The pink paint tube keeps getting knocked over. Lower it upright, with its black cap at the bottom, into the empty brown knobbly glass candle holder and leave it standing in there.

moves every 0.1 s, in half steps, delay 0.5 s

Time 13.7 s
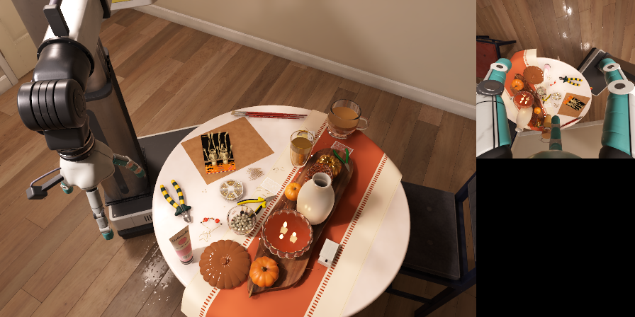C552 R434651344500600500473500596142t500418647i571541647m429541647e430589369

hold
R506500504498498502500t500504500i497498500m503498500
R514500509496494508500t500507500i494497500m506497500
R527498517491488514500t500510500i492495500m508495500
R541496526487484522500t500510500i491495500m509495500
R549492532485480525500t500509500i491495500m509495500
R551488534483478525500t500507500i491495500m509495500
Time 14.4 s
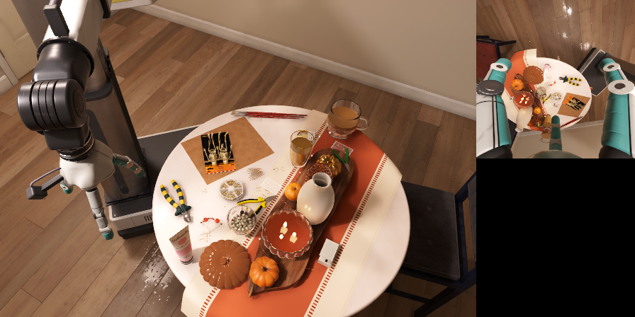C552 R434651344500600500473500596142t500418647i571541647m429541647e430589369

R551486532483478525500t500505500i491495500m509495500
R551482534483478525500t500505500i491495500m509495500
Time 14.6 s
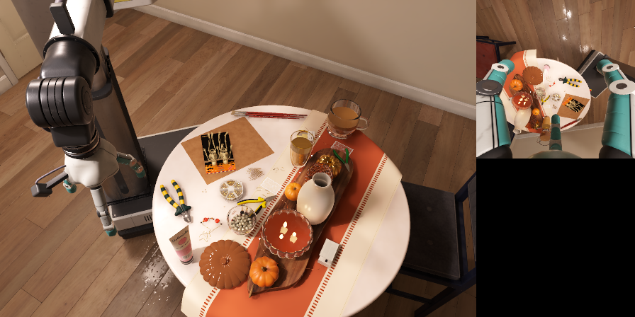C552 R436651345497600498470501595137t500424647i566538647m434538647e432589370

R551480534481476525500t500506500i491495500m509495500
R551476534481476523500t500507500i491494500m509495500
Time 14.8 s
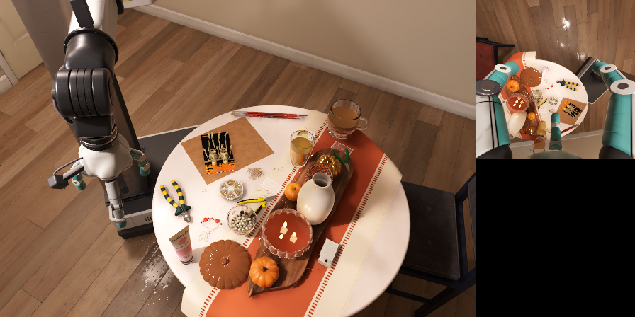C552 R440651348489599493464503593123t500430647i560535647m440535647e439589375

R551472534481476523500t500508500i490494500m510494500
R551470534481476523500t500508500i490494500m510494500
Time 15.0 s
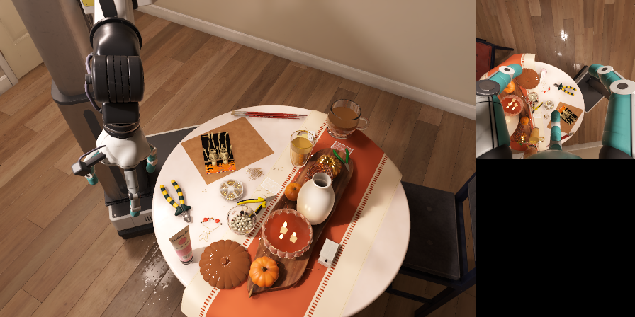C552 R445649351481597485456505590112t500435647i555532647m445532647e447589382

R551468534479474523500t500508500i496498500m504498500
R549466534479474521500t500508500i496498500m504498500
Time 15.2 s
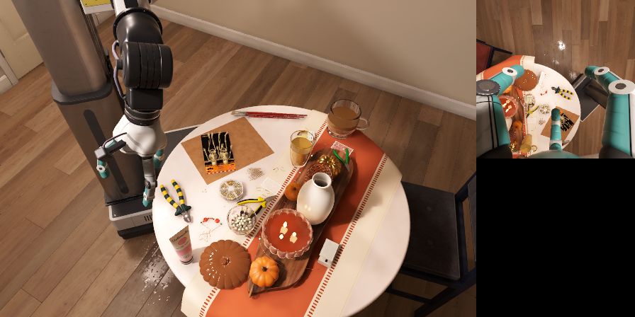C552 R451647355473593475447507584099t500439647i549528647m452528647e459590394

R547464532479474521500t500508500i497498500m503498500
R545464530479474519500t500505500
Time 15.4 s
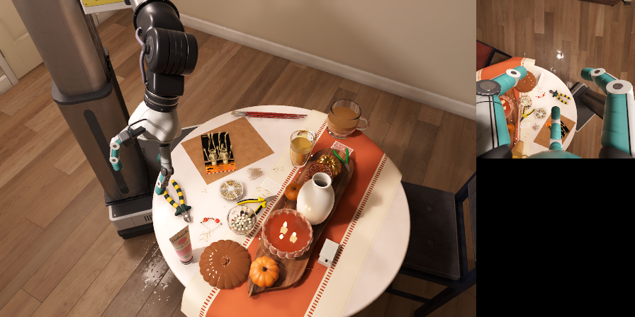C552 R455645358469590469441507580091t500442647i545526647m455526647e462590398

R537468525483480515500t500505500
R525478519488486512500t500503499i496498499m504498499
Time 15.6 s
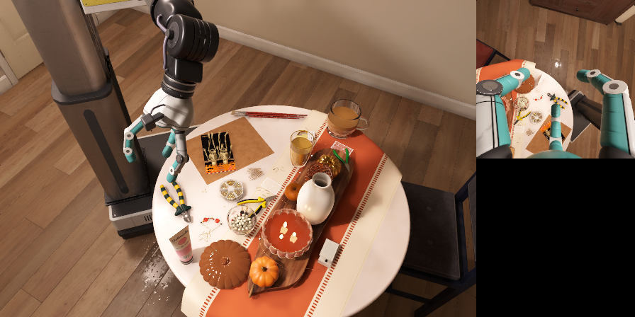C552 R460641361465585460434508574079t500447647i539522647m461522647e469589406

R514488509494492506500t500506499i492496498m508495498
R506494502498496502500t500502500i499500500m501499500
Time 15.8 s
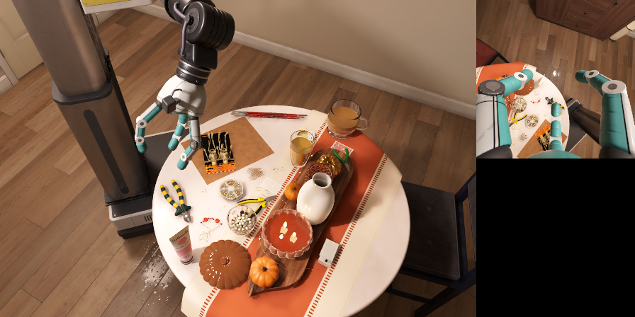C552 R466637365463577448425508565072t500454647i537521647m463522647e476589418

Ri503502500m497501500
hold
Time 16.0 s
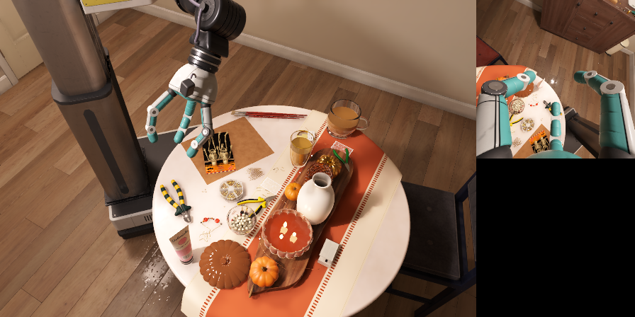C552 R469634367463572442420507560068t500456647i536520647m464521647e477589422

hold
R500502502m499501500
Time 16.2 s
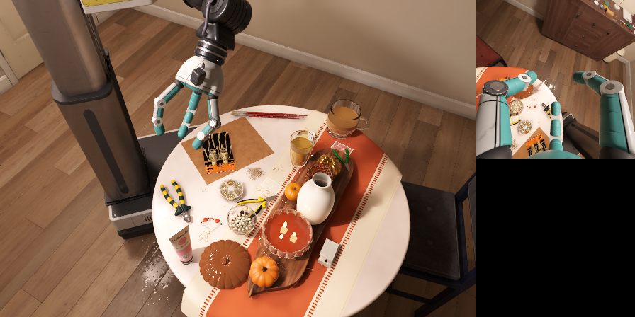C552 R471632369463568437418506556064t500458647i534519647m466520647e480590426

R500508502e500510502
R500516500e502518502
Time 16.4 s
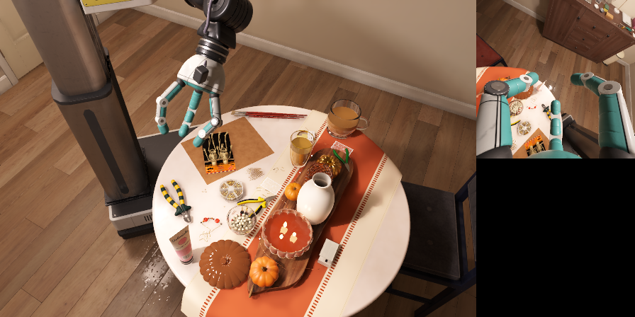C552 R472631369463568437417506555059t500460646i532518646m469518646e480590428

R500526500e502526500
R500532500e500532500
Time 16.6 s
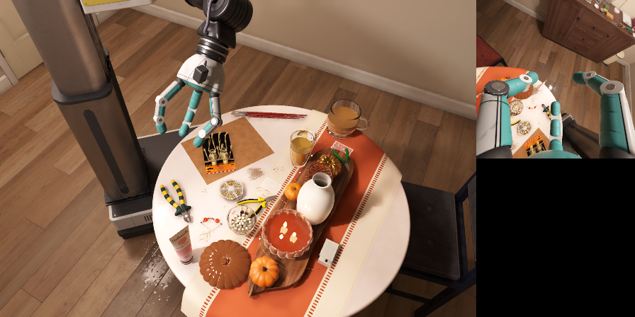C552 R472631369463568437417506555065t500460647i535520646m465520646e480589428

R500538500e500540500
R500546500e500542498
R500552500e500546496
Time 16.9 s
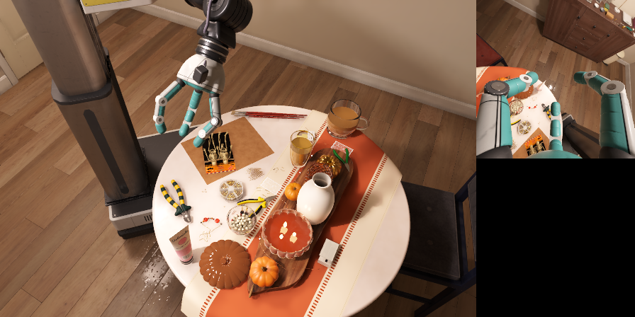C552 R472632369463568437417506555065t500460647i535521646m465520646e480590428

R500560500e498548496
R500558500e498546496
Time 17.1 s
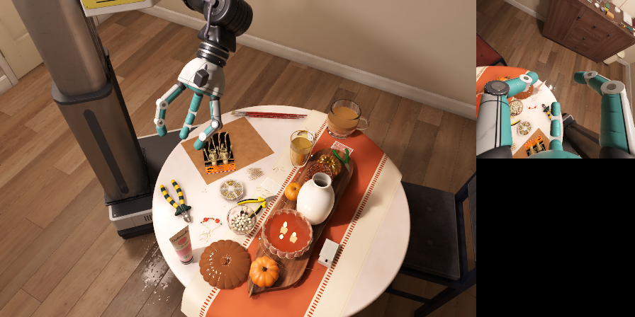C552 R472634369463568437417506555065t500460647i535521646m465520646e480592428

R500556500e500546498
R500554500e500546500
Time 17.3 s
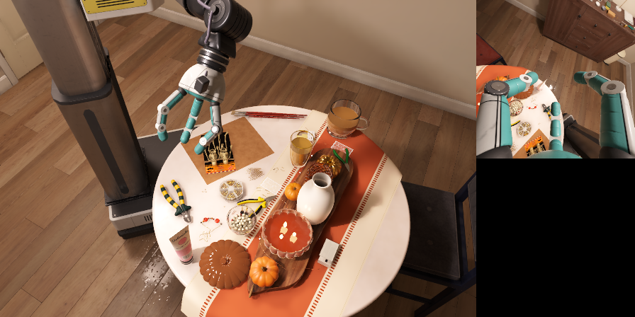C552 R472638369463568437417506555065t500460647i535521646m465520646e480596428

R500552500e500546500
R500552500e500546500
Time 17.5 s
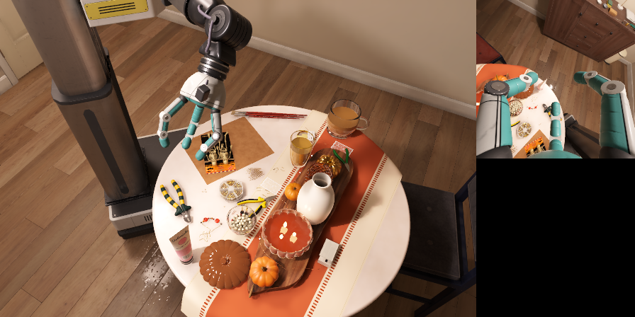C552 R472643369463569437417506556065t500460647i535521646m465520646e480601428

R502556500e500546500
R502556500e500546498
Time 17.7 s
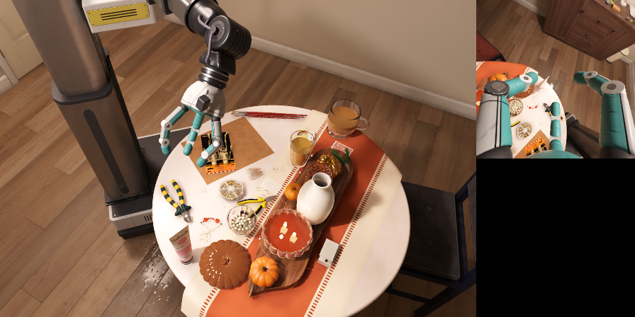C552 R472649369464569438417506556065t500460647i535521646m465520646e480606427

R500554500e500546500
R500550500e500546502
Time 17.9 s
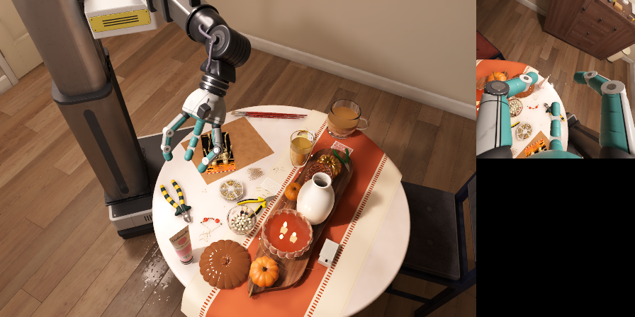C552 R472654369464570438417506556065t500460647i535521646m465520646e480611427

R500552500e500546500
R500554500e500546500
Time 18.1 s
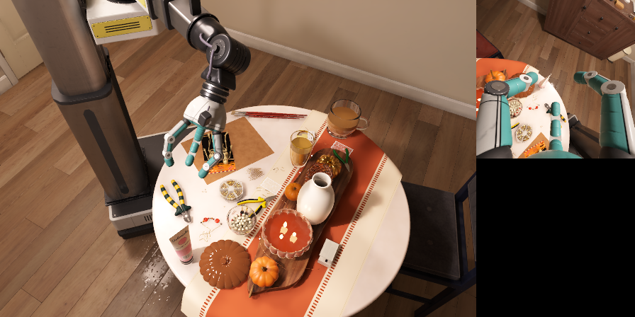C552 R472659369464569438417506556065t500460647i535521646m465520646e480616427

R500554500e500546500
R500554500e500546500
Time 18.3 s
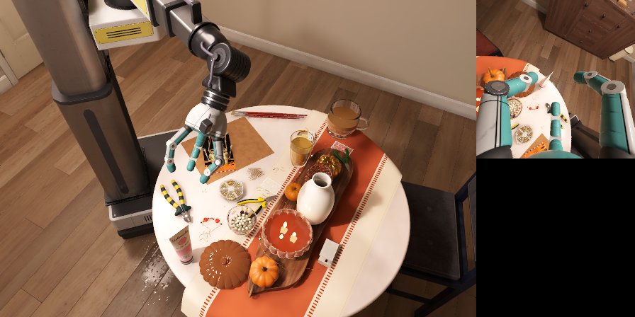C552 R472664369464570438417506556065t500460647i535521646m465520646e480621427

R500554500e500546500
R500554500e500546500
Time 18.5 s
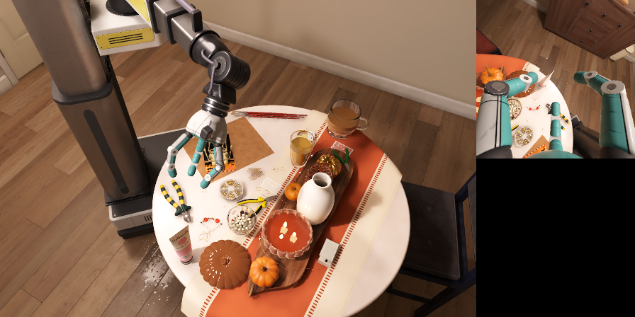C552 R472669369464569438417506556065t500460647i535521646m465520646e480626427

R500552502e500546500
R500552502e500546500
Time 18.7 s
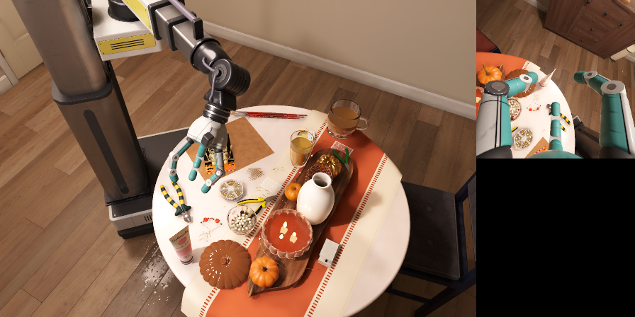C552 R472674369464569438417506556065t500460647i535521646m465520646e480631427

R500554500e500546500
R500552500e500546498
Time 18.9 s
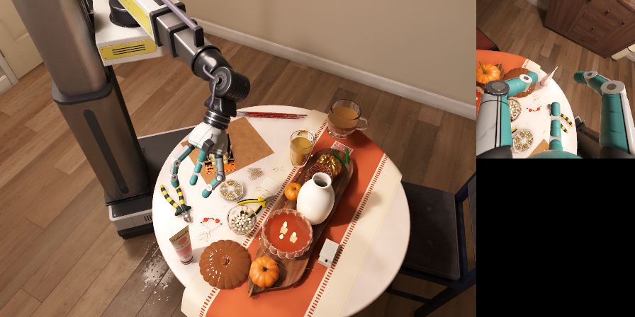C552 R472679369464569438417506556065t500460647i535521646m465520646e480636427

R500552500e500546500
R500554500e500546498
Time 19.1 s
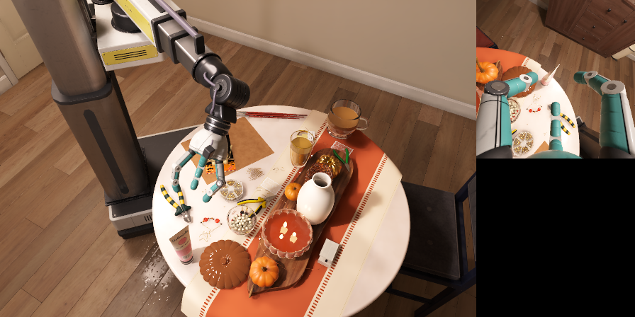C552 R472684369464570438417506556065t500460647i535521646m465520646e480641427

R500554500e500546498
R500552500e500546500
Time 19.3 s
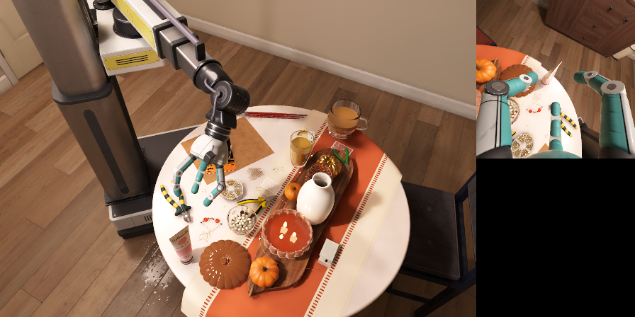C552 R472689369464569438417506556065t500460647i535521646m465520646e480646427

R500552500e500546500
R500552500e500546500
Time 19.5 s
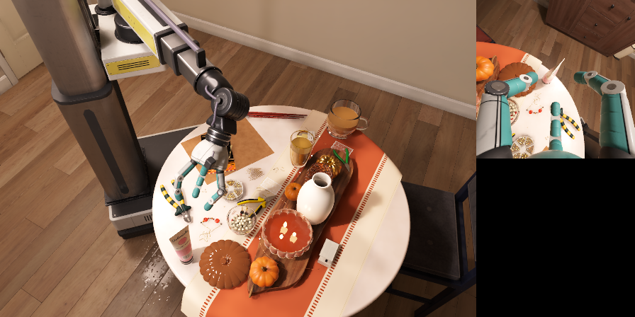C552 R472694369464569438417506556065t500460647i535521646m465520646e480651427

R500550500e500546500
R500542500e502546504
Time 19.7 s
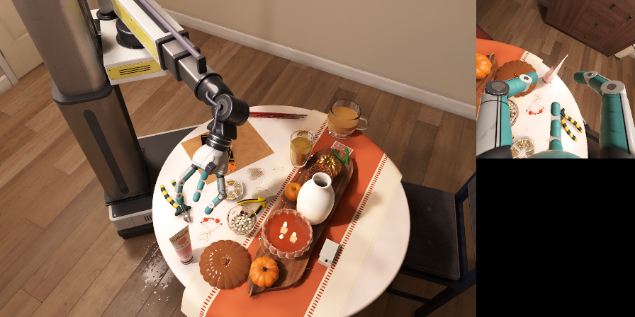C552 R472699369464569438417506556065t500460647i535521646m465520646e480656427

R500534500e502540504
R500524500e502526502
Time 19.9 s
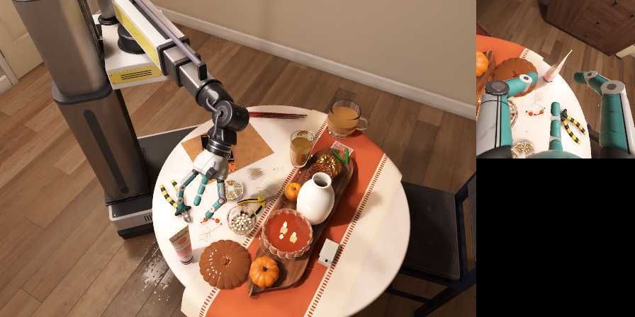C552 R472704369464569438417506556065t500460647i535521646m465520646e480661427

R500514500e500516500
R500506500
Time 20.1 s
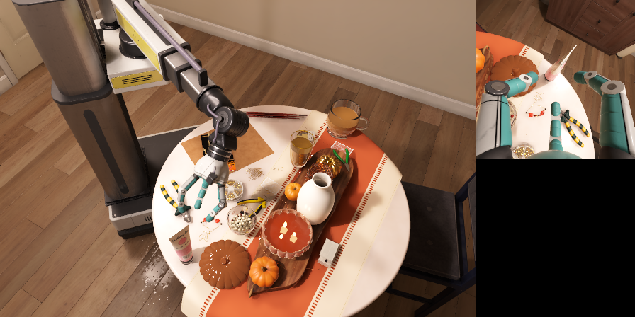C552 R472709369464569438417506556065t500460647i535521646m465520646e480666427

hold
hold
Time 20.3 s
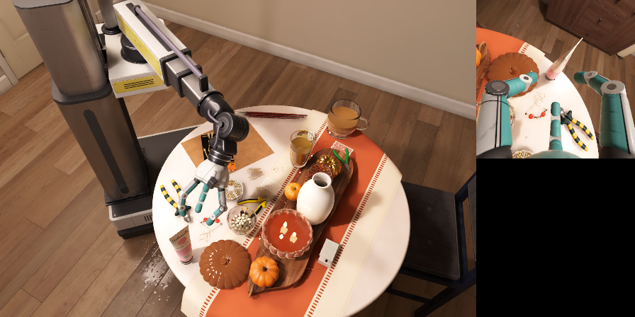C552 R472713369463569437417506556065t500460647i535521646m465520646e480671427

R492500492t500501500
R483500481t500505499i495497499m505497499
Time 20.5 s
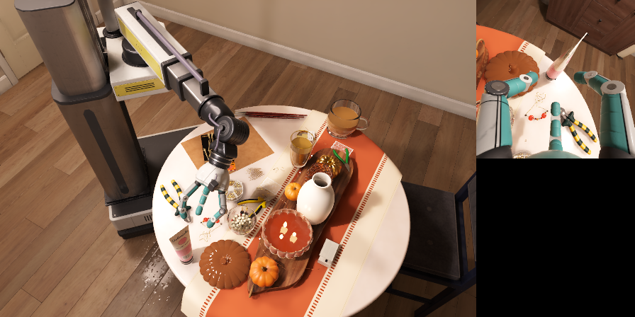C552 R472716369463568437417506555065t500460647i535521646m465520646e480674428

R473500471t500502500i499499500m501500500
R469500467t500504500i497498500m503498500
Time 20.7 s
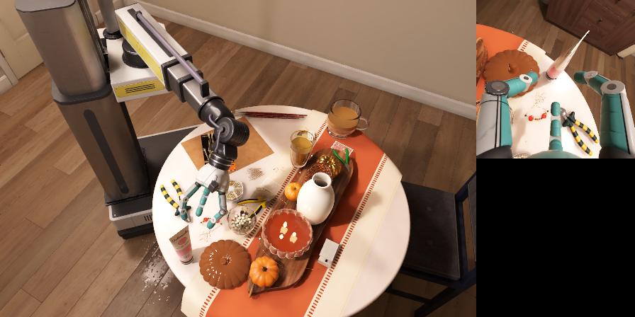C552 R472717369463568437417506555065t500460647i535521646m465520646e480675428

R467500463t500504501i497498501m503498501
R471500463t500505500
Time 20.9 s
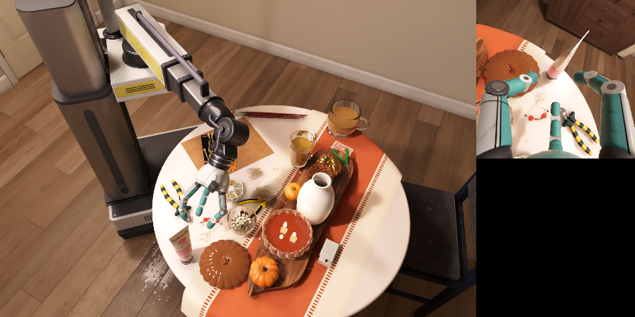C552 R472717369463568437417506555065t500460647i535521646m465520646e480675428

R475500467t500505500i496498500m504498500
R479498471t500505500i496498500m505498500
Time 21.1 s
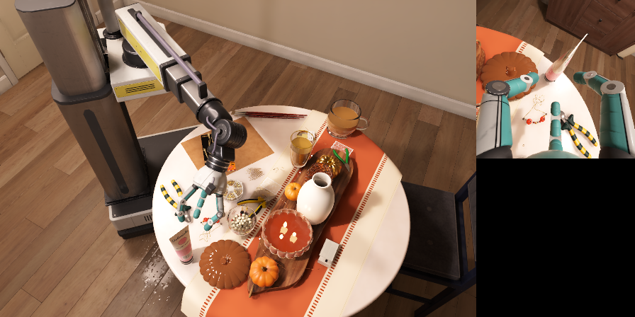C552 R469717365463568437417506556059t500463646i533519646m467519646e478675425

R483498479498502502500t500504500i495497500m505498500
R491500486m504498500
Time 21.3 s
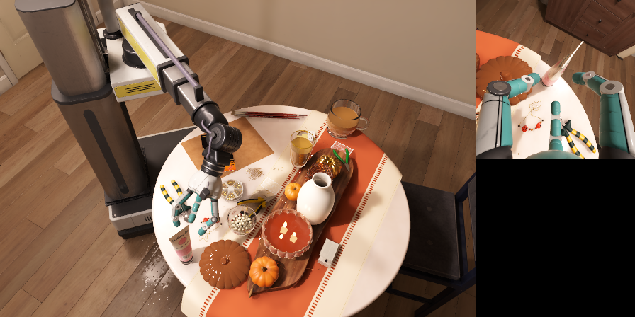C552 R466717363463568437417506556058t500464647i533519646m467519646e476675423

R496500494500500500500t500503499i498499499m502498499
Rt500506498i494496498m507496498
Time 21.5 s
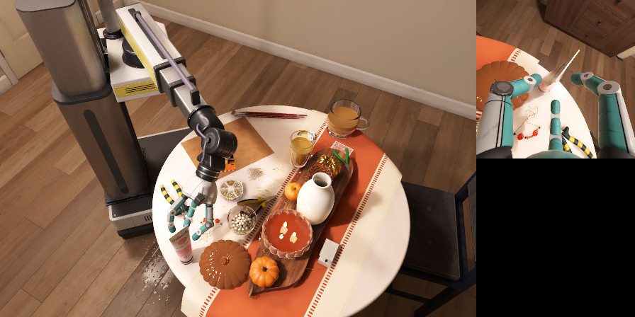C552 R464717359463568437417506556053t500467647i531518647m470517647e474675419

Rt500501500i499499500m501499500
Rt500500501i500500501
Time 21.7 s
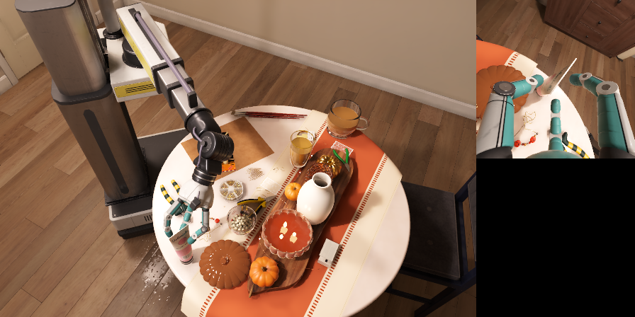C552 R461717356463568437417507556047t500470647i528516647m472516647e472675417

Rt500502501i499500501m501499501
Rt500504500i496498500m503498500
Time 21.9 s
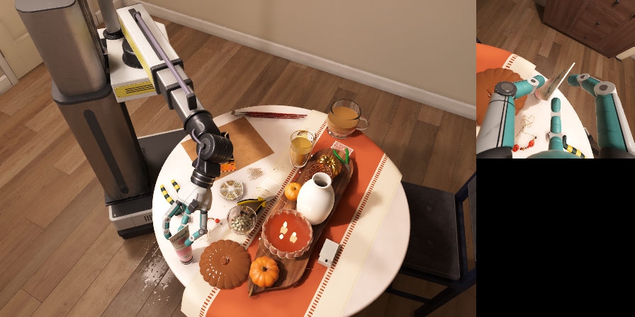C552 R461717355462568437417506556043t500471647i526515647m475515647e472675415

Rt500505500m504498500
Rt500505500i496498500m504498500
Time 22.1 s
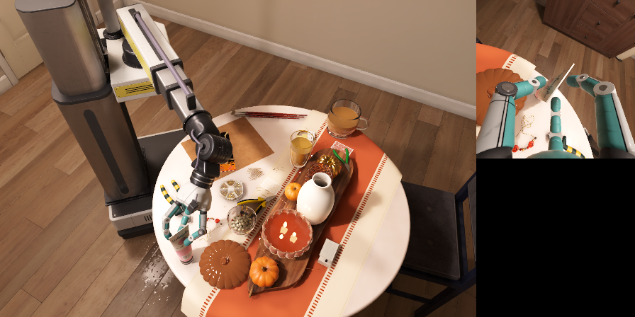C552 R461717355463568437417506556036t500475646i524513646m477513646e471675415

Rt500505500i496498500m504498500
Rt500505500i496498500m504498500
Rt500500499i496497500m504498500
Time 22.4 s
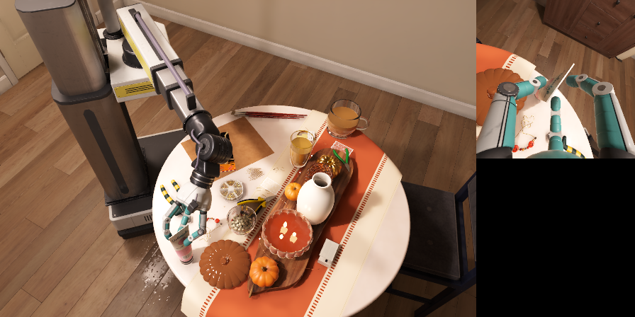C552 R461717355463568437417506556036t500475647i524514647m477513646e471675415

Rt500499499i496497500m504497500
Ri496497500m504496500
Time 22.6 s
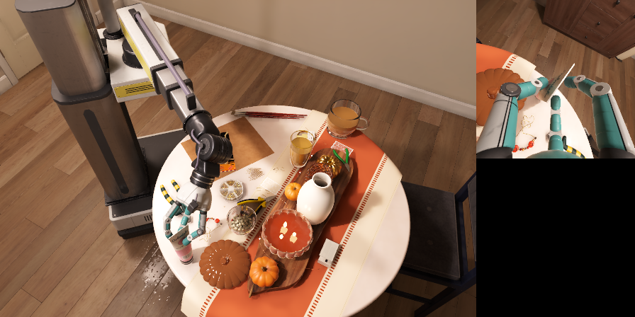C552 R461717355463568437417506556030t500478647i521512646m480512646e471675415

Ri496497500m505496500
Ri495497500m505496500
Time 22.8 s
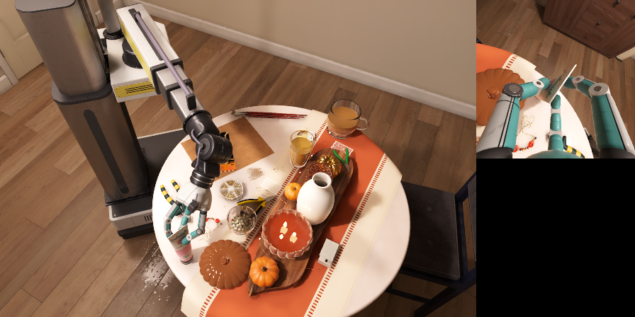C552 R461717355463568437417506556026t500480647i519511647m482511647e471675415

Rt500501500i495497500m506496499
Ri495497500m506495499
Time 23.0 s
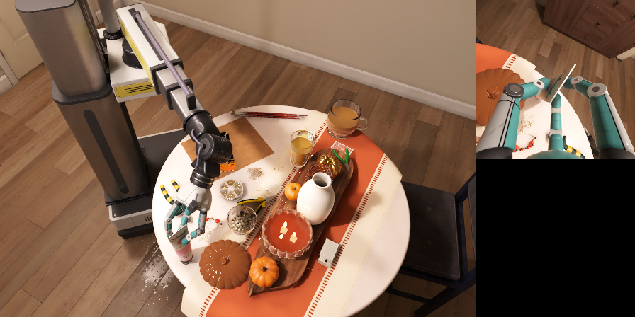C552 R461717355463568437417506556024t500480647i517510647m483511647e471675415

Ri499499500m506495499
Ri500500499m506495499
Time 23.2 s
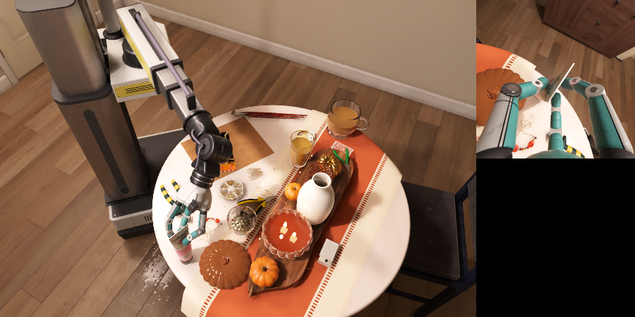C552 R461717355463568437417506556022t500478647i515509647m485509647e471675415

Rt500503499i498498499m503497498
Rt500509497i490494495m509493494
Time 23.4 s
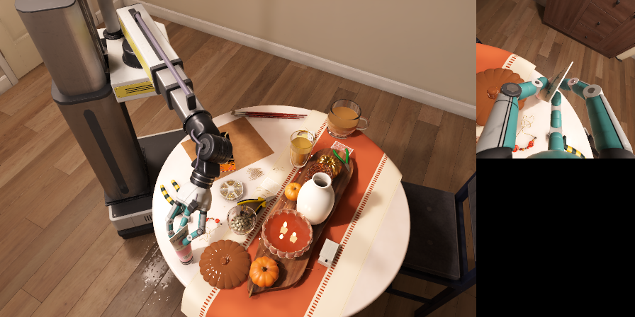C552 R461717355463568437417506556019t500478647i512508647m487509648e471675415

Rt500515493i483490490m516489488
Rt500519491i481488487m519486485
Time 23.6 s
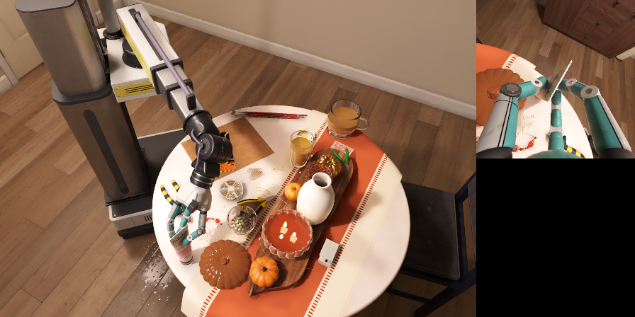C552 R461717355463568437417506556016t500477647i510506647m490507648e471675415

Ri482489487
hold
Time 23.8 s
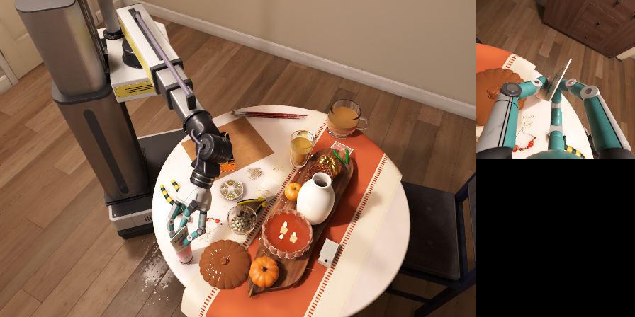C552 R461717355463568437417506556015t500477648i510506647m492507648e471675415

hold
R500496500
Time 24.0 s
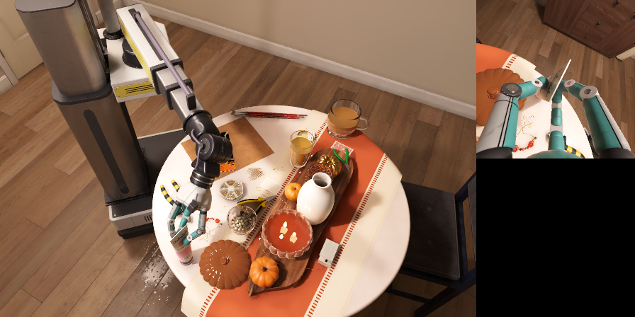C552 R461717355463568437417506556010t500478647i507505646m494506647e471675415

R500486500e500486498
R500474500e500474500
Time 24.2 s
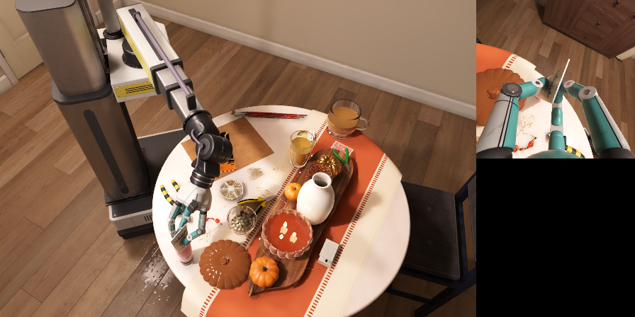C552 R461717355463568437417506556008t500479647i506505646m495506646e471675415

R500460500e502464500
R500446500e502456502
R500436500e504452506
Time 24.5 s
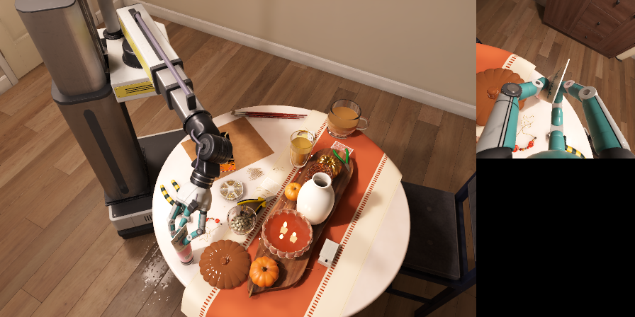C552 R461717355462568437417506556008t500479647i506505646m495506646e471675415

R500438502e504452506
R500444500e502454502
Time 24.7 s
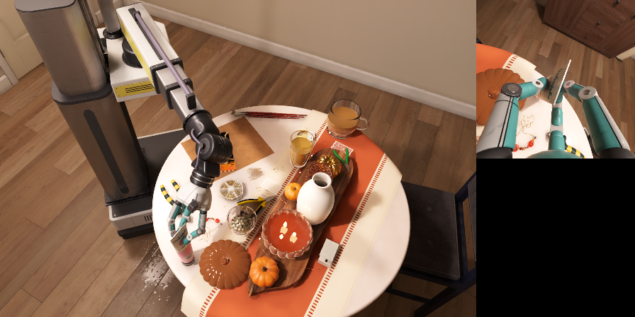C552 R461716355463568437417506556008t500479646i506505646m495506646e471674415

R500446500e502454500
R500448500e502454500
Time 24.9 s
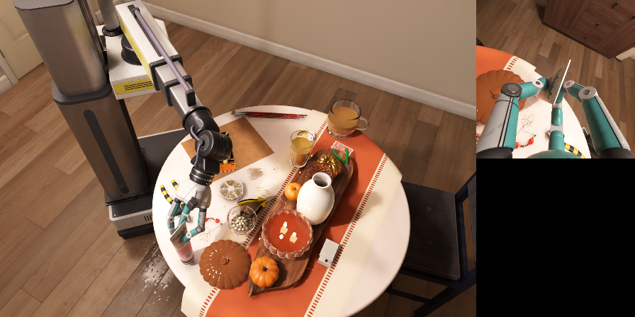C552 R461712355463568437417506556008t500479646i506505646m495506646e471670415

R500446502e502454502
R500446500e502454500
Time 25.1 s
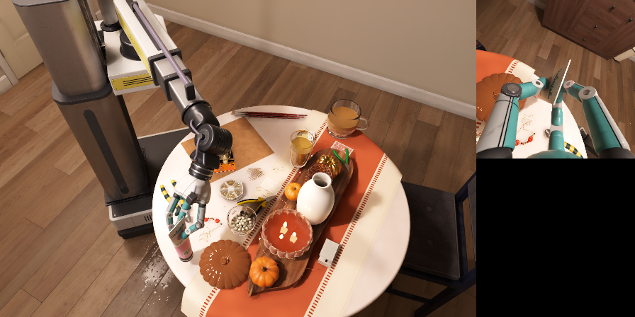C552 R461706354462567436417506556008t500479646i506505646m495506646e472665415

R500444500e502454500
R500444500e502454500
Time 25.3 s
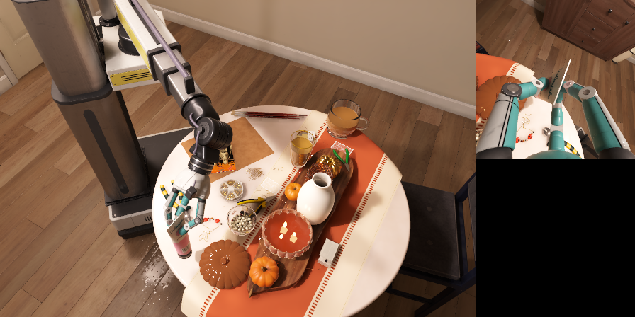C552 R461701355462566436417506556008t500479646i506505646m495506646e472660416

R500446500e502454500
R500454500e500454498
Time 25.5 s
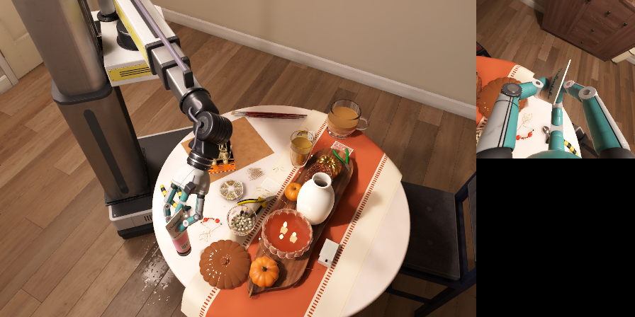C552 R461696354462567436417506556008t500479646i506505646m495506646e472655416

R500466500e498460496
R500482500
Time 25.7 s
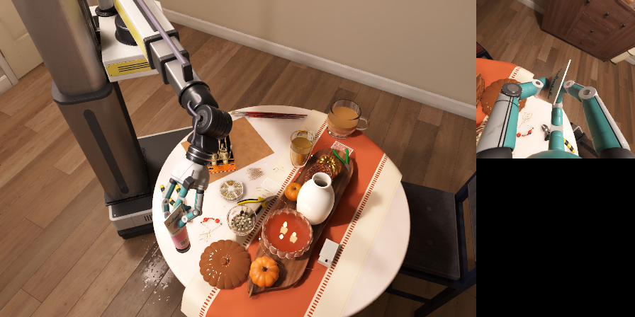C552 R461691355462567436417506556008t500479646i506505646m495506646e472650416

hold
hold
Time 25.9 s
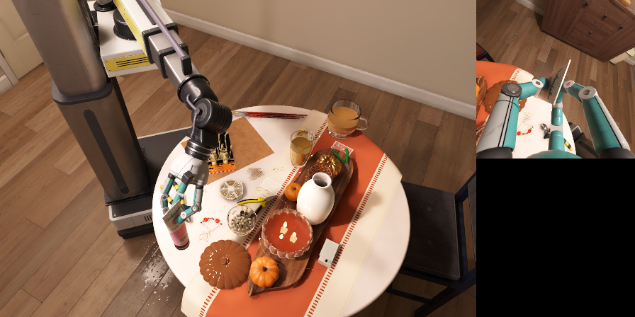C552 R461686354462566436417506556008t500479646i506505646m495506646e472645416

hold
hold
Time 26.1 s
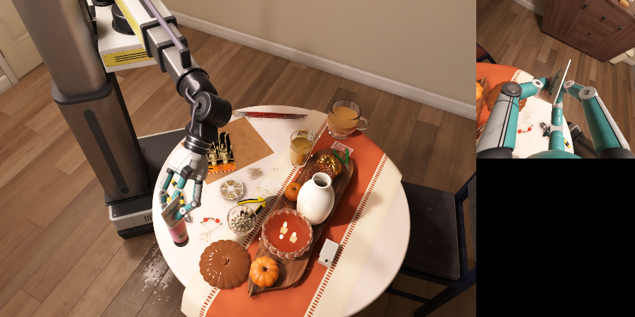C552 R461681354462567436417506556008t500479646i506505646m495506646e472640415

R508500512502496500500
R517502527502490500500
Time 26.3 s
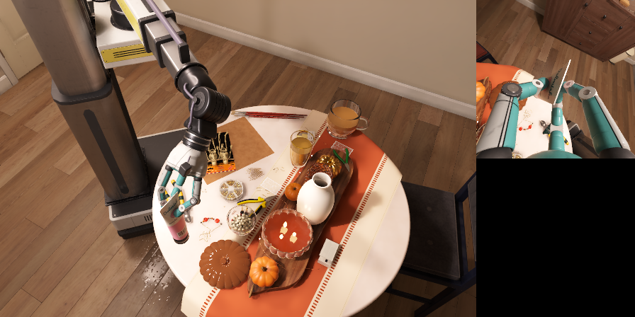C552 R461679354463568437417506556008t500479646i506505646m495506646e471637415

R532504547504482500500
R546506564506476500500
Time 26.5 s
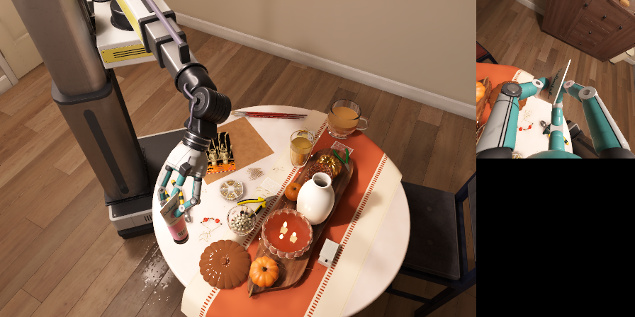C552 R461679354463568437417506556008t500479646i506505646m495506646e471637415

R561508578506468500500
R571508585506464498500
R579508583506462498500
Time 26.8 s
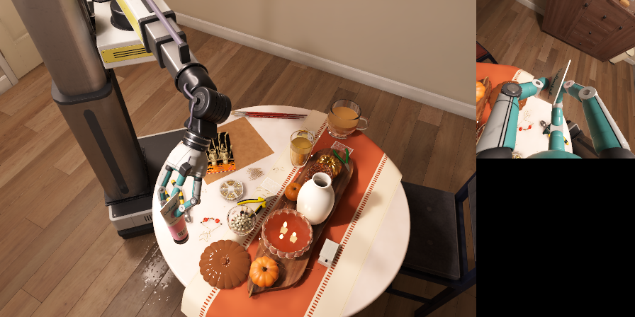C552 R461679355463568437417506555008t500479646i506505646m495506646e472637416

R583506579506460500500
R587506573506460500500
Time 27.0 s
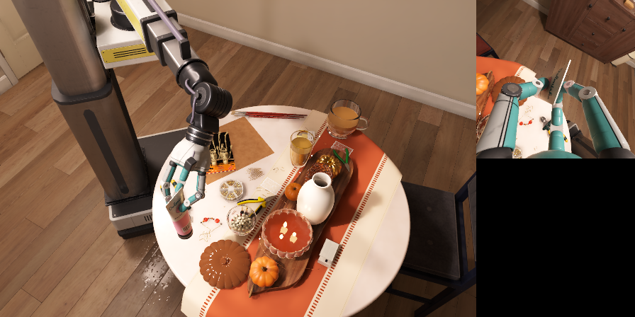C552 R464680359467569435414505550008t500479646i506505646m495506646e472637420

R589504569504460500500
R592504562502460500500
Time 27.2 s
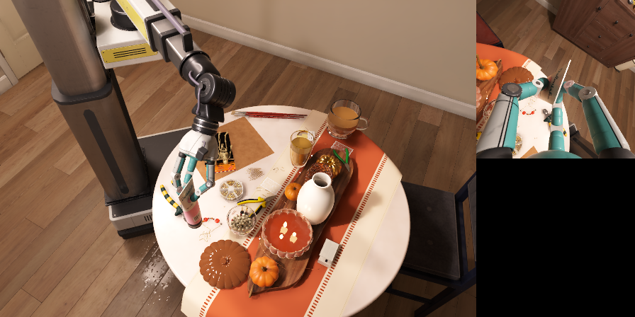C552 R472681369476570433408504538008t500479646i506505646m495506646e473637433

R596502558502460500500
R598502552502460498500
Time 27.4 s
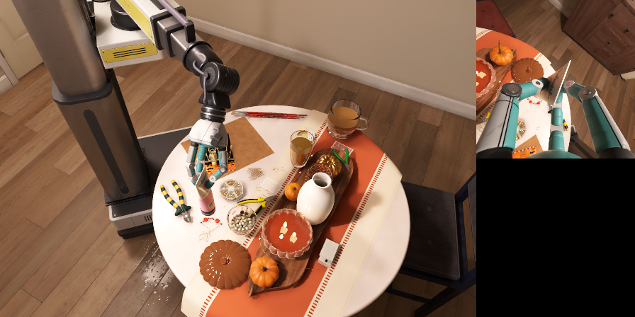C552 R478681376482571432404504529008t500479646i506505646m495506646e474637438

R602498544500460498500
R605498538498462498500
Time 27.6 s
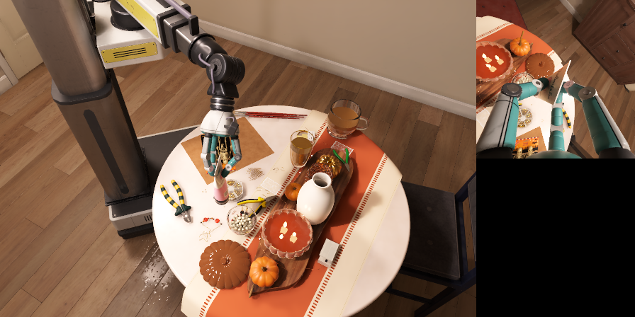C552 R487682384492573432401503515008t500479646i506505645m495506646e476637445

R607498532496462498500
R609496526496462498500
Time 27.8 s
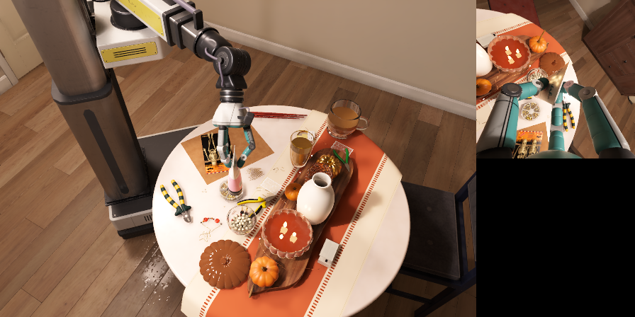C552 R497682390501573432400502501008t500479646i506505645m495506646e479637451

R607494520496464498500
R606492514496466498500
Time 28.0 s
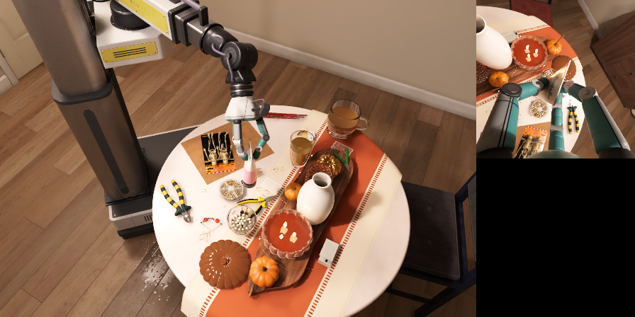C552 R507682396511574433401502487008t500479646i506505645m495506646e483637455

R598492510496470498500
R584492505496474498500
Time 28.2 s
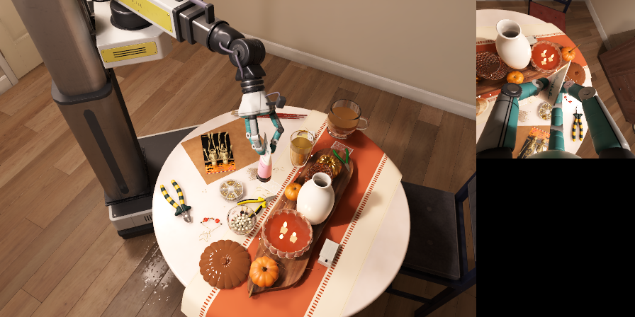C552 R518682400520573435404502474008t500479646i506505645m495506646e487637457

R570492503496478498500
R550494500498484498500
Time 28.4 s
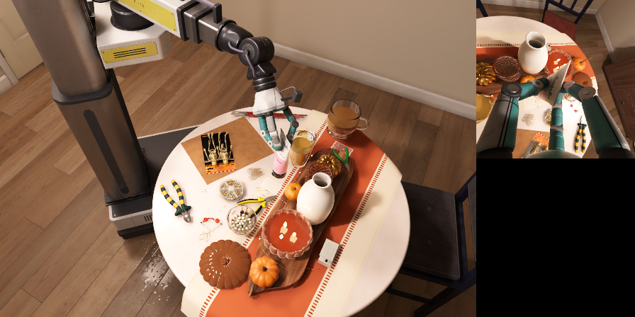C552 R529682403529572437408502461008t500479646i506505645m495506646e492638458

R530496499
R514496501500496500500
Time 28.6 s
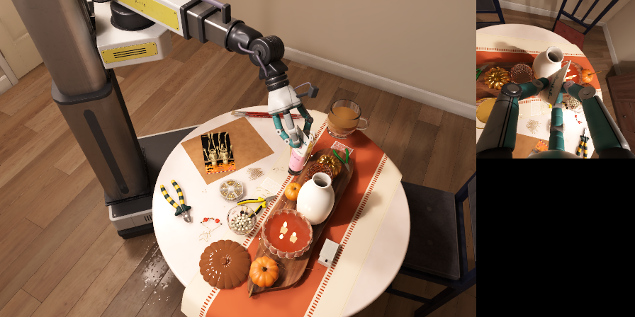C552 R540681405536571439413502450008t500479646i506505645m495506646e498638458

hold
hold
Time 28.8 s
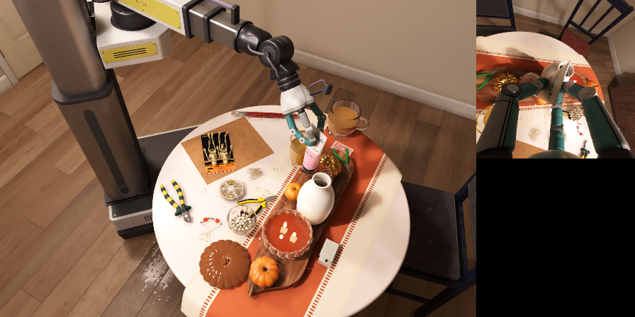C552 R550680406542570442418502442008t500479646i506505645m495506646e503638456

R498500500
R498502500
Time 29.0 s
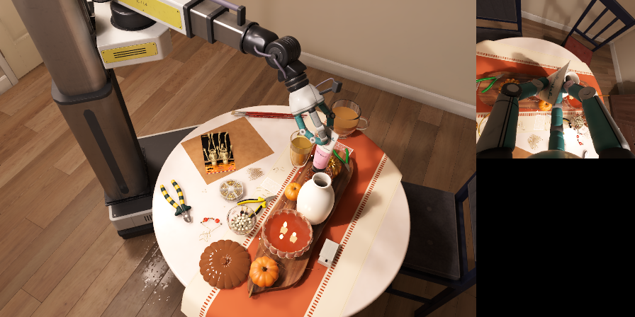C552 R556680406546569444422501437008t500479646i506505645m495506646e507638455

R498508500e498510500
R500522500e498522500
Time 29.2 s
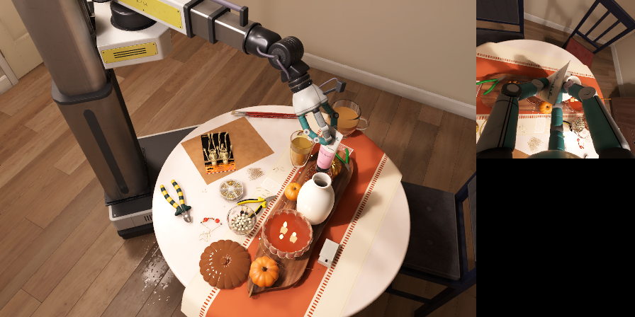C552 R557680406547569445423501436008t500479646i506505645m495506646e508637455

R500536500e500536500
R500550500e502544498
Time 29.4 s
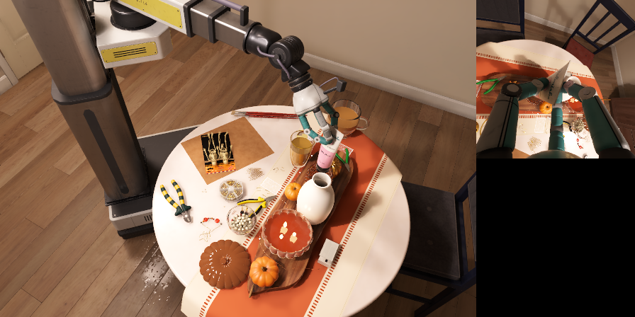C552 R557679406547569445423501436008t500479646i506505645m495506646e508637455

R500558500e502548496
R500560500e504548496
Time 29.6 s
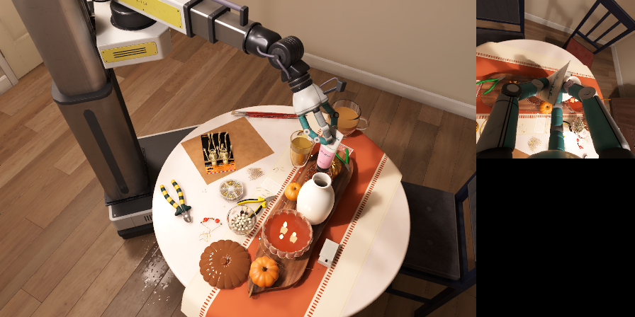C552 R557680406547569445423501436008t500479646i506505645m495506646e508638455

R500556500e502546498
R500552502e500546500
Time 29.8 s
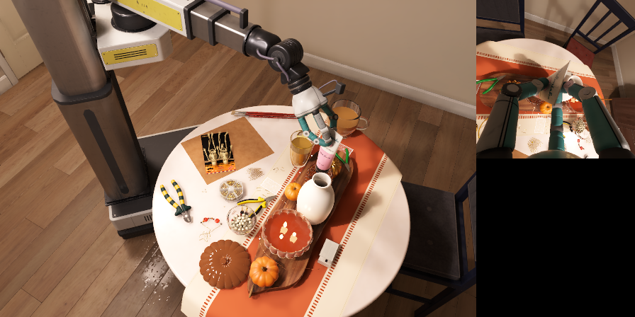C552 R557682406547569445423501436008t500479646i506505645m495506646e508639455

R500552500e500546500
R500552500e500546500
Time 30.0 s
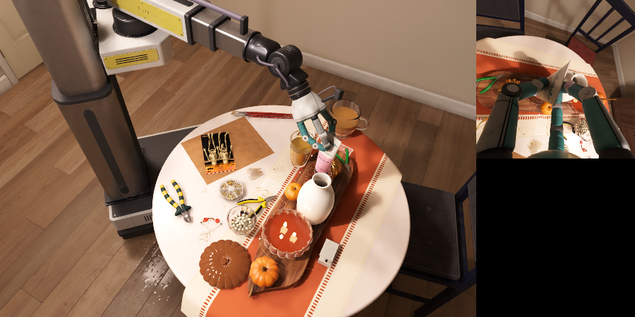C552 R557688406547569445423501436008t500479646i506505645m495506646e508644455

R500550500e498546500
R498542502e496546504
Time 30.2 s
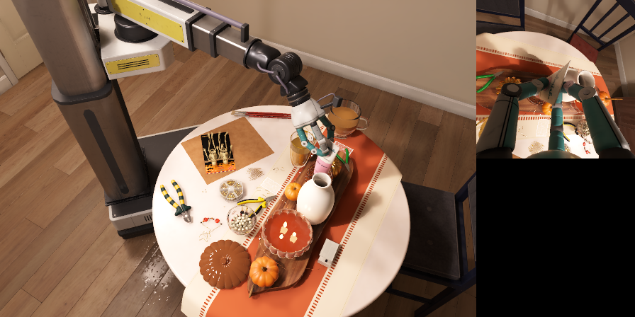C552 R557693406546570446423501436008t500479646i506505645m495506646e509649454

R500528502e496534504
R500510500
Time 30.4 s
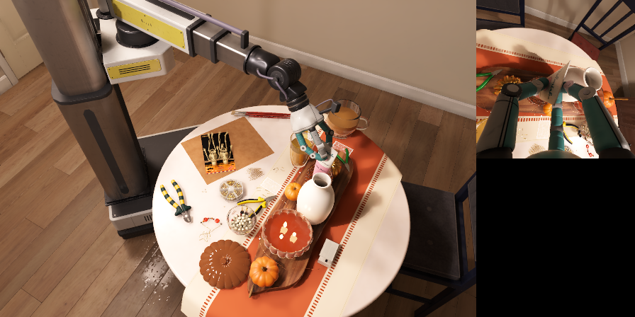C552 R557698406546570446423501436008t500479646i506505645m495506646e509654454

hold
hold
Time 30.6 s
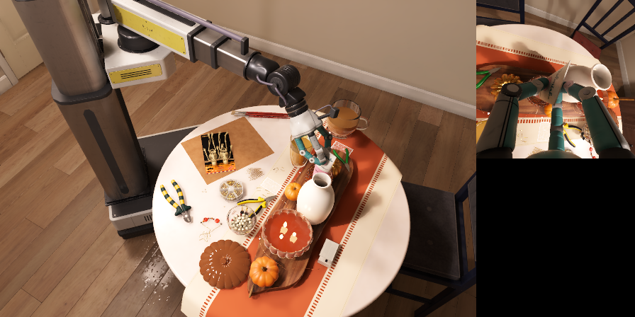C552 R557703406546570446423501436008t500479646i506505645m495506646e509659454

hold
R500502500t500515494i485490489m515488489
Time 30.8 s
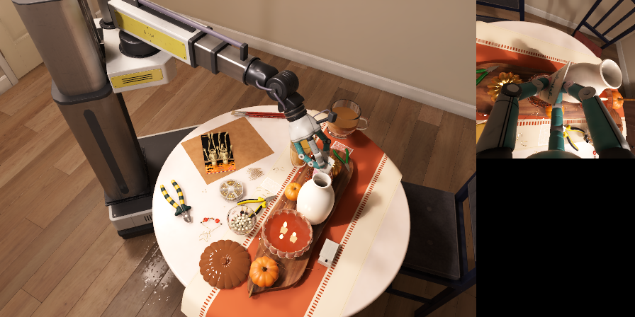C552 R557707406547569445423501436008t500479646i506505645m495506646e508664454

Rt500506498i493496496m506495496
Rt500499500i500501500m499500500
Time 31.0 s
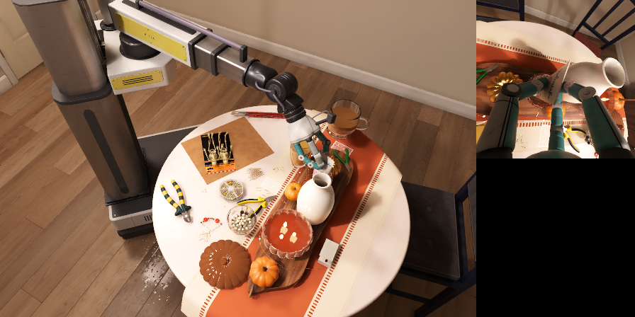C552 R557708406548568445423501436008t500479646i506505646m495506646e508666455

hold
Rt500499500i501500500m499500500
Ri501500500
Rt500498499i502501499m498500499
Rt500496500i505503500m494502500
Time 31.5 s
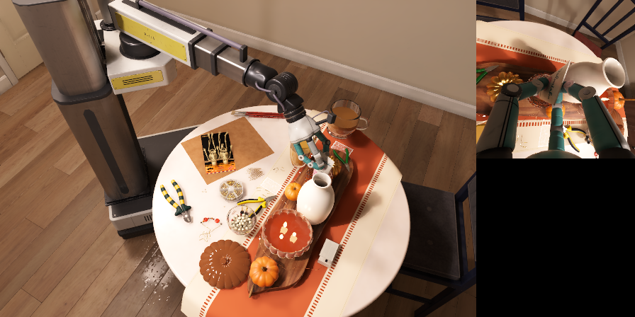C552 R557708406547569445423501436010t500478647i507505646m495507646e508665455

Rt500495500i508504501m489504500
Rt500497500i509504501m488504500
Rt500499500
R498500502t500498500i507503500m493502501
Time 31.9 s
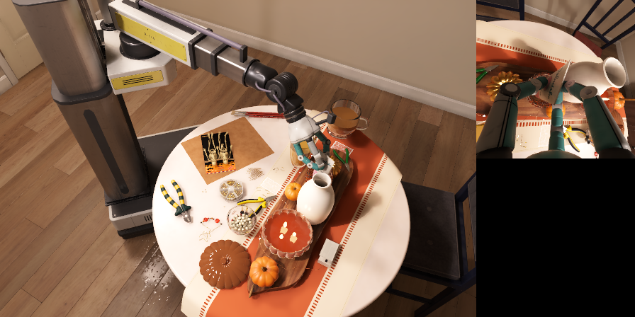C552 R557708406547569445423501436013t500477647i508506646m494508646e508665455

R498500506t500494500i508504500m493503501
R498500506t500491500i510505500m492504501
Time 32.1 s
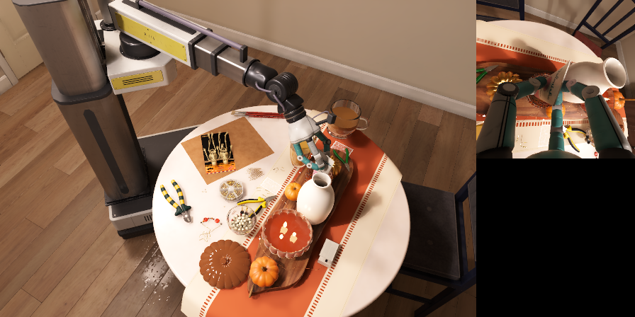C552 R557708406547569445423501436018t500474646i511507646m491508646e508665455

Rt500493500m493504500
Rt500497500
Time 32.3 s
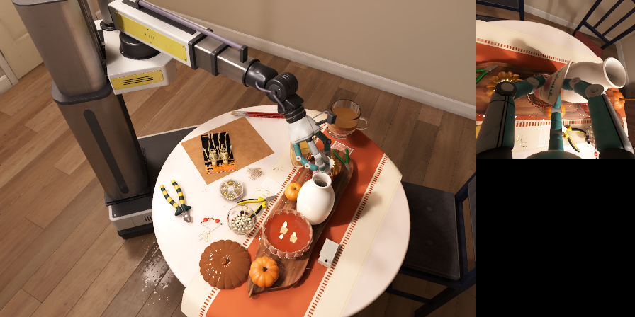C552 R557708406547569445423501436028t500472647i516510646m483511646e508665455

Rt500501500
Rt500502500
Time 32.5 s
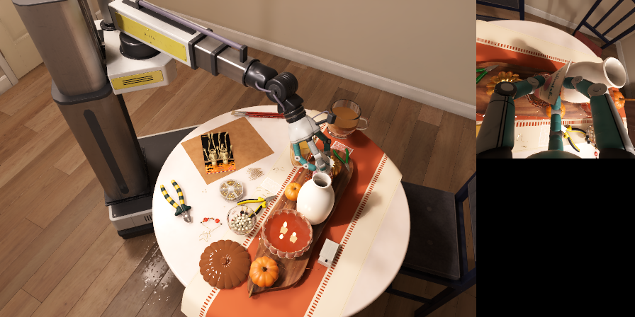C552 R557708406547569445423501436034t500471647i519511646m480512646e508665455

R500494500t500503500
R500482500t500503500e498484500
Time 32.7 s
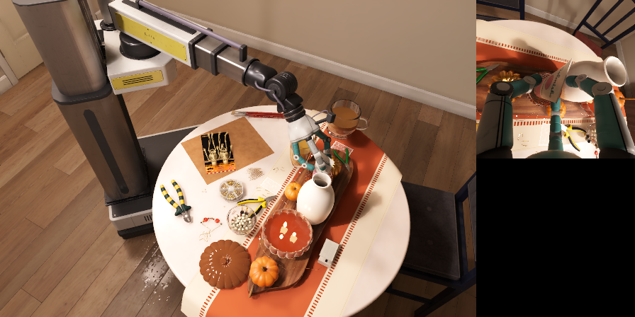C552 R557708407547569445423501436045t500465647i525514646m475514647e508665455

R500466500e498468500
R500454500e498458502
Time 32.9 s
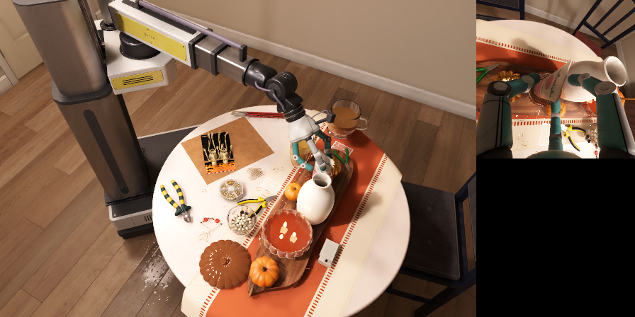C552 R557708407547569445423501436051t500464647i528516646m472516647e508665455

R500442500e496452504
R500440500e494452506
R498442500e496454504
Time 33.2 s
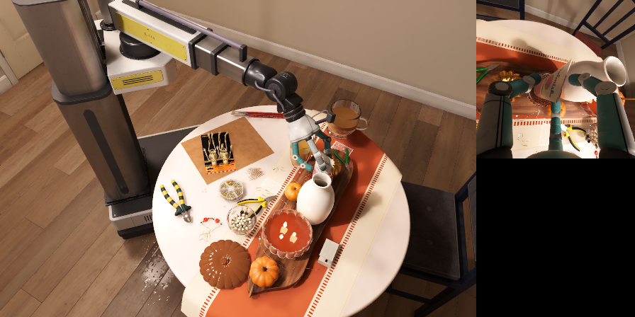C552 R557707407547569445423501436050t500465647i528516646m472516647e508665455

R500444500e498454502
R500444500e498454502
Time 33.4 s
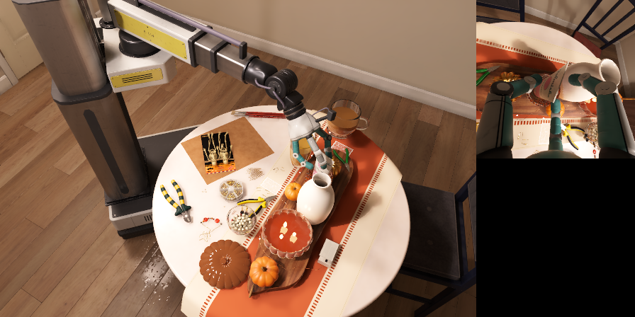C552 R557703407547569445423501436049t500467647i528516646m472516647e508660455

R500446500e500454502
R500446500e498454500
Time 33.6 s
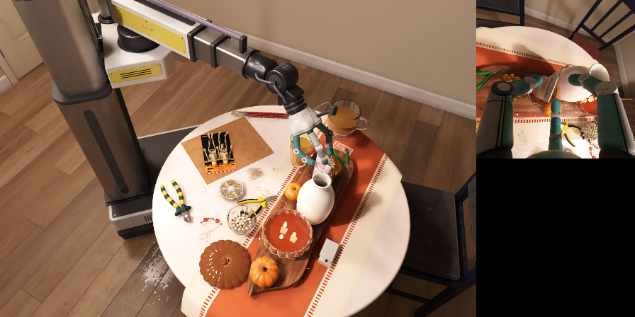C552 R557699407548568444423501436049t500468647i528516646m472516647e507657456

R500446500e500454500
R500450500e500454500
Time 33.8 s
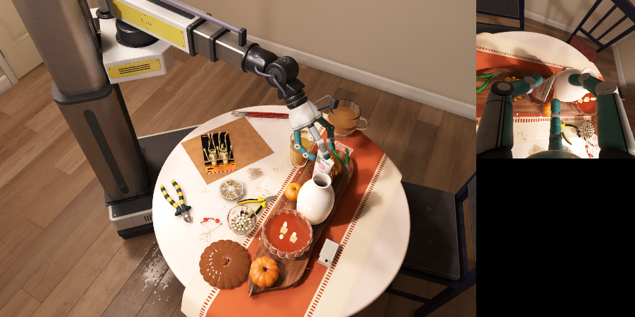C552 R557694407548567444423501436049t500468647i528516646m472516647e507652456

R500458500e504454496
R500472500e502468496
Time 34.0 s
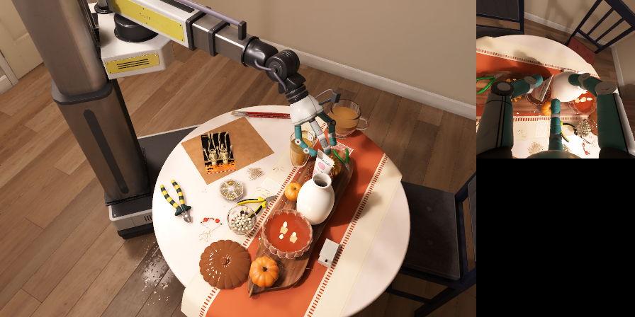C552 R557687407548567444423501436049t500468647i528516646m472516647e507645456

hold
hold
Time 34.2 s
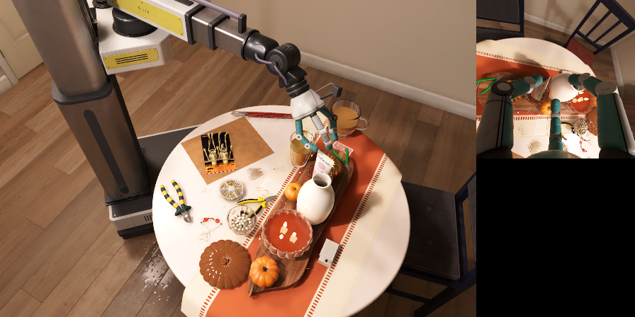C552 R557684407548567444423501436049t500468647i528516646m472516647e507642456

hold
hold
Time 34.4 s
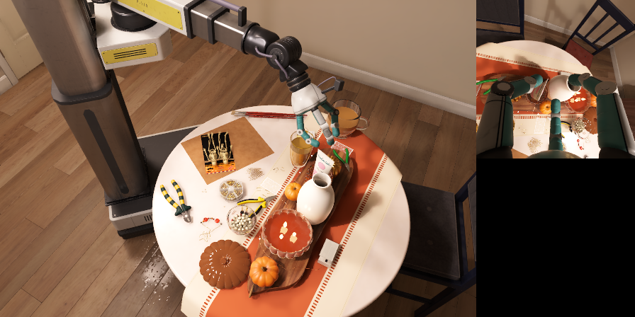C552 R557678407548568444423501436049t500468647i528516646m472516647e507635456

hold
hold
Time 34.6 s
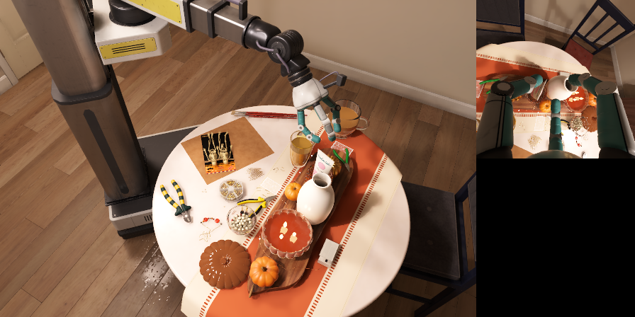C552 R557675407547569445423501436049t500468647i528516646m472516647e507633455

hold
hold
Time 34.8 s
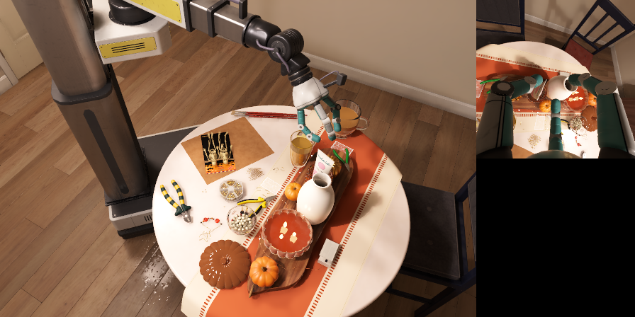C552 R557675407547569445423501436049t500468647i528516646m472516647e507633455

hold
hold
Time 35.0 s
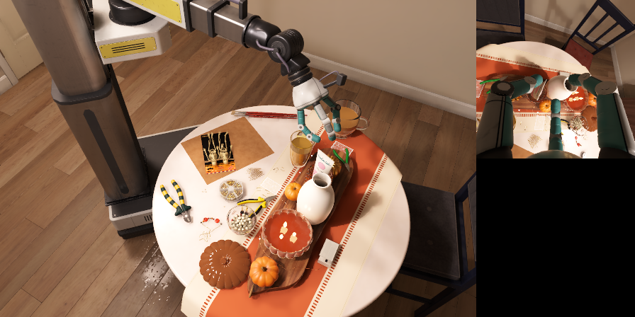C552 R557675407547569445423501436049t500468647i528516646m472516647e507633455

hold
hold
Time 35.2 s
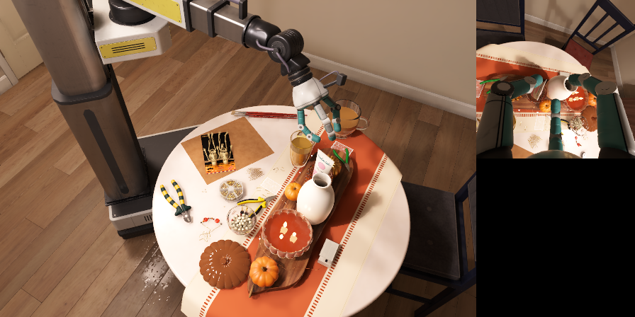C552 R557675407547569445423501436049t500468647i528516646m472516647e507633455

hold
hold
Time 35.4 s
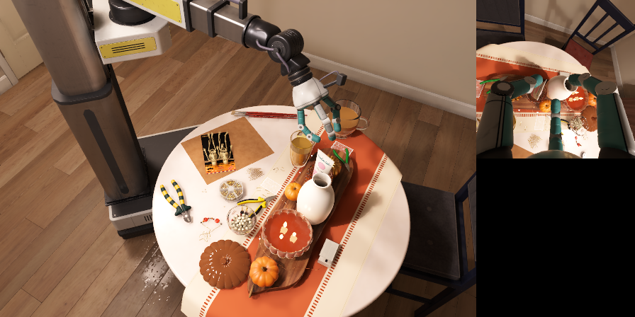C552 R557675407547569445423501436049t500468647i528516646m472516647e507633455

hold
hold
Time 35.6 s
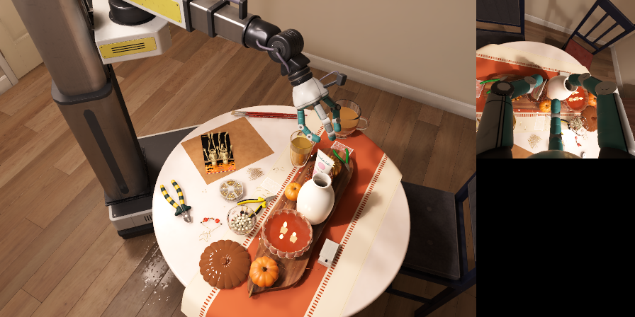C552 R557675407547569445423501436049t500468647i528516646m472516647e507633455

done
